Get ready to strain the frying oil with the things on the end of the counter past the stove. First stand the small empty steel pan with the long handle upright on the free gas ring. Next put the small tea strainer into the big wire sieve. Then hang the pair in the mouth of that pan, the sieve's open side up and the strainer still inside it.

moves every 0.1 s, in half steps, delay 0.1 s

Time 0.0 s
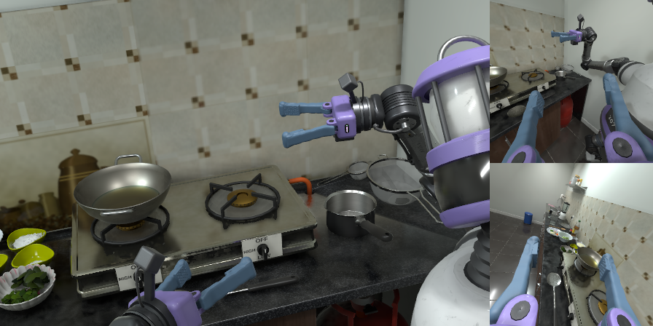C527 R510610494400507504503488599100e603668526 L481625408553507584581468451100e464686316

hold
R500506500 L500506500
R500518500e500518500 L500518500e500518500
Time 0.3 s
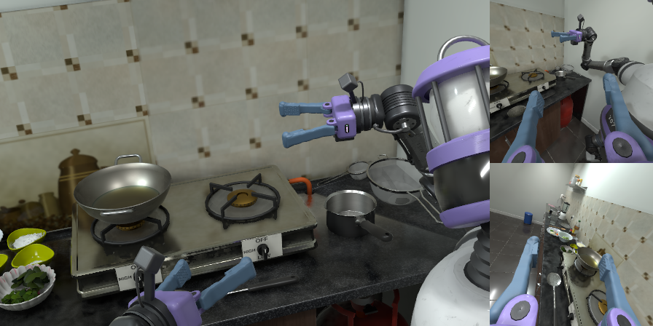C527 R510610494400507504503488599100e603668526 L481625408553507584581468451100e464686316

R500534500e498534500 L500532500e498534500
R498546500e500544500 L500546500e500544500
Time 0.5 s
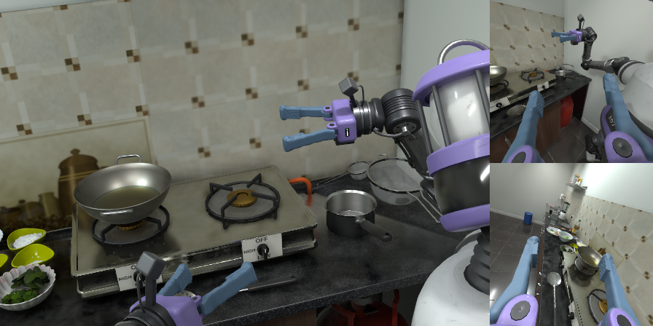C527 R511613494400507504503488599100e604670526 L482628408553507584581468451100e464688316

R500552500e506550498 L500552500e504550496
R502550500e506548498 L500550500e504548498
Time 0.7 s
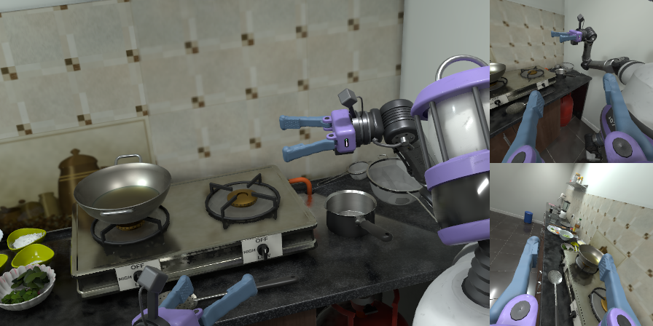C527 R510619494400507504503488599100e604675526 L481634408553507584581468451100e464693316

R500544500e502544500 L500544500e502544500
R498540500e498540500 L500540500e500540500
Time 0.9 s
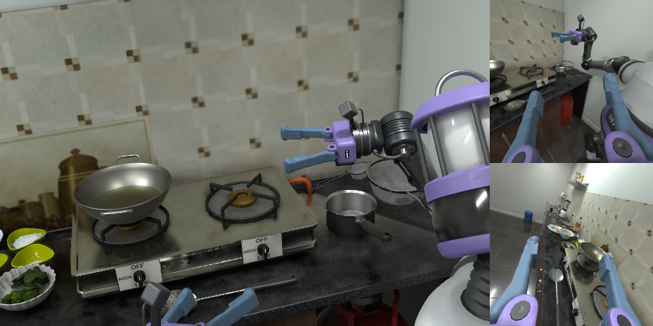C527 R511624494400507504503488599100e605680526 L481639408553507584581468451100e465699316

R500534500e494534502 L500534500e496534502
R500520500e490524503 L500520500e492524506
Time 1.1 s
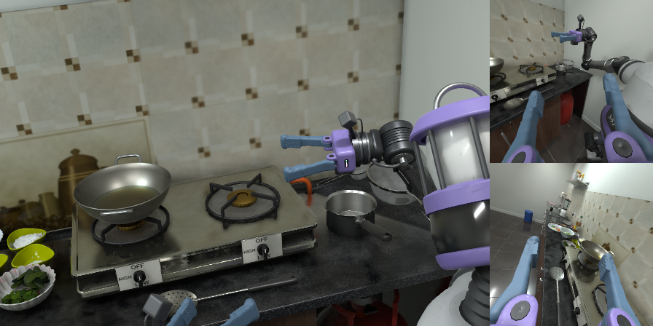C527 R510629494400507504503488599100e605685526 L481644408553507584581468451100e465703316

R500506500
hold
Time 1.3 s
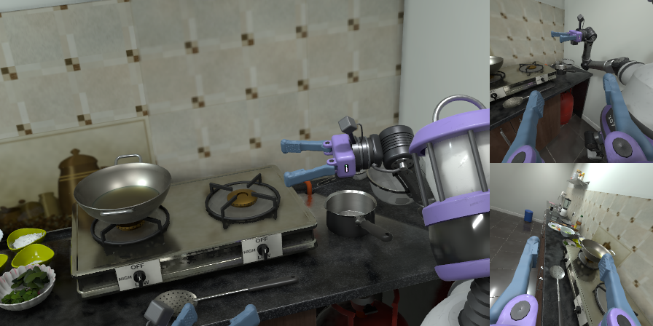C527 R510630494400507504503488599100e604688526 L481645408553507584581468451100e464706316

hold
hold
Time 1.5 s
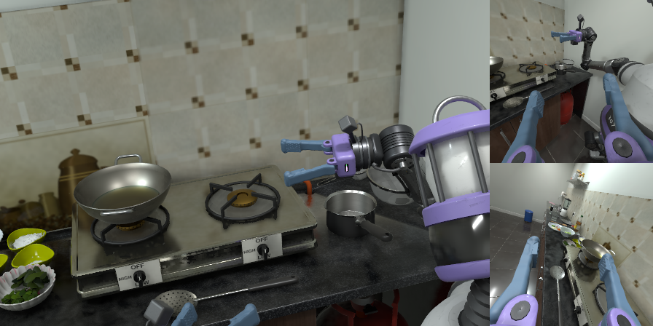C527 R510630494400507504503488599100e603688526 L481645408553507584581468451100e464706316

hold
R507510514498504492500
R514522531495510482500
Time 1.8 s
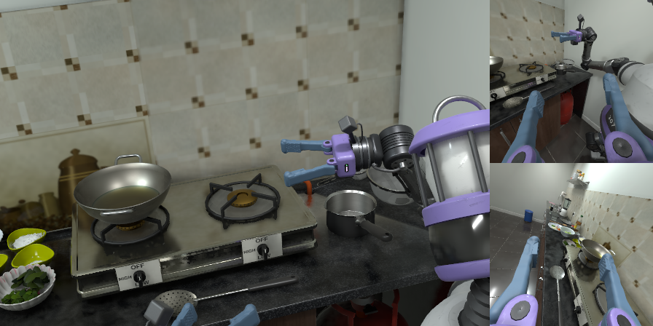C527 R510630494400507504503488599100e603688526 L481645408553507584581468451100e464706316

R522530543493514474500
R525536549494516470500
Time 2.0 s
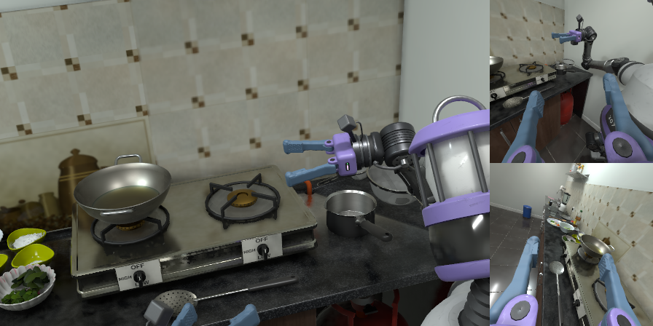C527 R511632496401511506505488599100e606686527 L481645408553507584581468451100e464706316

R525538551494518470500
R525538551494518468500
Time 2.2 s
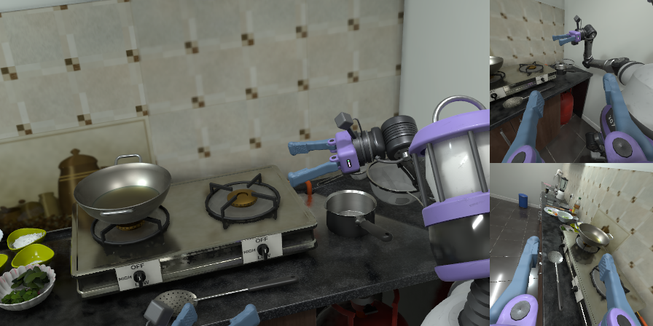C527 R515636503404525513510490599100e610683527 L481645408553507584581468451100e464706316

R527536554492518468500
R527538552492518468500
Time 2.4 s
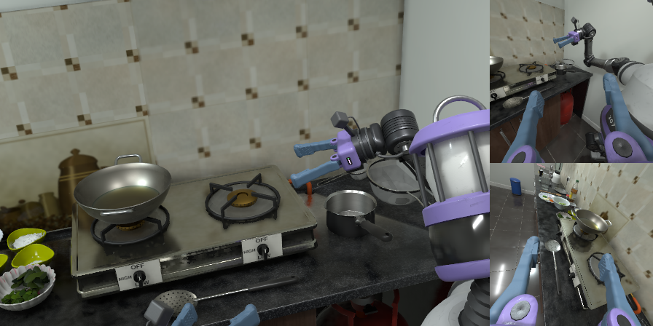C527 R517640508409537518516491598100e612680527 L481645408553507584581468451100e464706316

R527540552494518468500
R527540552494518468496
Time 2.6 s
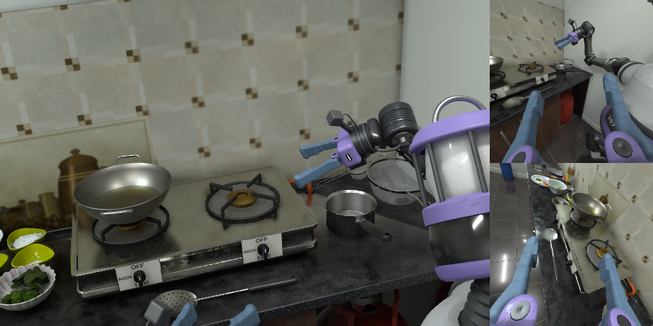C527 R520645514415548523522492597100e614678527 L481645408553507584581468451100e464706316

R529542552492518468500
R529544552492518468490
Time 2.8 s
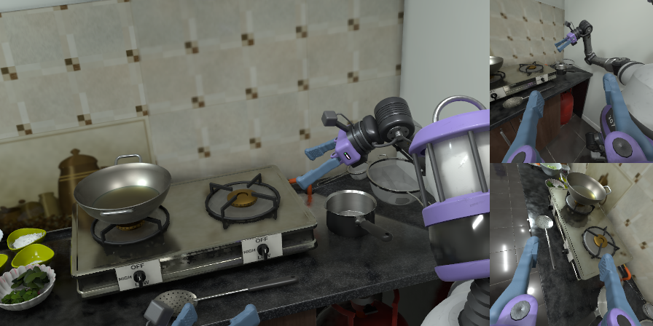C527 R523649520424559527527492596100e615676528 L481645408553507584581468451100e464706316

R529546552494518468500
R529550552494518468493e508486500
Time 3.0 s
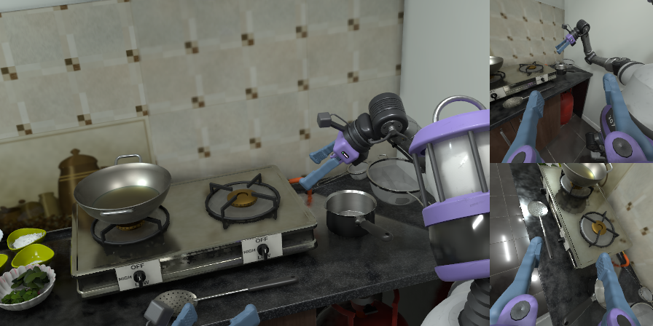C527 R527654526433569530532491594090e615675528 L481645408553507584581468451100e464706316

R529552552494518468500e514478499
R529552552494518468491e506482500
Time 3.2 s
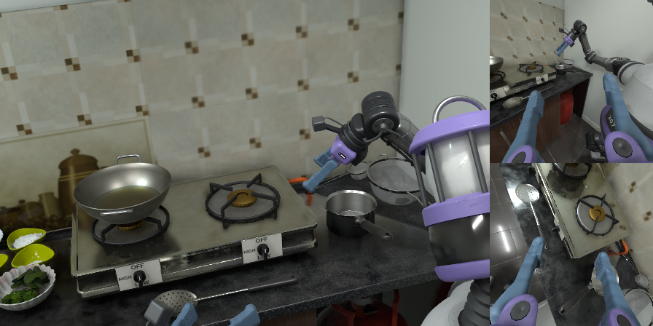C527 R530660531445577532538489592083e616673528 L481645408553507584581468451100e464706316

R529556550494518468500e502488500
R529558550492520468490e498490502
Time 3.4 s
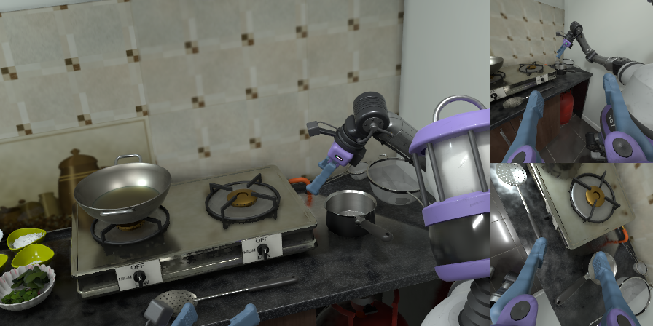C527 R533665537457584533542486590074e617671528 L482645408553507584581468451100e464706316

R529558550494518470500e500490500
R529558550494518470490e494494502
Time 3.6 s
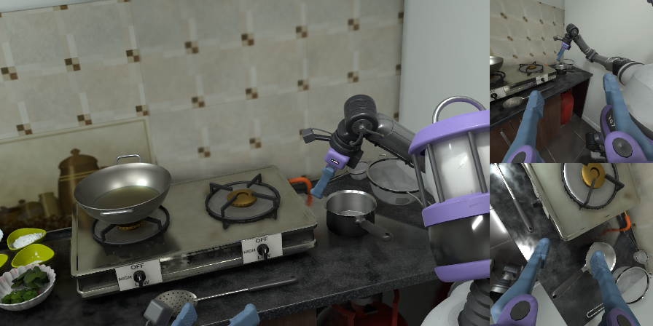C527 R536672543470590533547483587064e617670528 L481645408553507584581468451100e464706316

R529560550492518468500e486494503
R527560550494518468490e486496503
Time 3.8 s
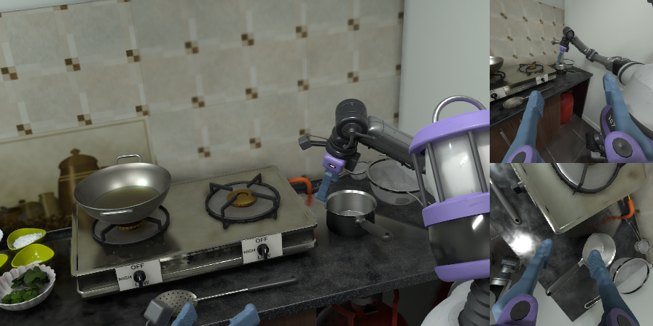C527 R540678548483593532550480584054e617669528 L481645408553507584581468451100e464706316

R527558548494516470500e484498503
R528554546494516470495e484496503
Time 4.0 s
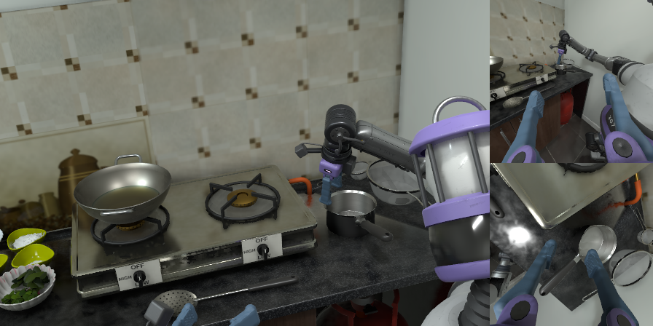C527 R543685554498595530553476581045e615669528 L481645408553507584581468451100e464706316

R522544537495514476500e482496503
R515528525499508484500e490498501
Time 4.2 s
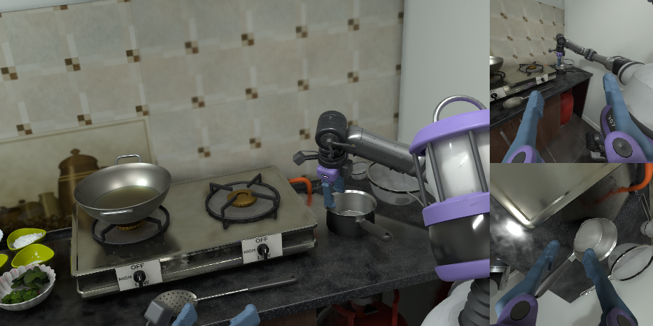C527 R546691559510596527555472578040e613668528 L481645408553507584581468451100e464706316

R509514513500504492500e498500500
Re500500500
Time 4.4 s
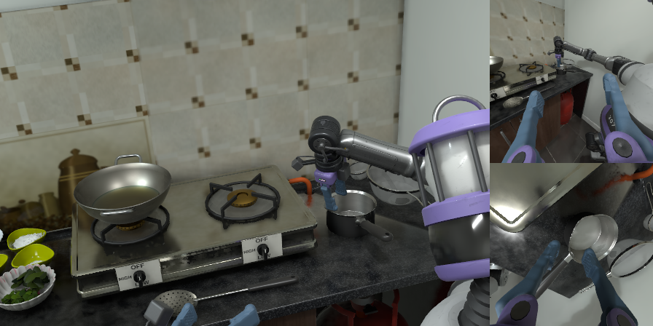C527 R548695562518595526556469577040e611668529 L481645408553507584581468451100e464706316

hold
hold
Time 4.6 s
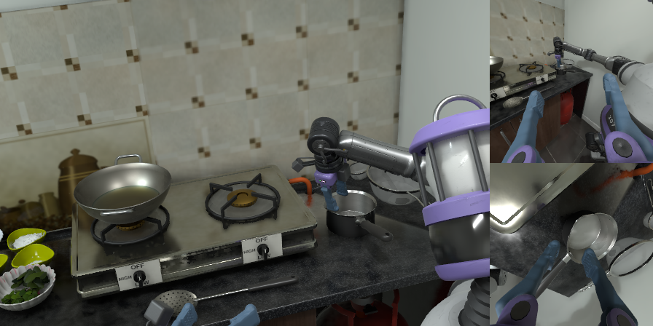C527 R548695563519595526556468576040e611668529 L481645408553507584581468451100e464706316

R504518502
R508540506500498500500
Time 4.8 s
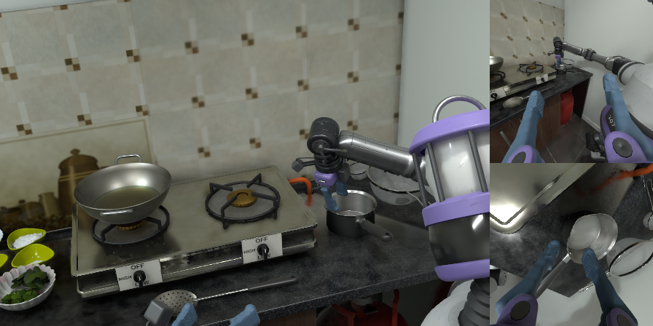C527 R548695563519595526556468576040e611668529 L481645408553507584581468451100e464706316

R510550509
R510550509
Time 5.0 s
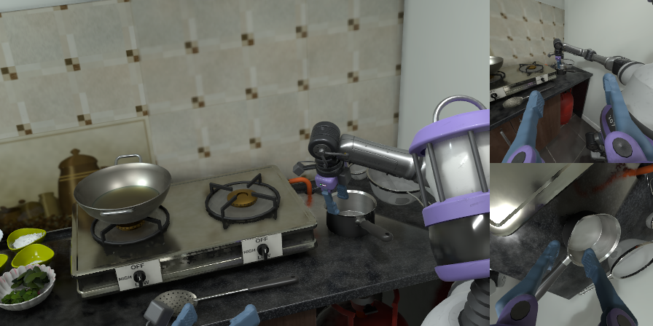C527 R549700563519595526556468577040e613669528 L481645408553507584581468451100e464706316

R508546506
R506540504
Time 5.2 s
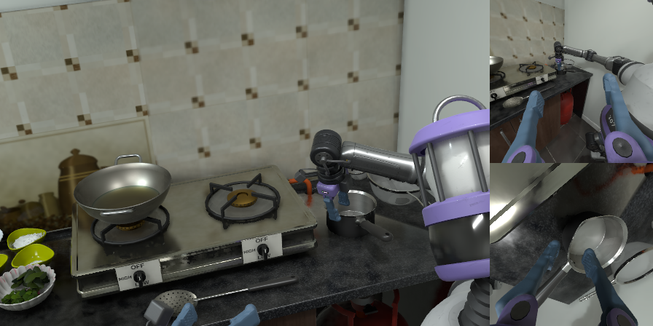C527 R550705564519595526555468577040e614670528 L481645408553507584581468451100e464706316

R504534504
R504528504500498500500
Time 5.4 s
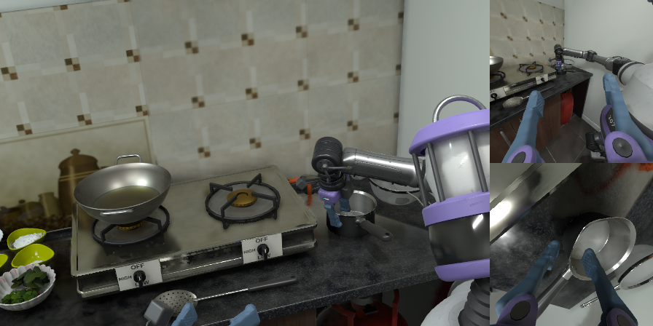C527 R551710565519595526555468577040e616671528 L481645408553507584581468451100e464706316

R502516502
hold
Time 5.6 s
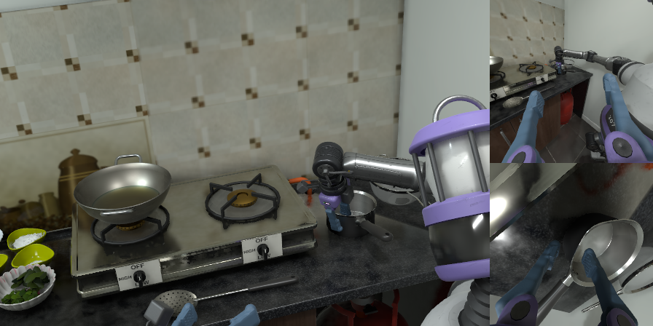C527 R551713565519595526555468577040e616672528 L481645408553507584581468451100e464706316

hold
R500500500500500500460
hold
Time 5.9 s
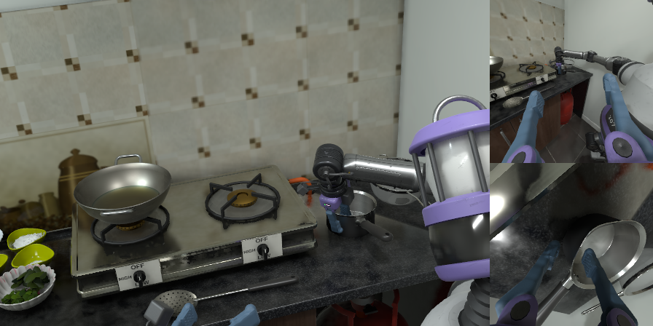C527 R551714565519595526555468577040e616672528 L481645408553507584581468451100e464706316

hold
hold
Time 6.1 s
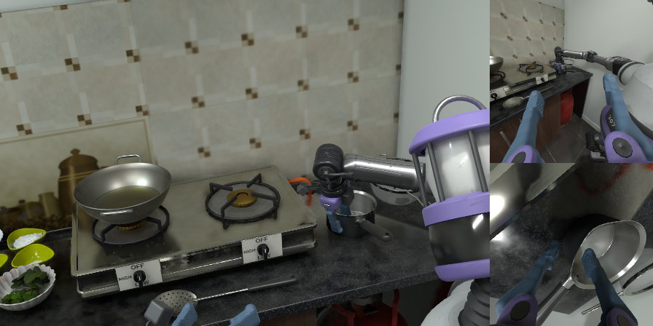C527 R551714565519595526555468577035e616672528 L481645408553507584581468451100e464706316

hold
hold
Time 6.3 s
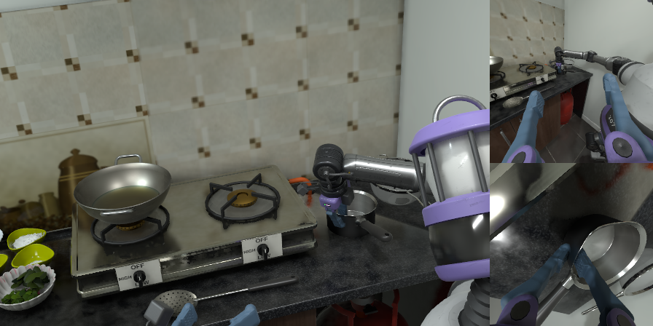C527 R551714565519595526555468577005e616672528 L481645408553507584581468451100e464706316

hold
hold
R500498500500500500500
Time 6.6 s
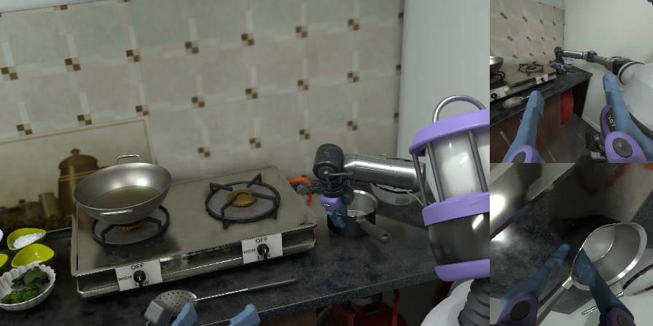C527 R551714565518595526555468577005e617672528 L481645408553507584581468451100e464706316

hold
hold
hold
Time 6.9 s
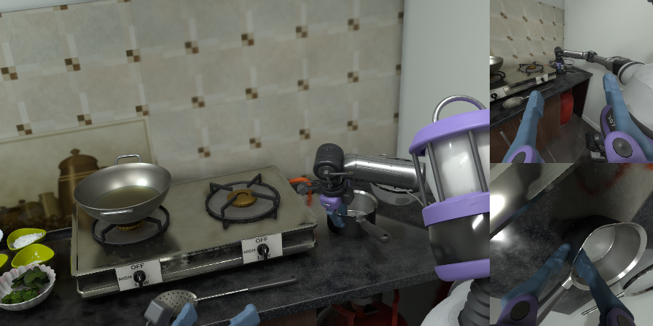C527 R551714566518595525555469578005e617672528 L481645408553507584581468451100e464706316

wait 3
R496468500500496500500
R490438499502490500500
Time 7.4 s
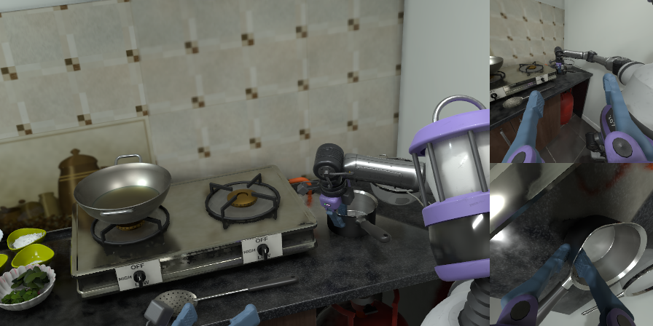C527 R551713565518595525555469578005e617672528 L481645408553507584581468451100e464706316

R484412497502486500500
R478396497502482498500
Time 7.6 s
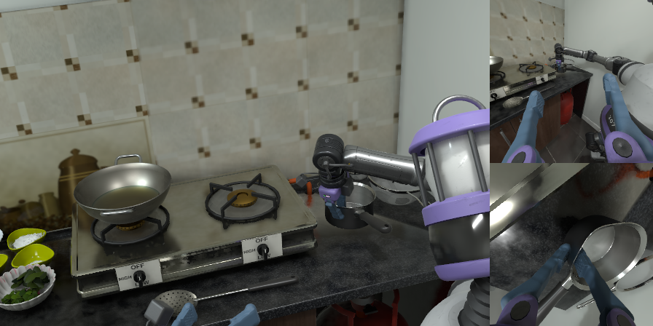C527 R550705565516595527551469580005e616671528 L481645408553507584581468451100e464706316

R468394500500480498500e458466506 Le500500498
R454404499500476498500e452452503
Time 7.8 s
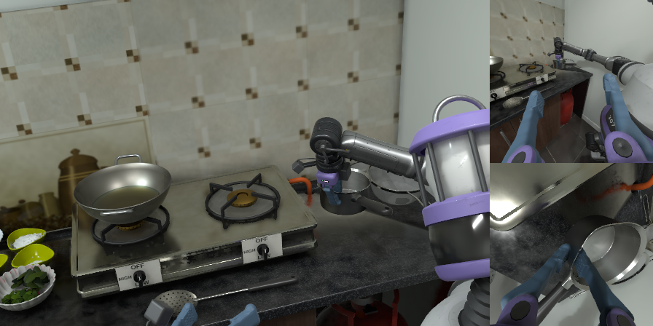C527 R547693565514595528545469584005e612669528 L481645408553507584581468451100e464706316

R432422498502470498500e444444501
R414440497502466500500e438440497
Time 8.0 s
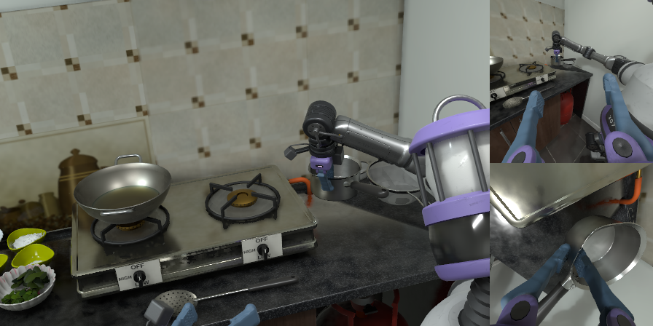C527 R541684565512595528536469588005e607663529 L481645408553507584581468451100e464706316

R402460497502464500500e428454494
R396474498502464500500e422468490
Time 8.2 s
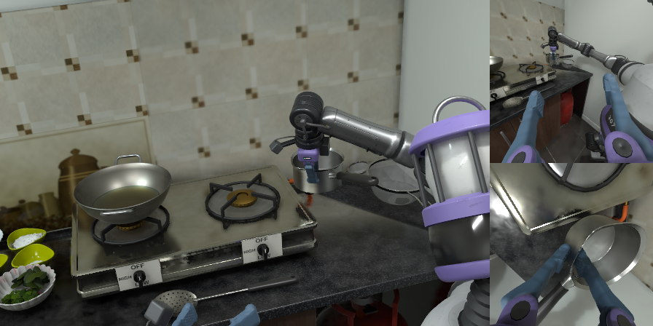C527 R531678565508595530524469592005e600657529 L481645408553507584581468451100e464706316

R392484498502464500500
R390486496502464500500
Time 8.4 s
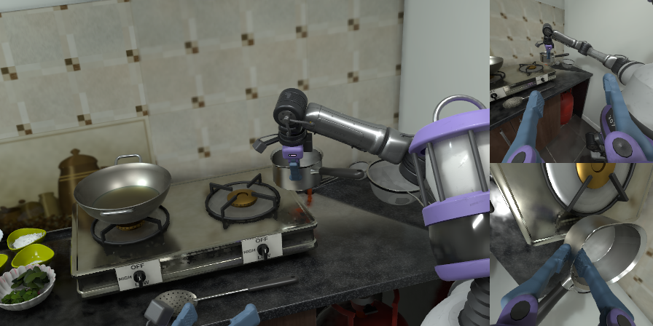C527 R519676565504595530511469595005e591653528 L481645408553507584581468451100e464706316

R392488496504464500500
R400488497504466502500
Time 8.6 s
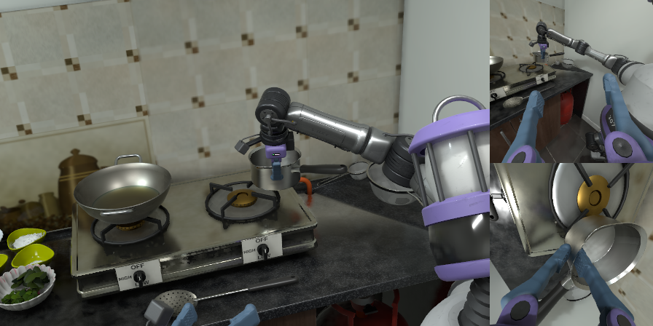C527 R507674564500595531498469595005e581651525 L481645408553507584581468451100e464706316

R420490498502474502500
R444494499502484500500
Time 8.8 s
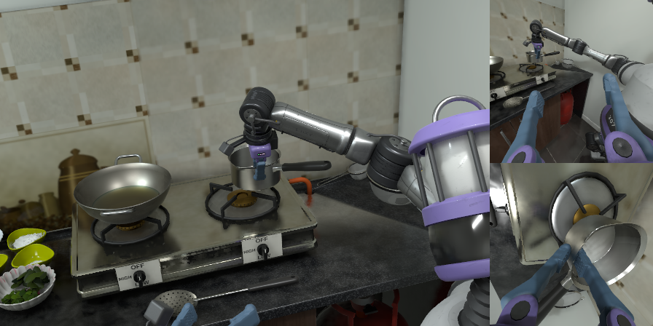C527 R497673564496595531486469594005e572649522 L481645408553507584581468451100e464706316

R472498498502492500500
hold
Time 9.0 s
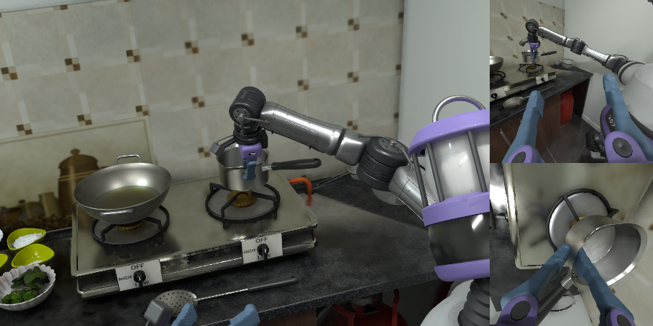C527 R492673564494595531481469593005e565648519 L481645408553507584581468451100e464706316

L502500500
R500498500502500500500
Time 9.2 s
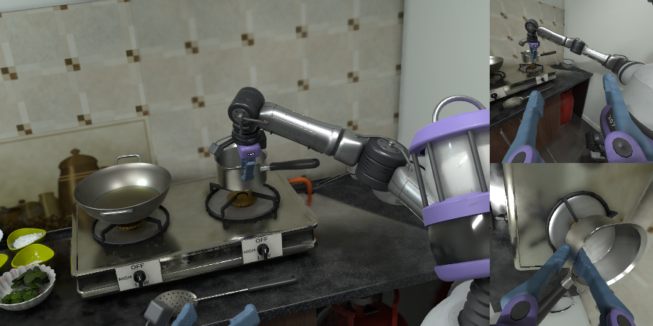C527 R491673564494595531481469593005e565648518 L481645408553507584581468451100e464706316

R500500500
R500516498502496500500
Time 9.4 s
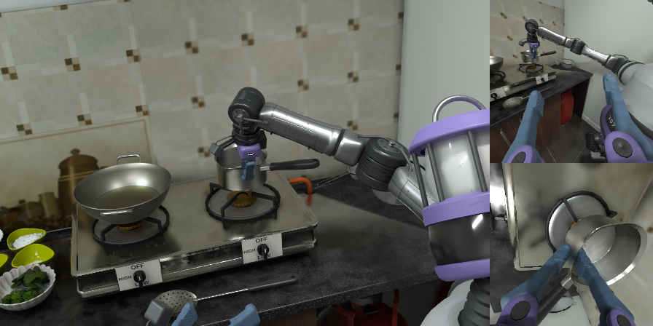C527 R491673564494595531481468593005e565648519 L481645408553507584581468451100e464706316

R502532496502492500500
R502534498
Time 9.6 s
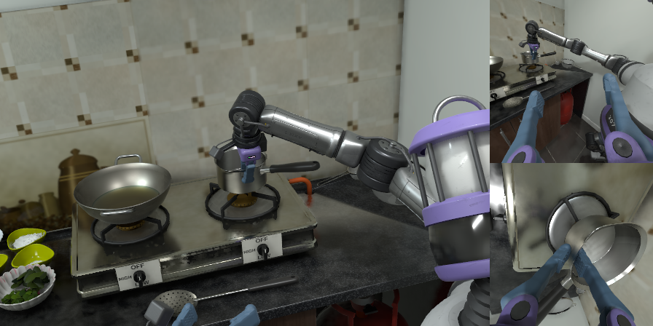C527 R491676564493595531479468592005e566649519 L481645408553507584581468451100e464706316

R500526498500498500500
R500512498
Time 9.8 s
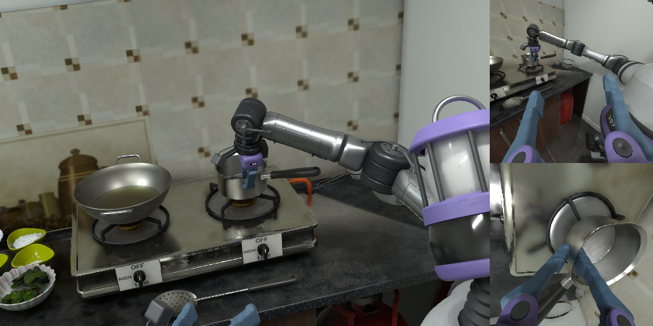C527 R492680564493595531478468592005e568651521 L481645408553507584581468451100e464706316

R500502498
hold
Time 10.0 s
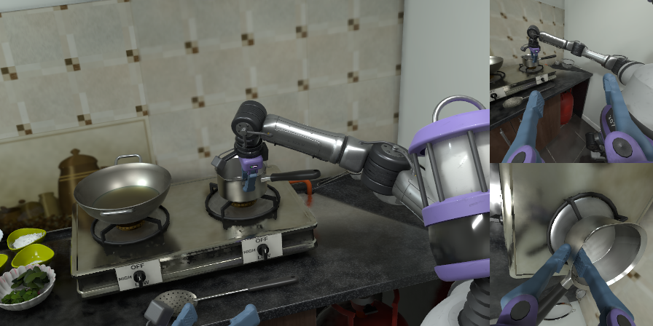C527 R492681563492595531477468592005e568652521 L481645408553507584581468451100e464706316

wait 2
R500500500500500500526
hold
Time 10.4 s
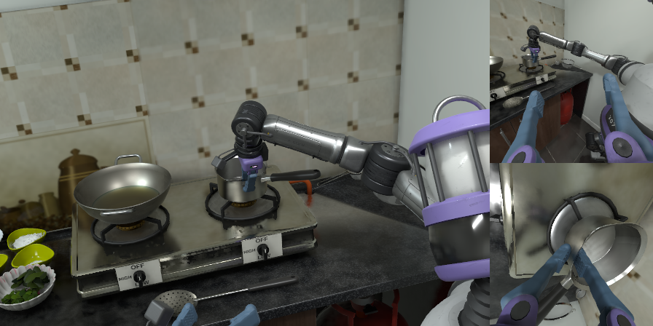C527 R492681563492595531477468592005e568652521 L481645408553507584581468451100e464706316

hold
hold
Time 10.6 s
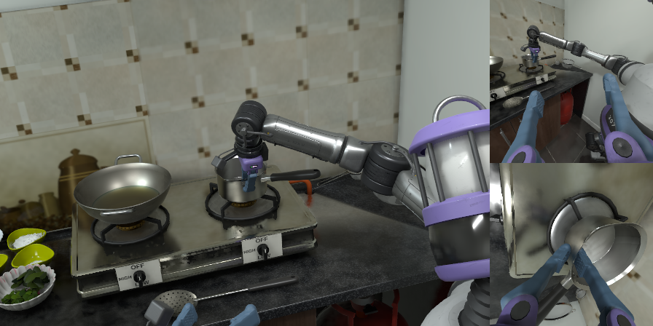C527 R492681563492595531477468592011e568652521 L481645408553507584581468451100e464706316

hold
hold
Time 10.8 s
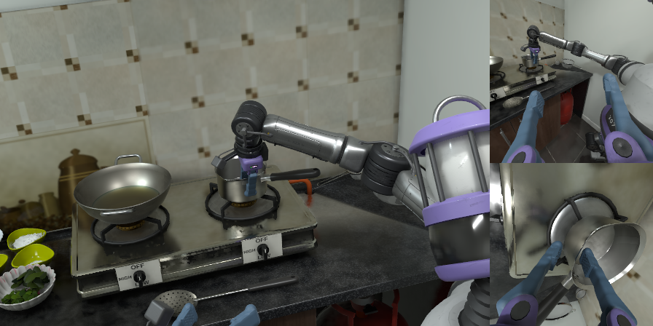C527 R492681563492595531477468592032e568652521 L481645408553507584581468451100e464706316

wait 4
R500502502
hold
hold
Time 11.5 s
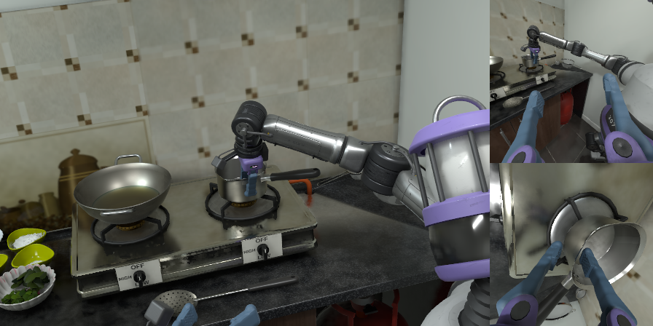C527 R492681564492595531477468592032e568652521 L481645408553507584581468451100e464706316

hold
R502472496
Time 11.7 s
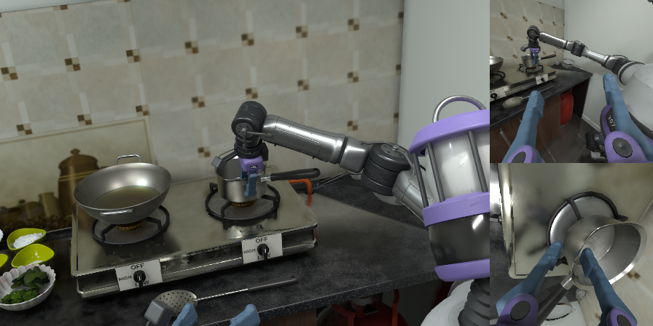C527 R492681564492595531477468592032e568652521 L481645408553507584581468451100e464706316

R508446494
R532436506506504496500
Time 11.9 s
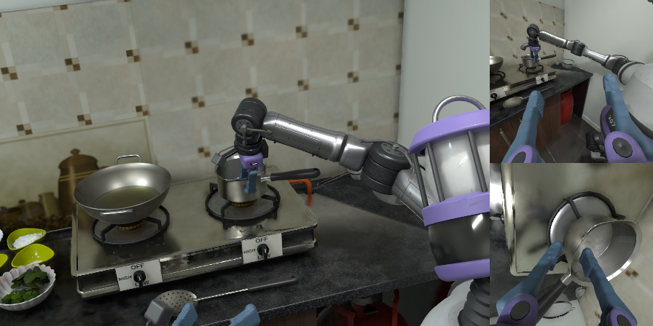C527 R492677563492595531477468592032e568651521 L481645408553507584581468451100e464706316

R557442523510510495500
R578460538514514495500
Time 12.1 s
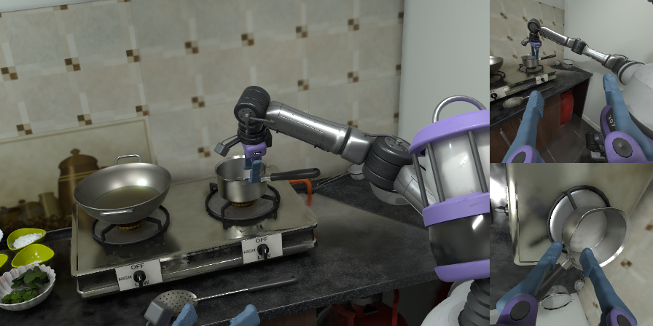C527 R496670564495594534479466591032e569648520 L481645408553507584581468451100e464706316

R592476547516516493500
R595486551519516491500
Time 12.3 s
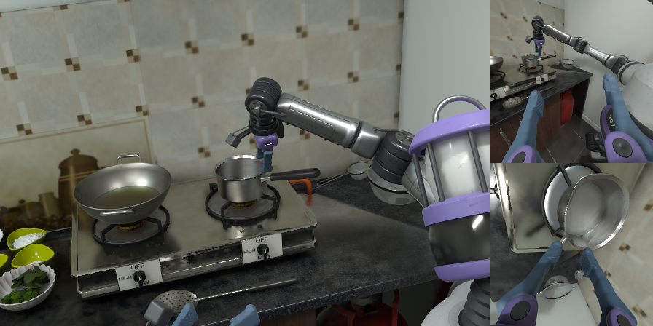C527 R506666569499592540483461590032e574646522 L481645408553507584581468451100e464706316

R595490553519516491500
R593500557519516491500
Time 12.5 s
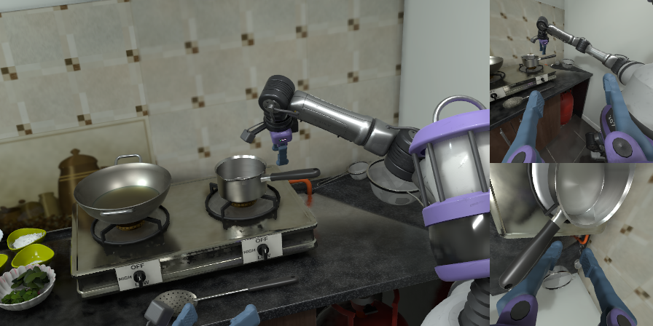C527 R516665575504589546487455588032e582647525 L481645408553507584581468451100e464706316

R589512559516516493500
R583526563516514493500
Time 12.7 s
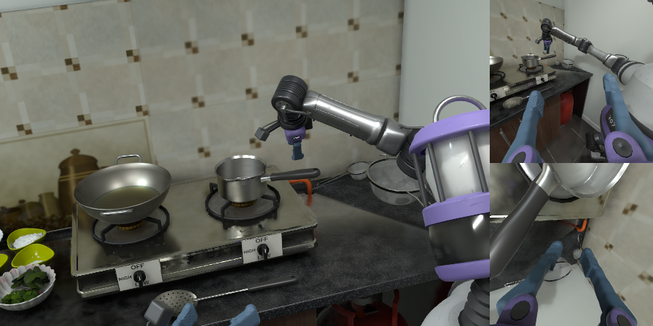C527 R526665581510585552491449586032e589648526 L482645408553507584581468451100e464706316

R579536564516514493497
R571544566514512493500
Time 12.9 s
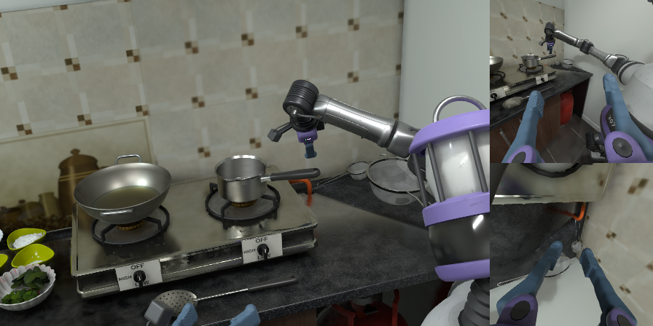C527 R536669589515581556494444583032e595650527 L482645408553507584581468451100e464706316

R565552566512512493495
R561560565512510495500
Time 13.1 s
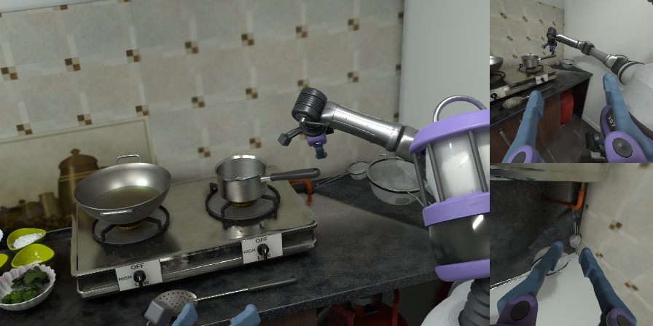C527 R543674596519578560497440580027e600653528 L482645408553507584581468451100e464706316

R557564563512510495500
R555564563512510495500
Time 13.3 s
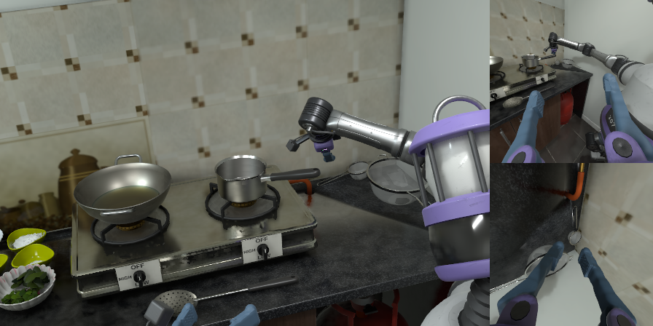C527 R550681603523575562499436577027e603656529 L481645408553507584581468451100e464706316

R553564565512510497497
R555566565512510497500
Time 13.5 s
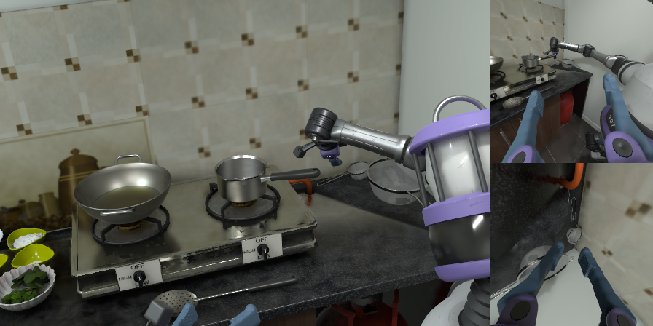C527 R556688610527571564500433574024e605659529 L481645408553507584581468451100e464706316

R553566563512508497500
R551564561512508495500
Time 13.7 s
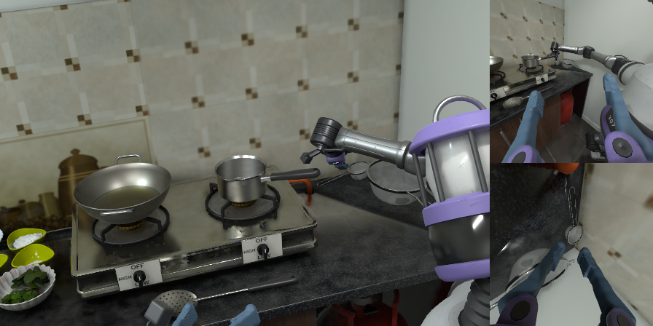C527 R562695618531568566502430571024e606661529 L482645408553507584581468451100e464706316

R549560559510508495500
R538548546508506496500
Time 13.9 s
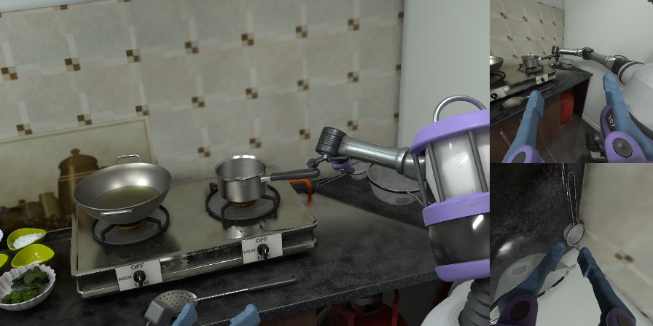C527 R568703625535564568503427568024e605664529 L482645408553507584581468451100e464706316

R524532531506504498497
R511514515504502500500
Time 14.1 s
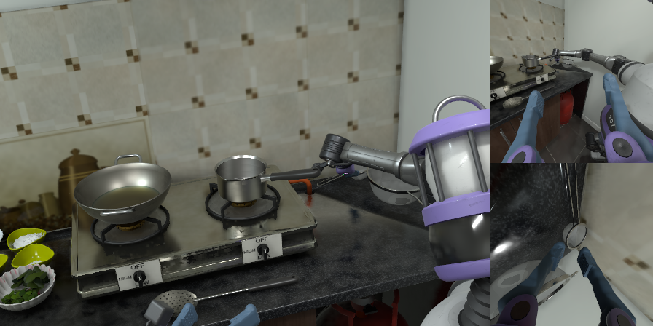C527 R572707629537562569504425566024e602667529 L482645408553507584581468451100e464706316

R502504504
hold
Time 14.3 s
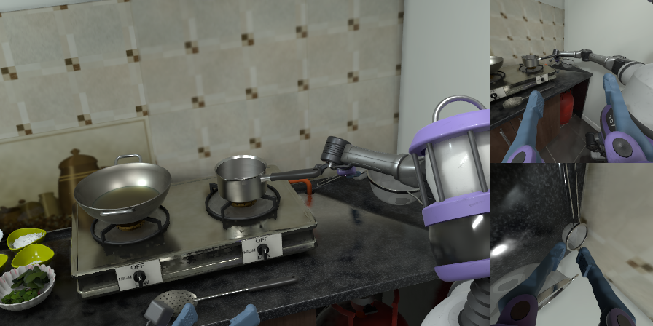C527 R572708630537561570504424565021e601668529 L481645408553507584581468451100e464706316

hold
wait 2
R509516517
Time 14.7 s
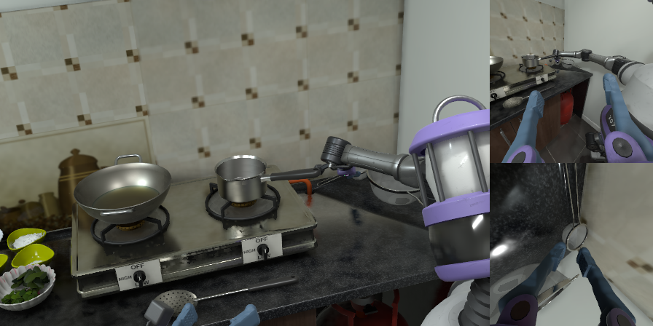C527 R572708630537561570504424565021e601668529 L481645408553507584581468451100e464706316

R516532533502498500500
R516538535
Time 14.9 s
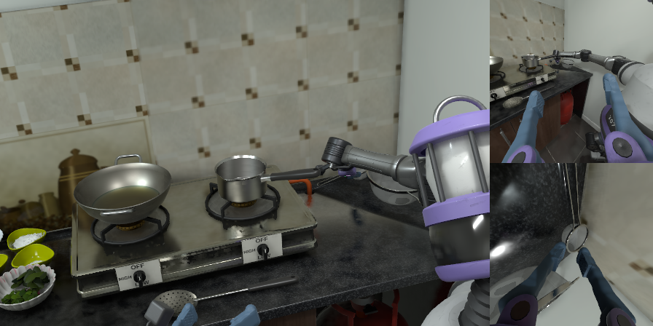C527 R574711633537561570504424565021e600668529 L482645408553507584581468451100e464706316

R516534531
R515528525
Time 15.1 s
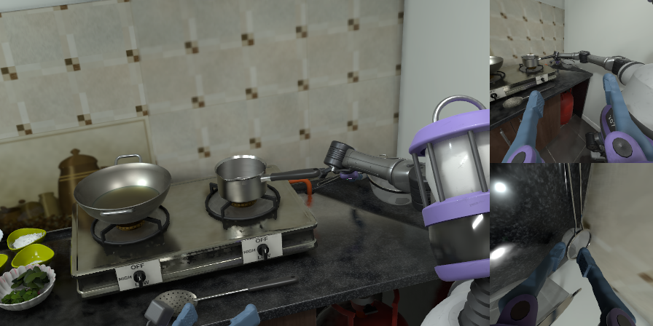C527 R575715637537561570504423564021e596671529 L482645408553507584581468451100e464706316

R511526521
R507516512
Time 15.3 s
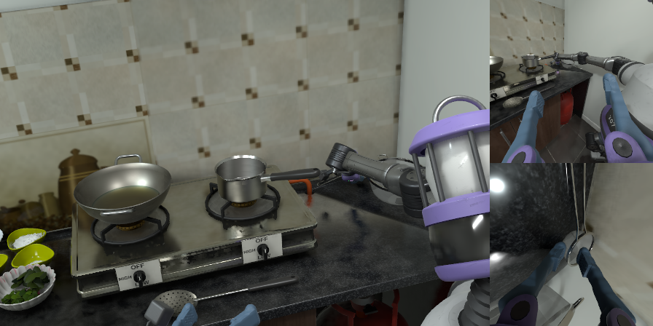C527 R577718639537561570504423564021e590673528 L482645408553507584581468451100e464706316

R502504504
hold
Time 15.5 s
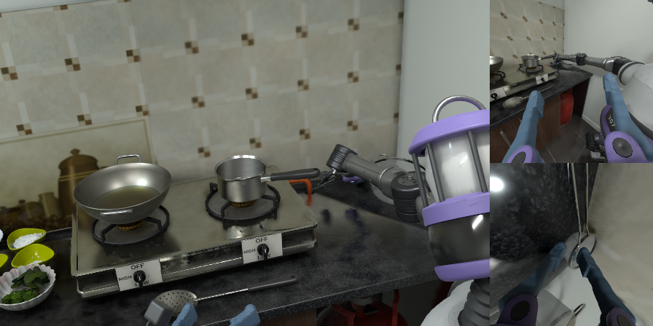C527 R578719640537561570504423564021e586675527 L481645408553507584581468451100e464706316

R500502500500498500479
hold
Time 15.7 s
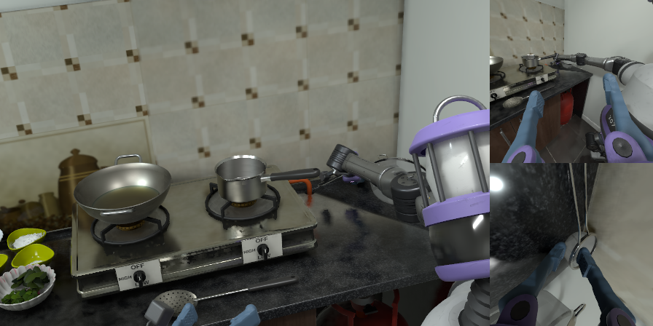C527 R578719640537561570504423564021e585675527 L482645408553507584581468451100e464706316

hold
hold
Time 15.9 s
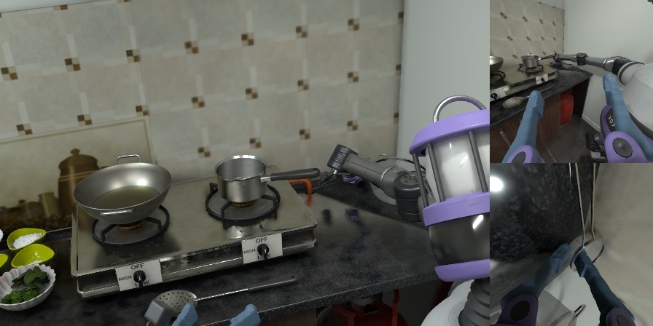C527 R578719640536561571503423564005e587675528 L482645408553507584581468451100e464706316

hold
hold
R500470498
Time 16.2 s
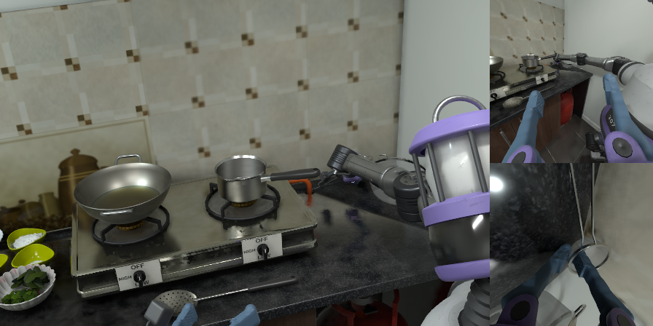C527 R578719640536561571503423564004e587675528 L481645408553507584581468451100e464706316

R502440492502502500500
R507422484504508506500
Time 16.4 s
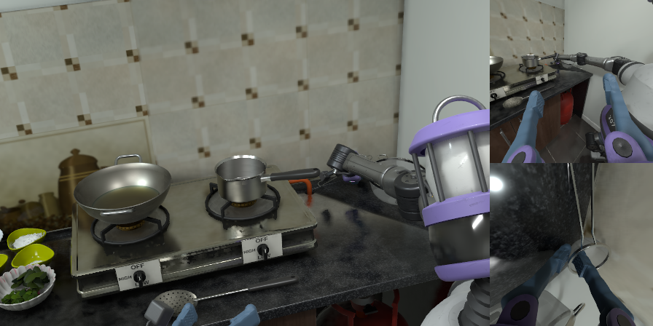C527 R577717640536561571503423564004e589673528 L481645408553507584581468451100e464706316

R509422480503516512500
R511442481505522516500
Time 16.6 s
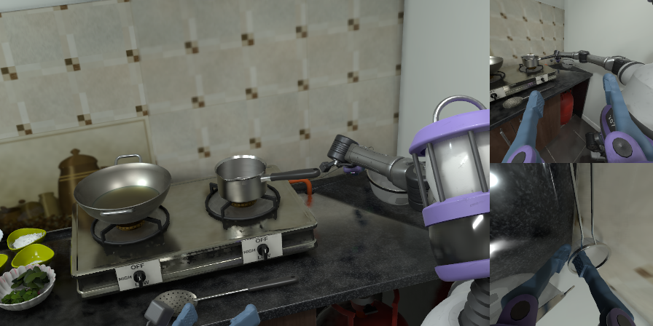C527 R578709639537560571506423563004e595669529 L482645408553507584581468451100e464706316

R513464483507528518500
R513474483509530521500
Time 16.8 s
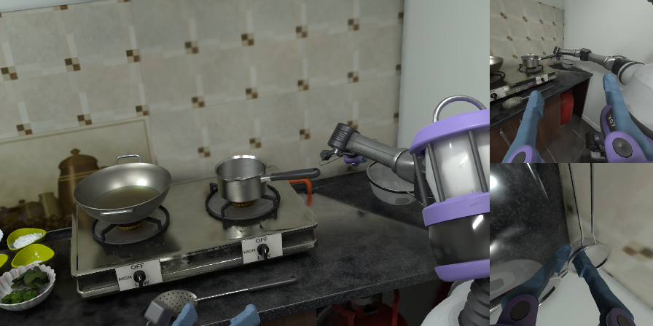C527 R579701636539562569516422561004e598666529 L481645408553507584581468451100e464706316

R511474483509528521500
R513476481509528521500
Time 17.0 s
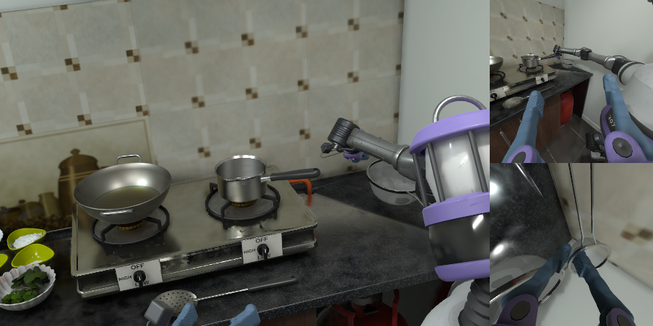C527 R581699634541563566529422556004e599664529 L481645408553507584581468451100e464706316

R511478481507530520500
R511484483507530520500
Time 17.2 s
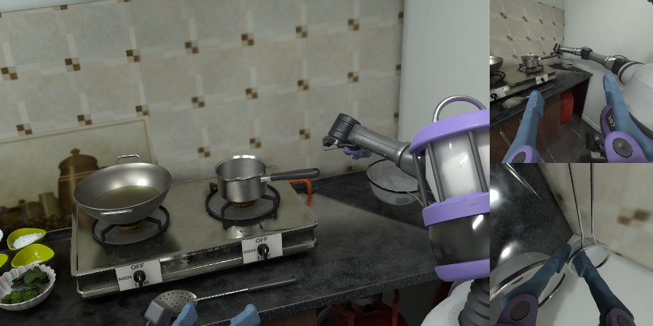C527 R582696632543564564541423549004e601663529 L482645408553507584581468451100e464706316

R513490483507528520500
R513496483509528521500
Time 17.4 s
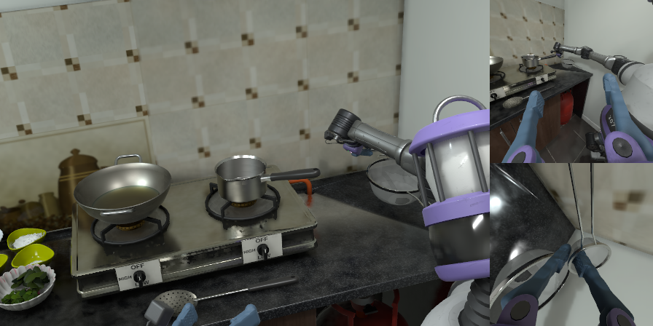C527 R583694630545566560553426542004e601663529 L481645408553507584581468451100e464706316

R513500483509530521500
R509504482507530520500
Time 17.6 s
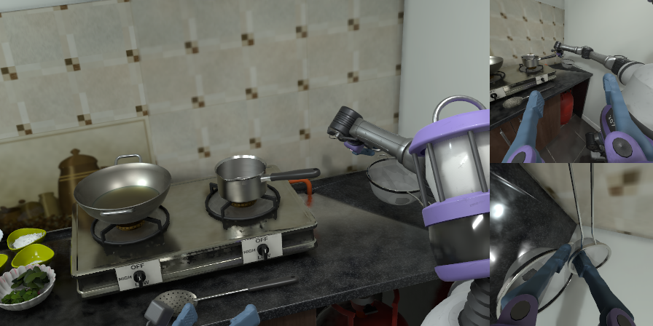C527 R585693628546568557563429533004e602662529 L482645408553507584581468451100e464706316

R509508482507528520500
R511510485507528520500
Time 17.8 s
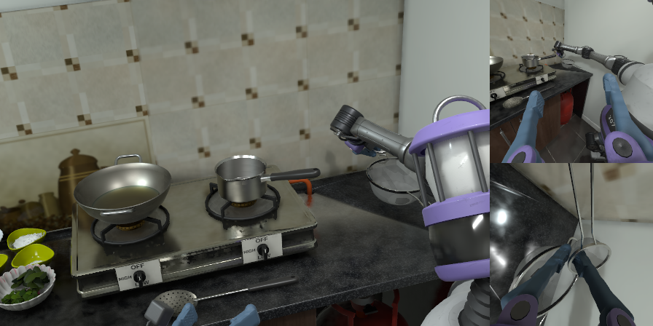C527 R586694626547570554571434523004e603662529 L481645408553507584581468451100e464706316

R511508485509528521500
R511508485509530521500e514496497
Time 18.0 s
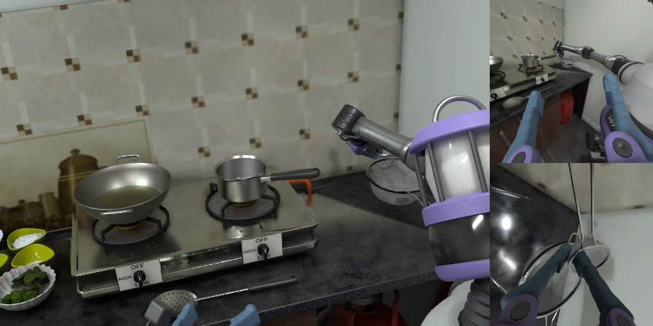C527 R587695625547572551578439513004e604663529 L482645408553507584581468451100e464706316

R511508485507528522500
R509508484507528522500
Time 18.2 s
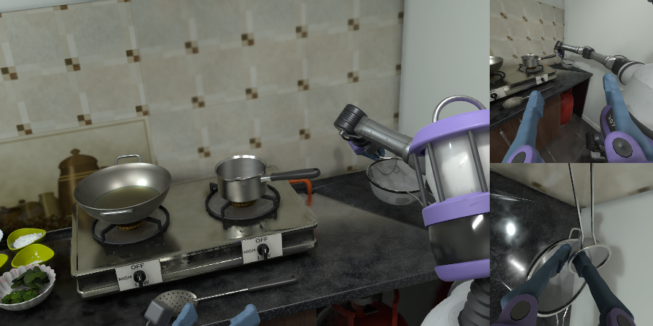C527 R588696623547574548584445502004e606662529 L482645408553507584581468451100e464706316

R509508484507530520500
R509508484507530520500
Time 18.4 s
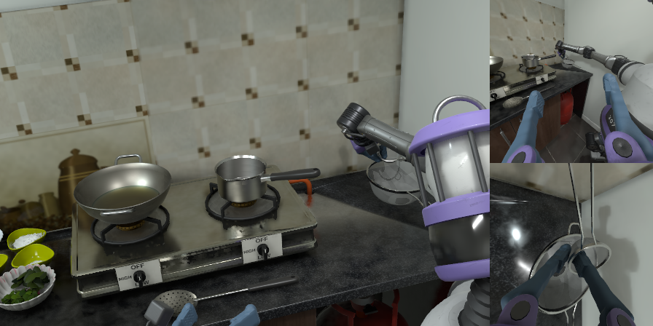C527 R589696621545577545588453491004e607662529 L482645408553507584581468451100e464706316

R511508485509528521500
R511508485509528521500
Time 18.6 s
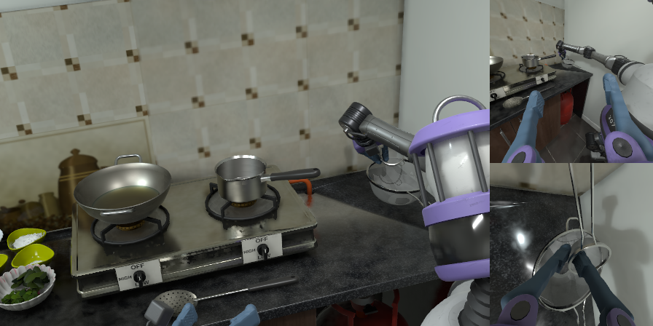C527 R590697620544579542590461480004e609663529 L481645408553507584581468451100e464706316

R509508484507528520500
R509508484507528520500
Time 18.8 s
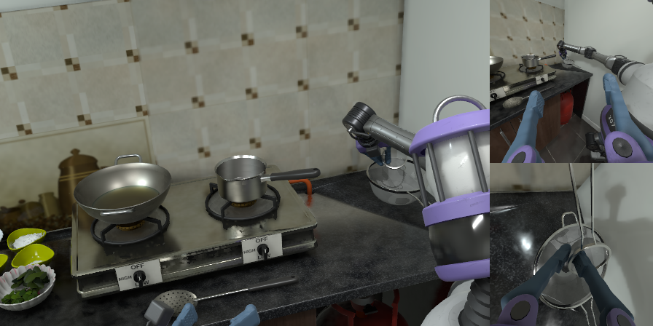C527 R592698618542581541590469469004e611663529 L482645408553507584581468451100e464706316

R509508484507528520500
R509508484507528520500
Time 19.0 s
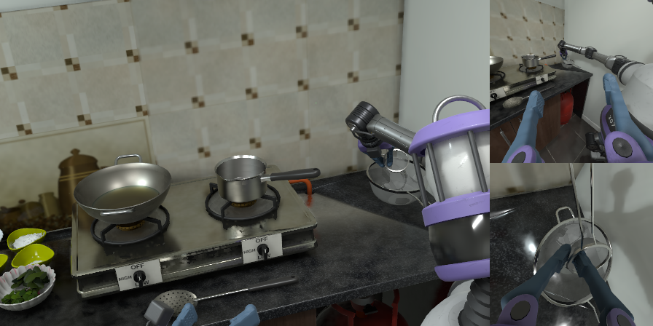C527 R593699616540583538588477458004e614664528 L481645408553507584581468451100e464706316

R509508484507528520500
R509506488507522516500
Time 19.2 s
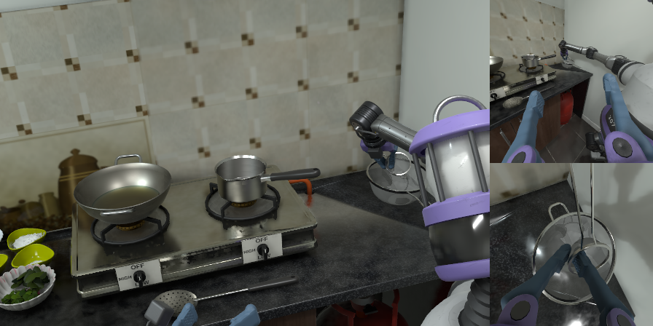C527 R594700614537585536584485448004e616664528 L482645408553507584581468451100e464706316

R506504492503514510500
R502502496502506504500
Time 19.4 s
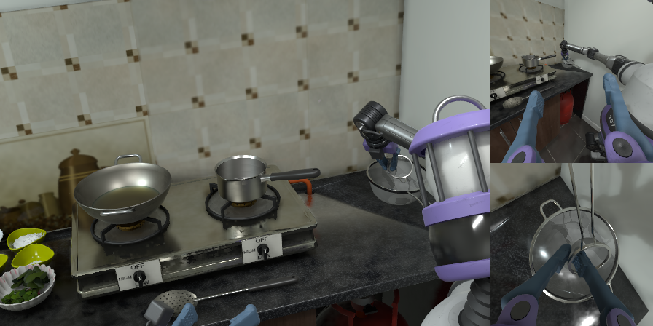C527 R595701613535587536580492441004e619664527 L482645408553507584581468451100e464706316

R500500498500502502500
hold
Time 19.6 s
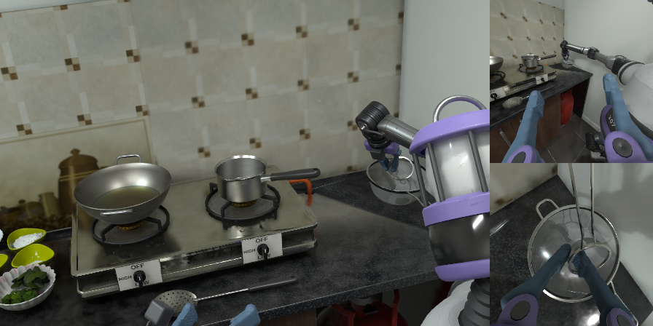C527 R595701612534587535578494438004e620665527 L481645408553507584581468451100e464706316

hold
R498510500494498500500
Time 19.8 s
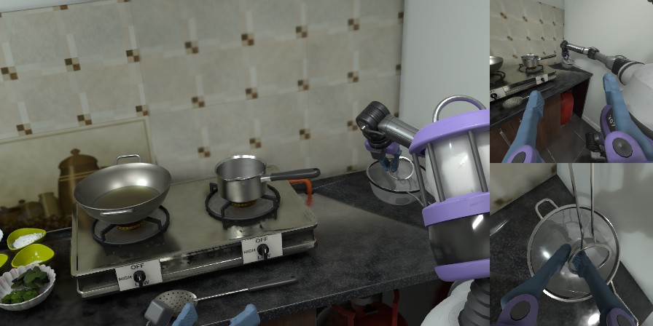C527 R595701612534587535578494438004e620665527 L482645408553507584581468451100e464706316

R498520500486498501500
R498528500480498501500
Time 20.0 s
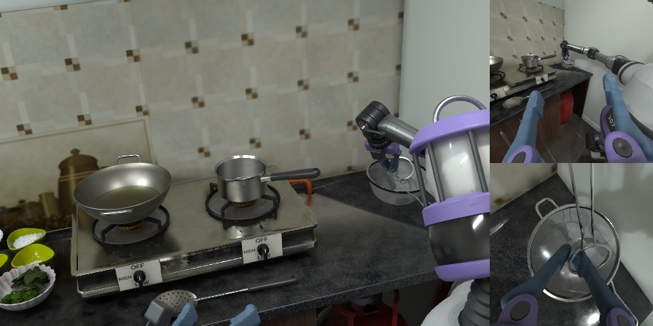C527 R595702612534588533579493438004e619665527 L482645408553507584581468451100e464706316

R498532500478496501500
R496532500482496501500
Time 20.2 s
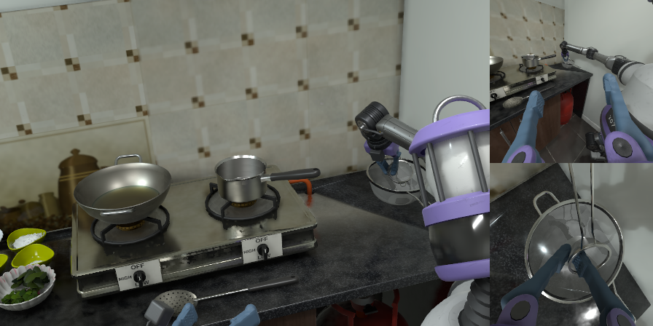C527 R595705612533591527579489440004e615665528 L482645408553507584581468451100e464706316

R498528500488498501500
R500526500494500502500
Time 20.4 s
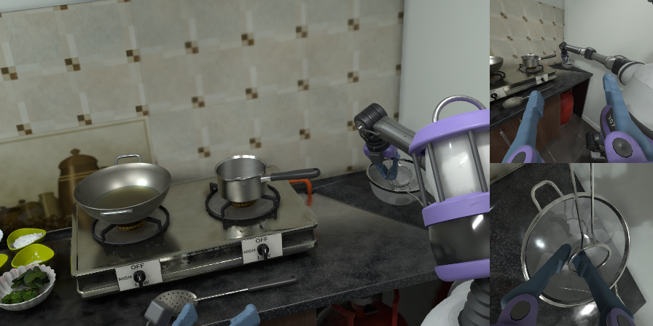C527 R594709612532593520580485442004e610665529 L481645408553507584581468451100e464706316

R500526500496500500500
R500524500
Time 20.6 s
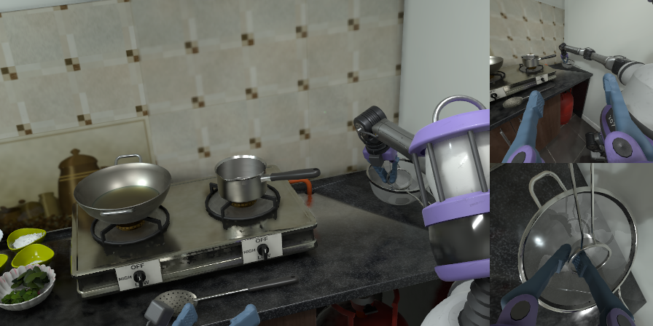C527 R594712612532593518580484442004e608666529 L481645408553507584581468451100e464706316

R500520500500500500500
R500512500
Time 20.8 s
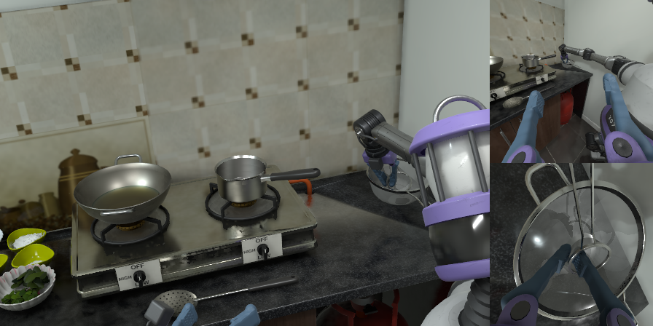C527 R594714612532593517580483443004e607667529 L481645408553507584581468451100e464706316

hold
hold
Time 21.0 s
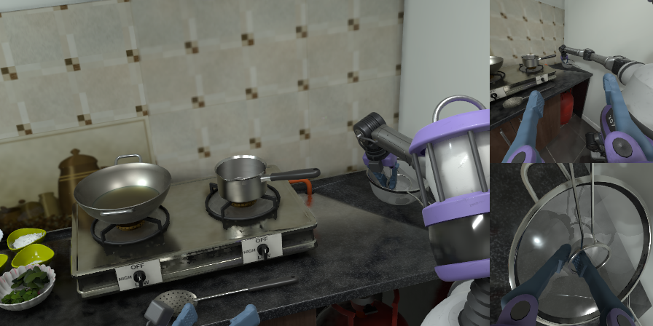C527 R594716612532593517580483443004e607667529 L482645408553507584581468451100e464706316

hold
R500500500500500500514
hold
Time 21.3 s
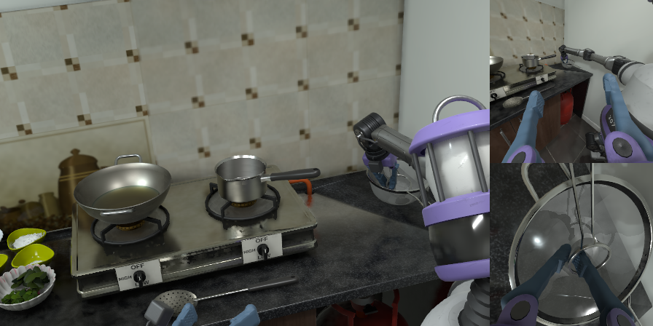C527 R594716612532593517580483443004e607667529 L481645408553507584581468451100e464706316

hold
hold
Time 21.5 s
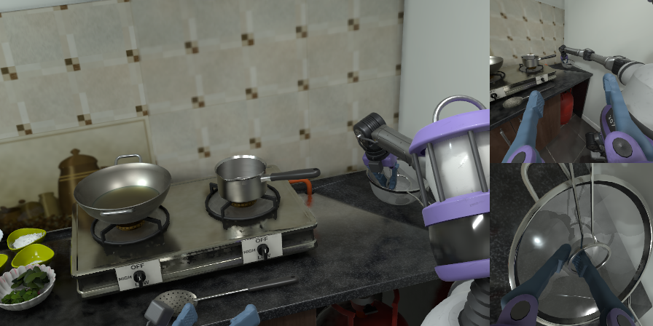C527 R594716612532593517580483443011e607667529 L481645408553507584581468451100e464706316

hold
hold
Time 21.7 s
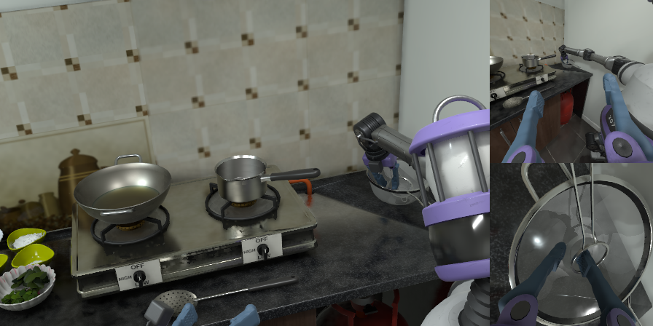C527 R594716612532593517580483443020e607667529 L481645408553507584581468451100e464706316

R492476494
R485450487
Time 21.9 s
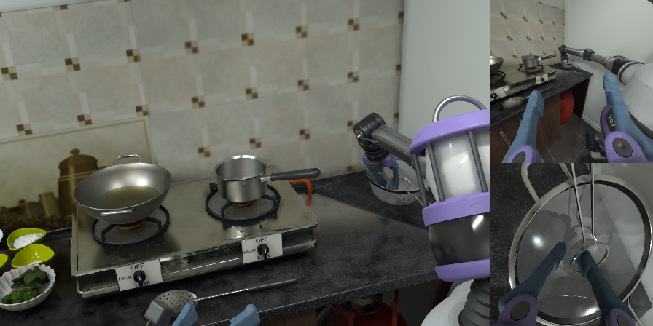C527 R594716612532593517580483443020e607667529 L482645408553507584581468451100e464706316

R479434483500496500500
R477432481498490498500
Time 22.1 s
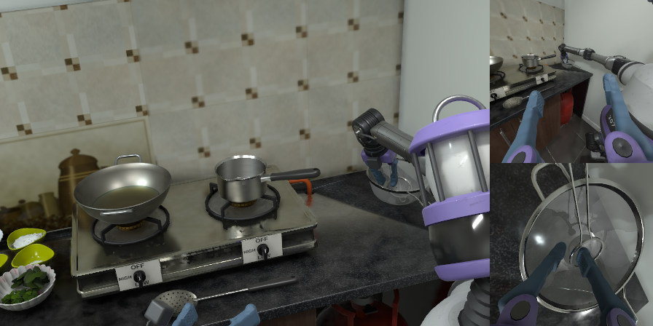C527 R592711611532593517580483443020e608666529 L482645408553507584581468451100e464706316

R481442481494482494500
R483456483492474492500
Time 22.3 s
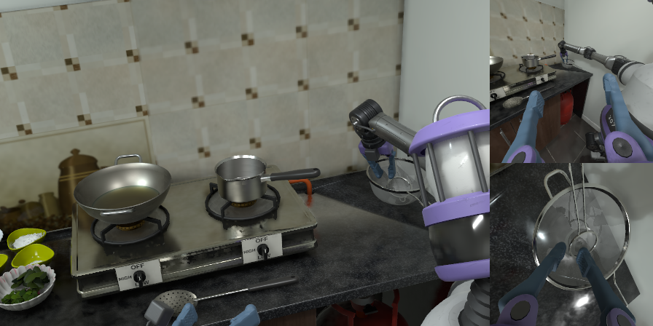C527 R590703609531593518582483446020e609663529 L482645408553507584581468451100e464706316

R485468485492470492500
R487474487492468492500
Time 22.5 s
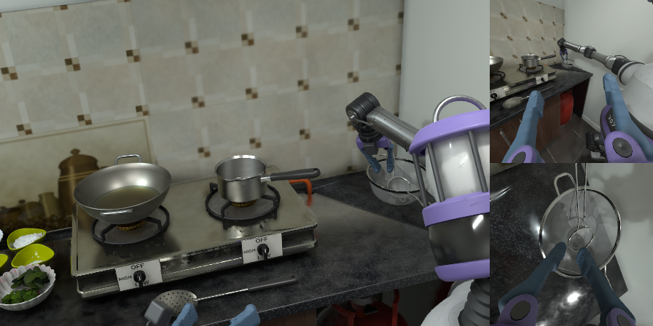C527 R588698607533593519586479455020e610662529 L481645408553507584581468451100e464706316

R487480487490468491500
R487486487490468491503
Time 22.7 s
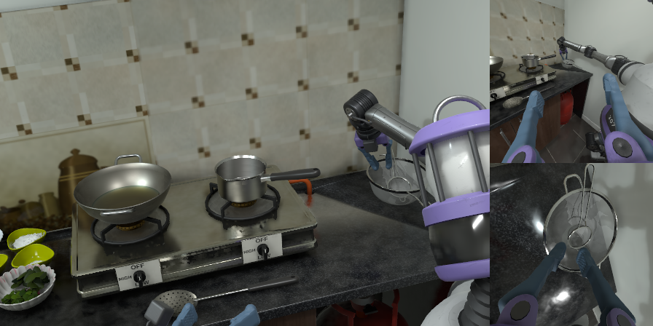C527 R586695605533592520591475466020e611661529 L482645408553507584581468451100e464706316

R487492489492468492500
R487496489492468492504
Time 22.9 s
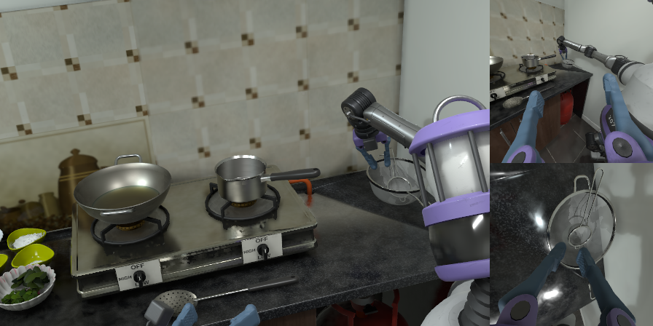C527 R585693604534592521593471479022e611661528 L481645408553507584581468451100e464706316

R487500487490468491500
R487502487490468491503
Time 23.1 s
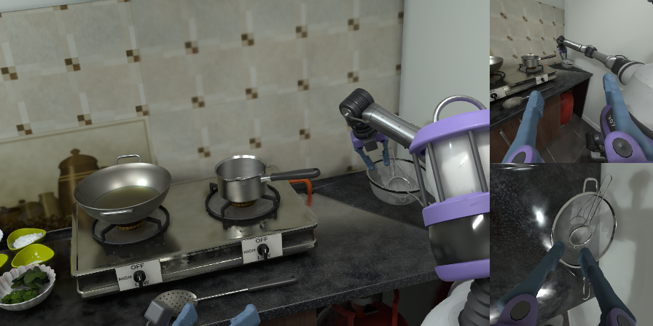C527 R583693603534591523594467491026e612661528 L482645408553507584581468451100e464706316

R487506487492468492500
R487510487492470492504
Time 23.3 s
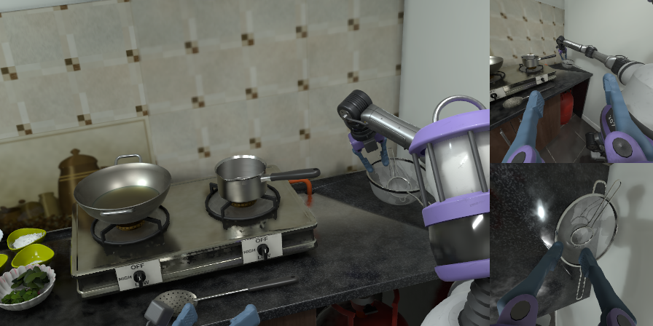C527 R582693601534591524593464504029e613661528 L481645408553507584581468451100e464706316

R489514489492470492500
R489514489492472494500
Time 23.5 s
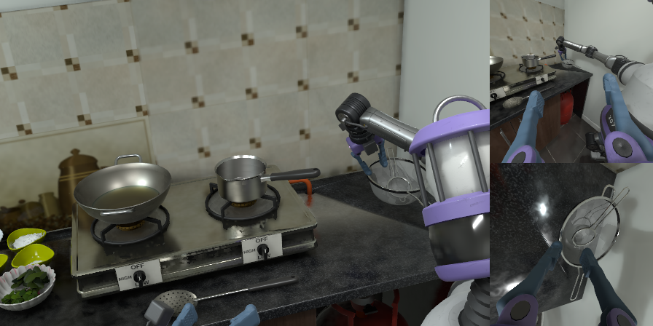C527 R580694600534590526591461516033e614662528 L482645408553507584581468451100e464706316

R490510491494478494500
R492506494496484496500
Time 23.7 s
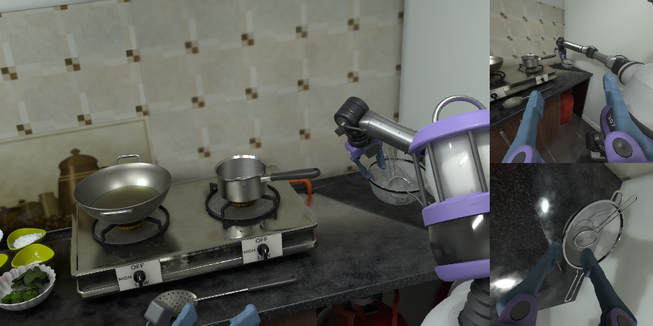C527 R579695599534590527587459527033e615662528 L481645408553507584581468451100e464706316

R496504498
hold
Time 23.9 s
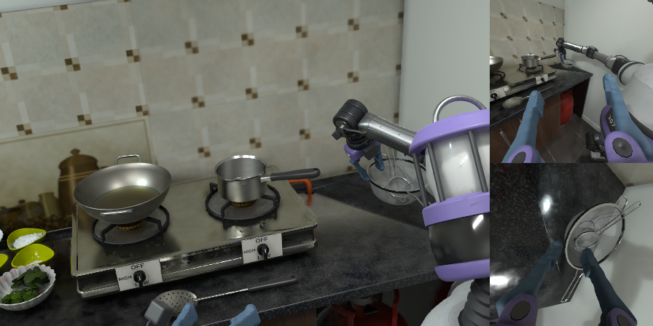C527 R578696598534590528584458534033e616663528 L481645408553507584581468451100e464706316

hold
hold
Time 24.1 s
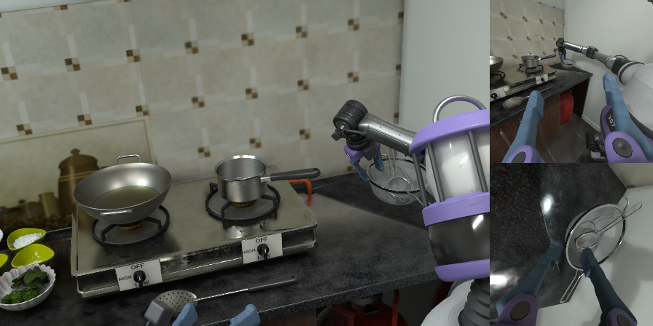C527 R578696598534590528584458534033e616663528 L482645408553507584581468451100e464706316

R504522504498500500500
R507546510496500498500e494500502
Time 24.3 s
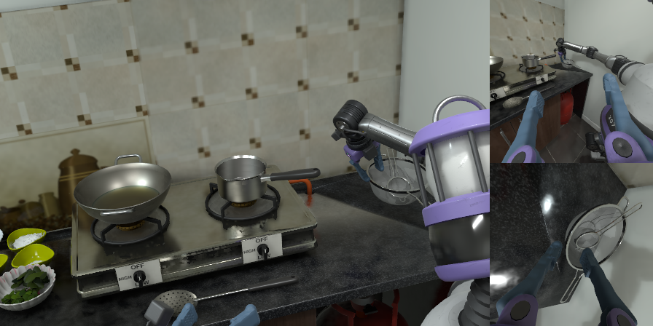C527 R578697598534590528584458534033e616663528 L481645408553507584581468451100e464706316

R509552513496500498500e496504502
R507544510498500500500
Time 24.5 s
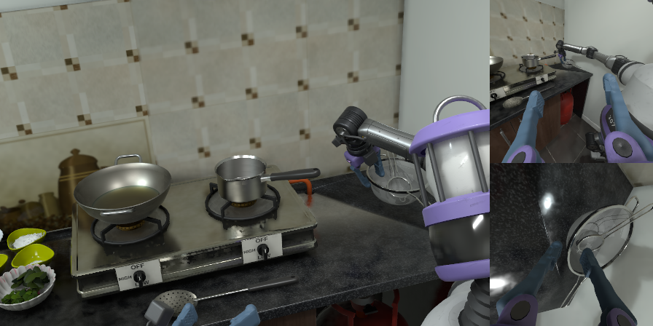C527 R579703599535590526584457535033e615663528 L482645408553507584581468451100e464706316

R508538508
R508532508
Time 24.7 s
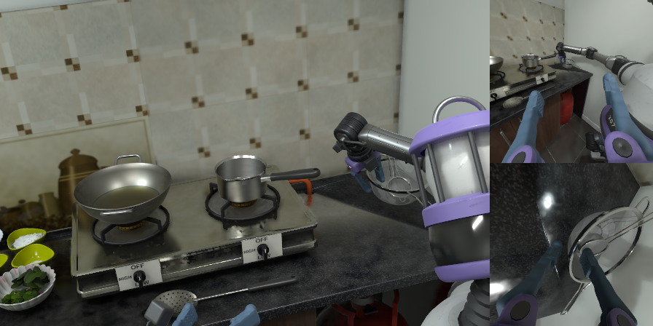C527 R580707600535590525583458535033e615664528 L482645408553507584581468451100e464706316

R506520504
hold
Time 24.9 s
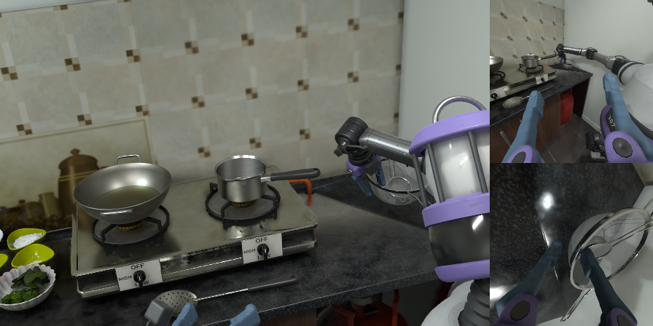C527 R581711601535590525583458535033e615665528 L481645408553507584581468451100e464706316

hold
R500500500500500500467
R500500500
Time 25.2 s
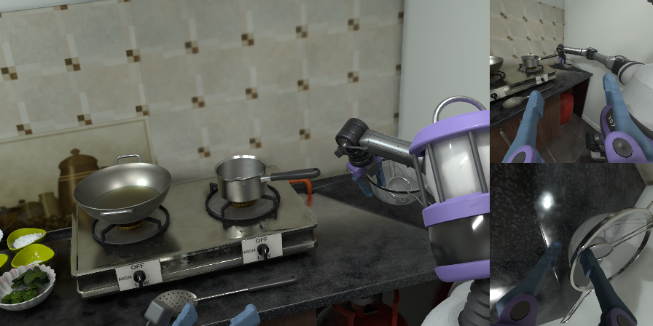C527 R581711601535590525584458535033e616665528 L481645408553507584581468451100e464706316

hold
hold
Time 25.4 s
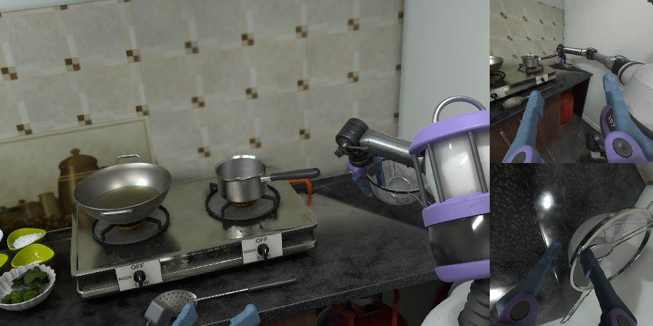C527 R581711601535590525584458535031e616665528 L481645408553507584581468451100e464706316

hold
hold
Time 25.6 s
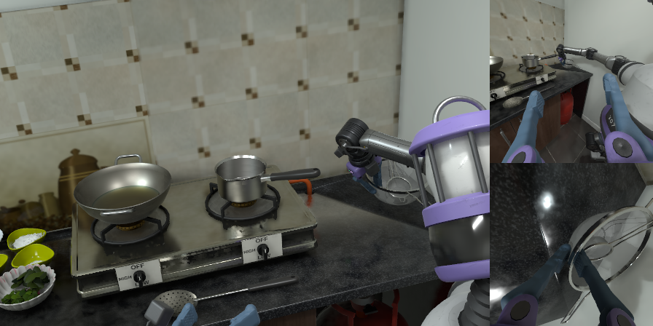C527 R581711601535590525584458535004e616665528 L481645408553507584581468451100e464706316

hold
hold
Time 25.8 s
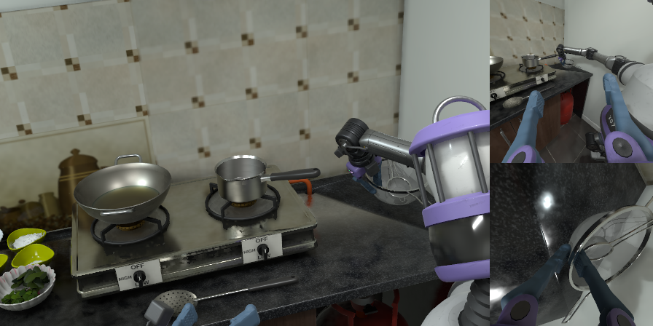C527 R581711601535590525584458535004e616665528 L482645408553507584581468451100e464706316

R484476493500494498500
R467450488502488498500
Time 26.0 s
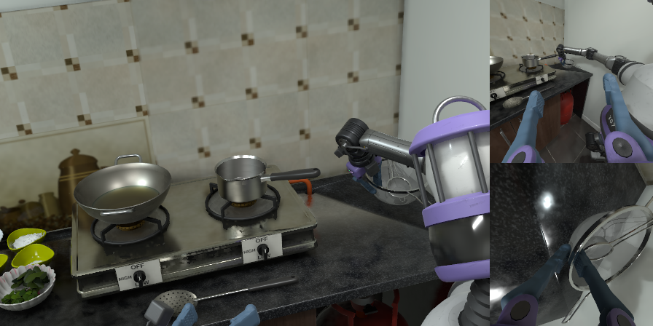C527 R581711601535590525584458535004e616665528 L482645408553507584581468451100e464706316

R453428483502484496500
R445416479502482496500
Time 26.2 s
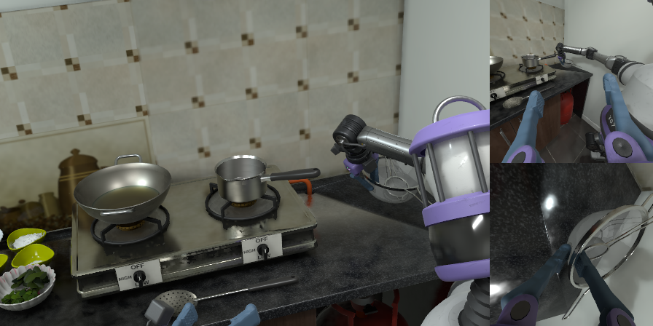C527 R578706600534590527582457539004e615664528 L482645408553507584581468451100e464706316

R443412477502480496500
R441412477504480494500
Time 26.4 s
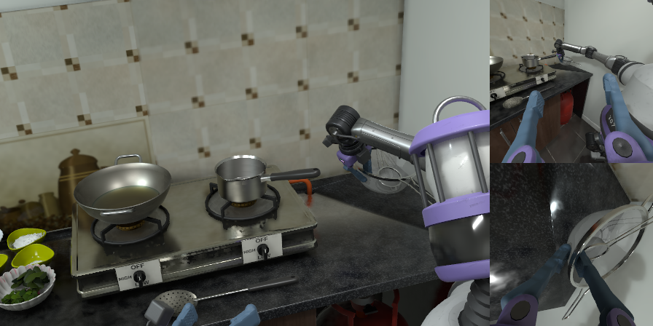C527 R572697598533589530578456544004e612662528 L482645408553507584581468451100e464706316

R437416477504480494500
R433422474502480496500
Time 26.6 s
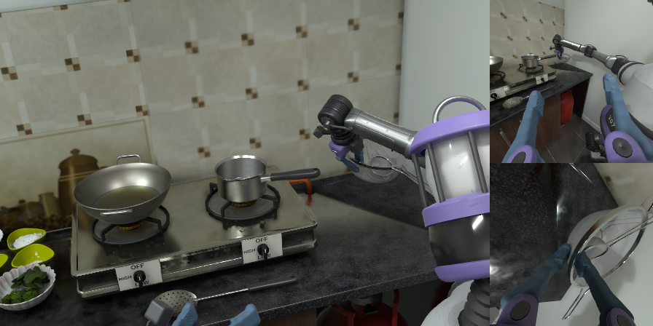C527 R565687595532588534574454549004e609659529 L482645408553507584581468451100e464706316

R425430472502480498500
R420438470502480498500
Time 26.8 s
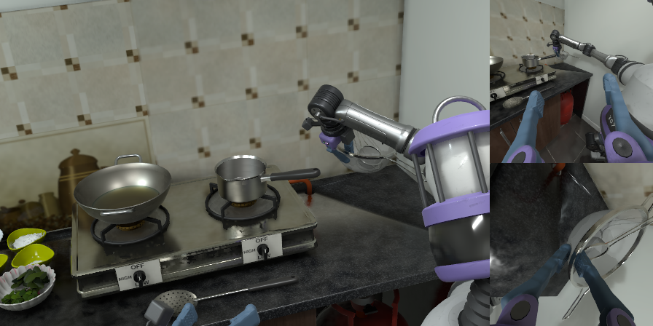C527 R558678592530588537569453555004e604656529 L481645408553507584581468451100e464706316

R414448465502480498500
R408456465502482498500
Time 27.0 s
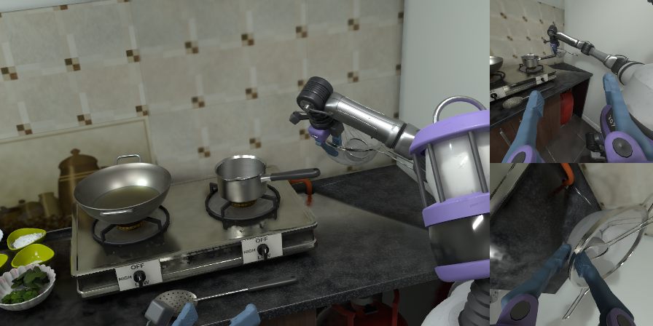C527 R549671589528587540564452560004e597652528 L482645408553507584581468451100e464706316

R406460463500482498500
R406462463500482500500
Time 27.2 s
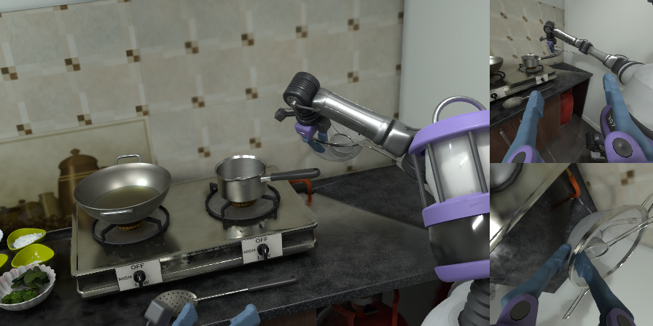C527 R541668586526587542561452563004e590650527 L482645408553507584581468451100e464706316

R408464463502482500500
R406464463502484500500
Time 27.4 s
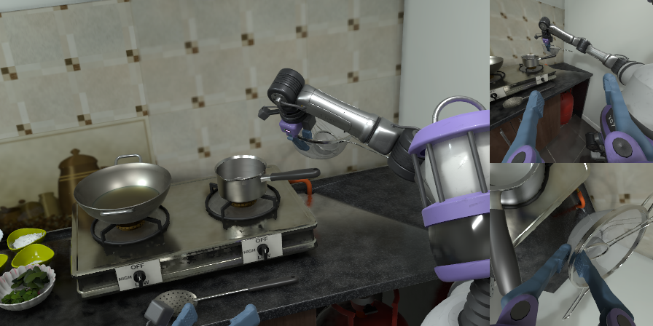C527 R528662581522587544555452568004e582646525 L481645408553507584581468451100e464706316

R406462463502484500500
R406462463502482500500
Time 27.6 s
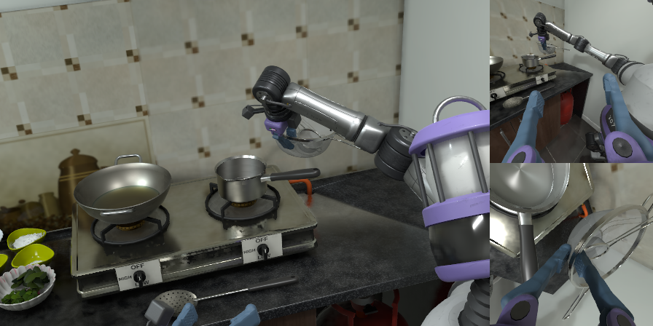C527 R518658576519587545551452571004e574643521 L482645408553507584581468451100e464706316

R406468461502482500500
R404474461500482500500
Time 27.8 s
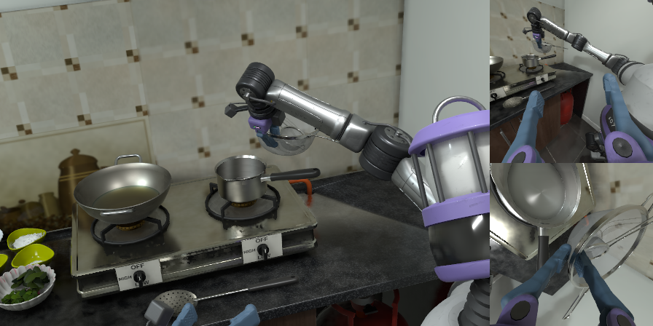C527 R507654572516587546546452574004e564640516 L481645408553507584581468451100e464706316

R406494463502482500500
R412516465502484500500
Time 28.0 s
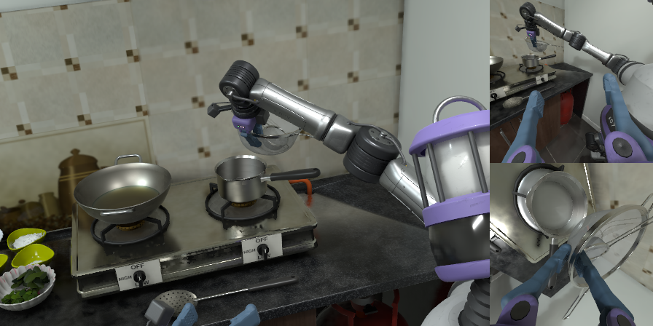C527 R497652568513587547541452578004e554637508 L482645408553507584581468451100e464706316

R435528476502488500500
R457526484502492500500
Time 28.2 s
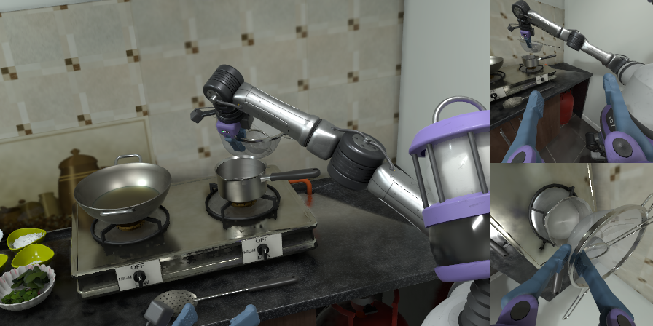C527 R487653564510587548536452580004e545636499 L482645408553507584581468451100e464706316

R480514493
hold
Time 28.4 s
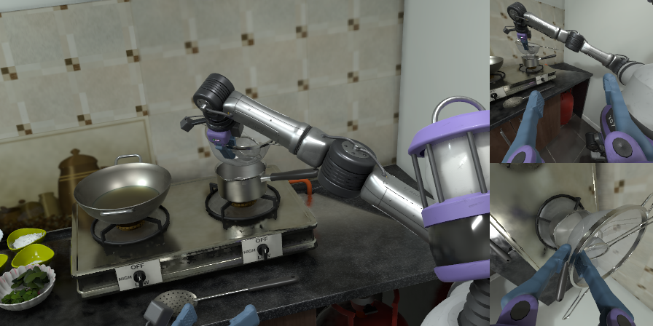C527 R482656562508587549533452581004e541637495 L481645408553507584581468451100e464706316

hold
hold
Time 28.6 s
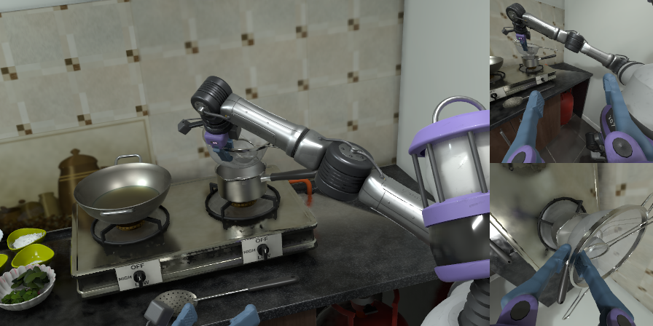C527 R481657561508587549533452581004e540638494 L481645408553507584581468451100e464706316

hold
hold
R502514500502502494500
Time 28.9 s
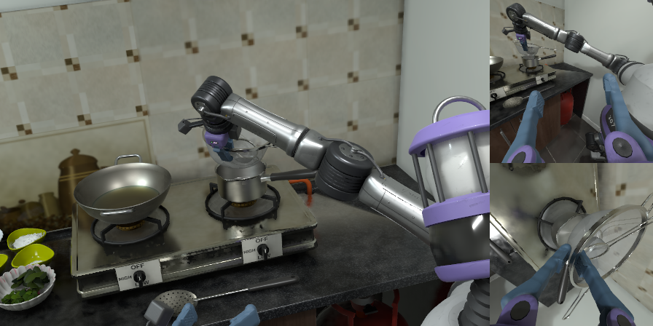C527 R481657561508587549533452581004e540638495 L481645408553507584581468451100e464706316

R504530500504504492500
R502532500504504494500
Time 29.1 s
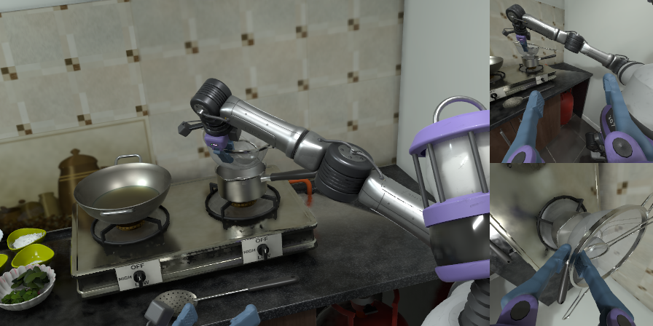C527 R481659561510586549533450580004e540638495 L482645408553507584581468451100e464706316

R504526502
R502520498500500498500
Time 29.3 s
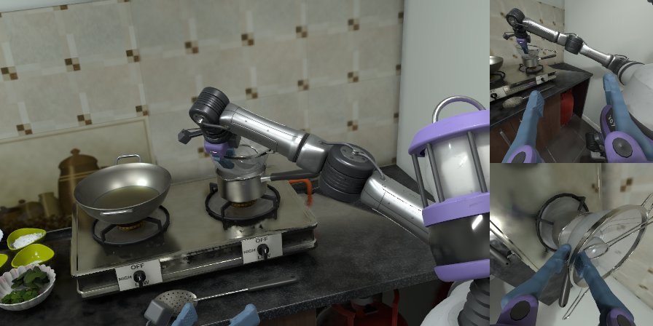C527 R482663562512586550533449579004e542641499 L481645408553507584581468451100e464706316

R502518500
R500512500
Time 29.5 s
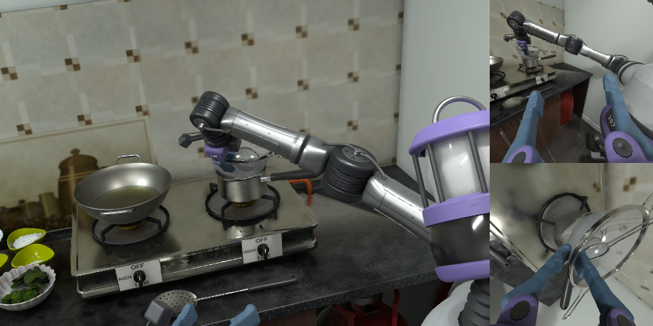C527 R482665561513585550533448579004e544642501 L481645408553507584581468451100e464706316

hold
hold
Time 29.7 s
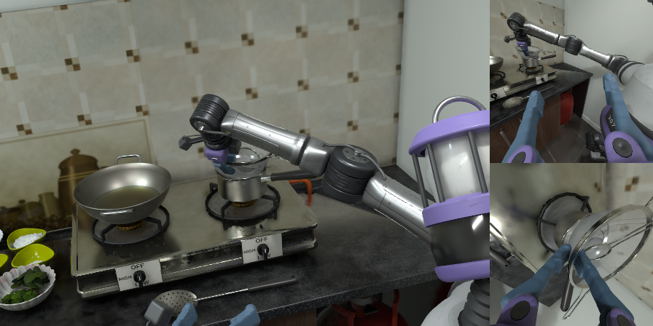C527 R482666561513585550533448579004e544643502 L481645408553507584581468451100e464706316

R502500500500502500524
hold
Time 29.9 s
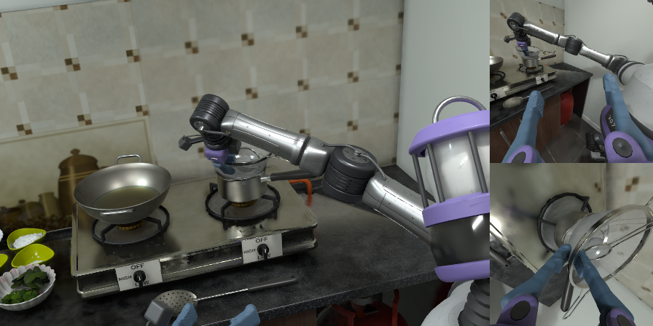C527 R482666561513586550533449579004e544643502 L481645408553507584581468451100e464706316

R500500500500500500500
R500500500
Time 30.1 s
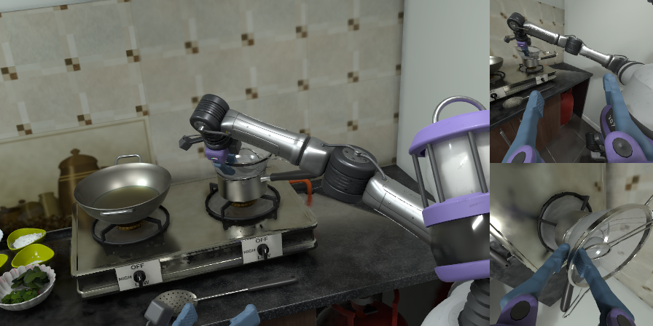C527 R482666562513585550533449579017e544643502 L481645408553507584581468451100e464706316

hold
hold
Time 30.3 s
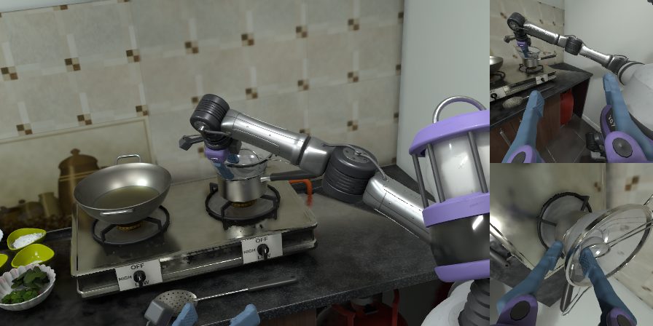C527 R482666562513586550533449579030e544643502 L481645408553507584581468451100e464706316

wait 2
R498480492
R497458482500500500508
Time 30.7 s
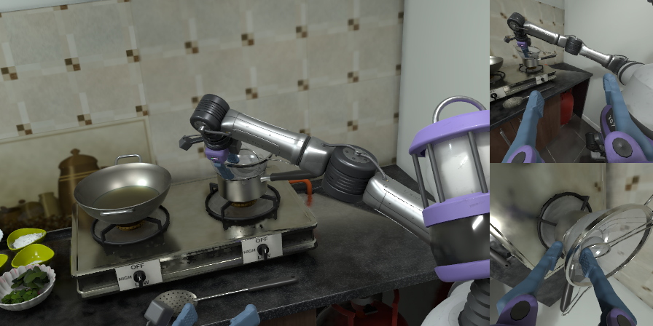C527 R482666562513586550533449579030e544643502 L481645408553507584581468451100e464706316

R502444472
R510440466500500500532
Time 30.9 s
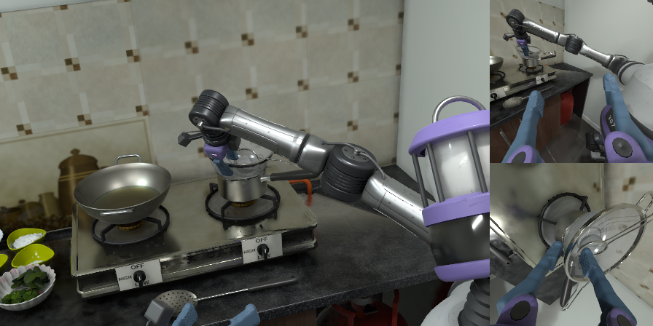C527 R482661560513586550533449579030e543641499 L481645408553507584581468451100e464706316

R526440461
R541444454500500500536
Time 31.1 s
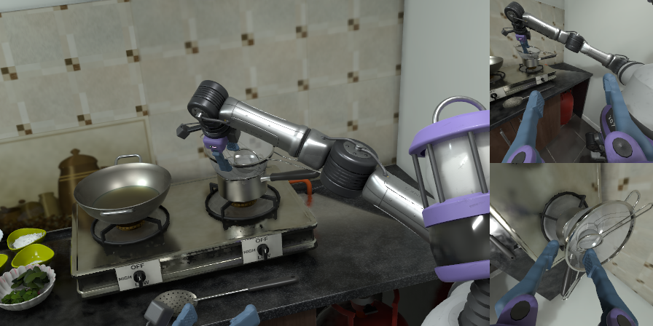C527 R483655556513585550533449579052e544638499 L481645408553507584581468451100e464706316

R549448453e562470539
R548456457500500500524e565452526
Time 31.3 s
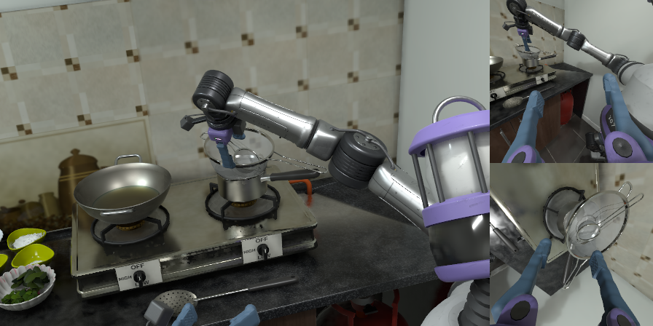C527 R487648551512585551533448579076e550635503 L481645408553507584581468451100e464706316

R540470466e551454513
R527482475e534468504
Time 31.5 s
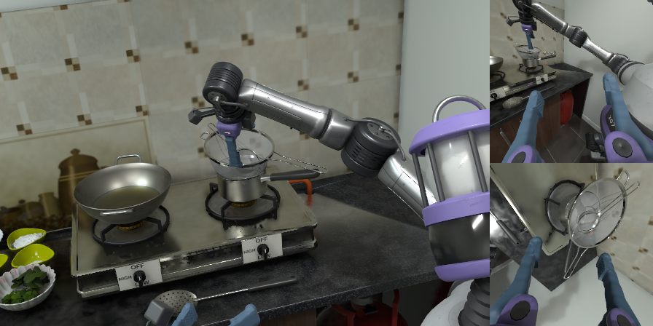C527 R492643546512585551533448579100e557630507 L481645408553507584581468451100e464706316

R513492489e514482499
hold
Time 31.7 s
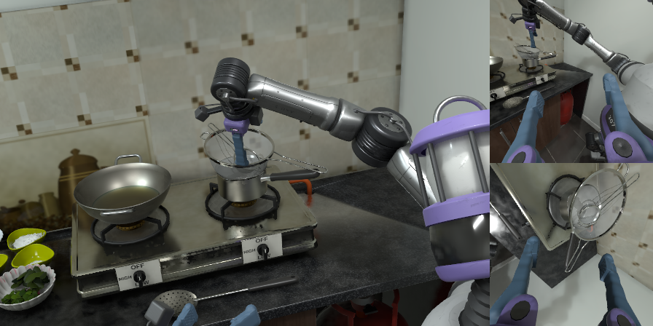C527 R495641543512585551533448579100e561627507 L482645408553507584581468451100e464706316

hold
hold
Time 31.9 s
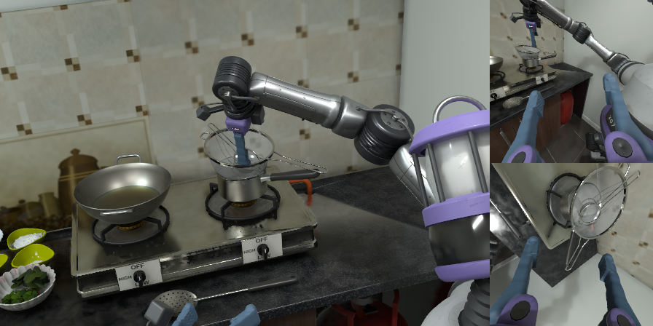C527 R496641543512585551533448579100e562626507 L482645408553507584581468451100e464706316

hold
hold
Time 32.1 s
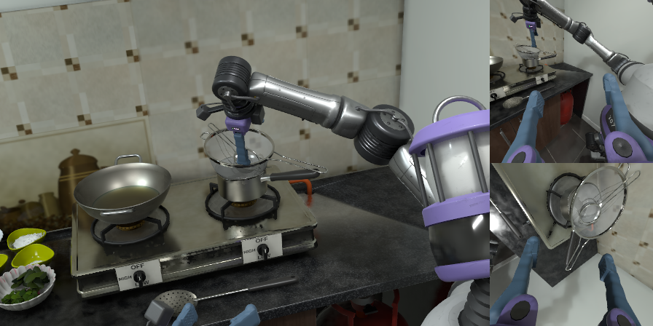C527 R496641543513585551533448579100e562626507 L482645408553507584581468451100e464706316

hold
hold
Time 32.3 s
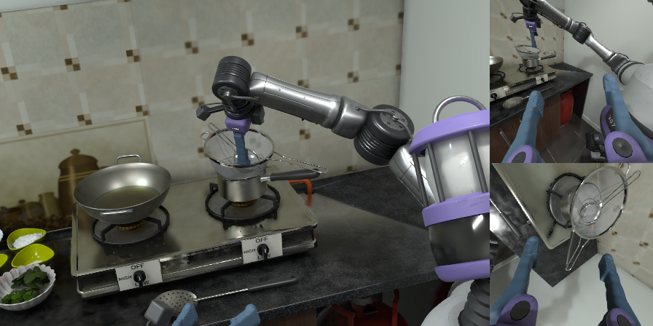C527 R496641543513585551533448579100e562626507 L482645408553507584581468451100e464706316

hold
hold
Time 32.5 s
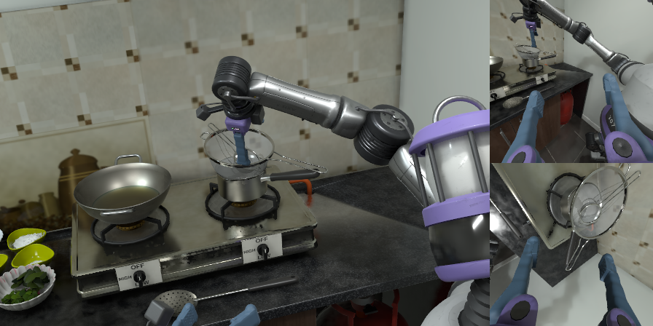C527 R496641543513585551533448579100e562626507 L482645408553507584581468451100e464706316

hold
hold
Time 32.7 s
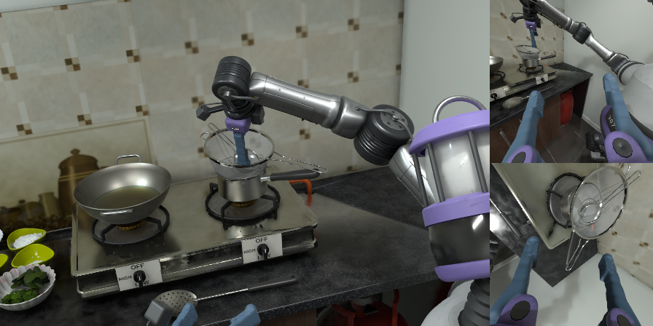C527 R496641543513585551533448579100e562626507 L482645408553507584581468451100e464706316

done
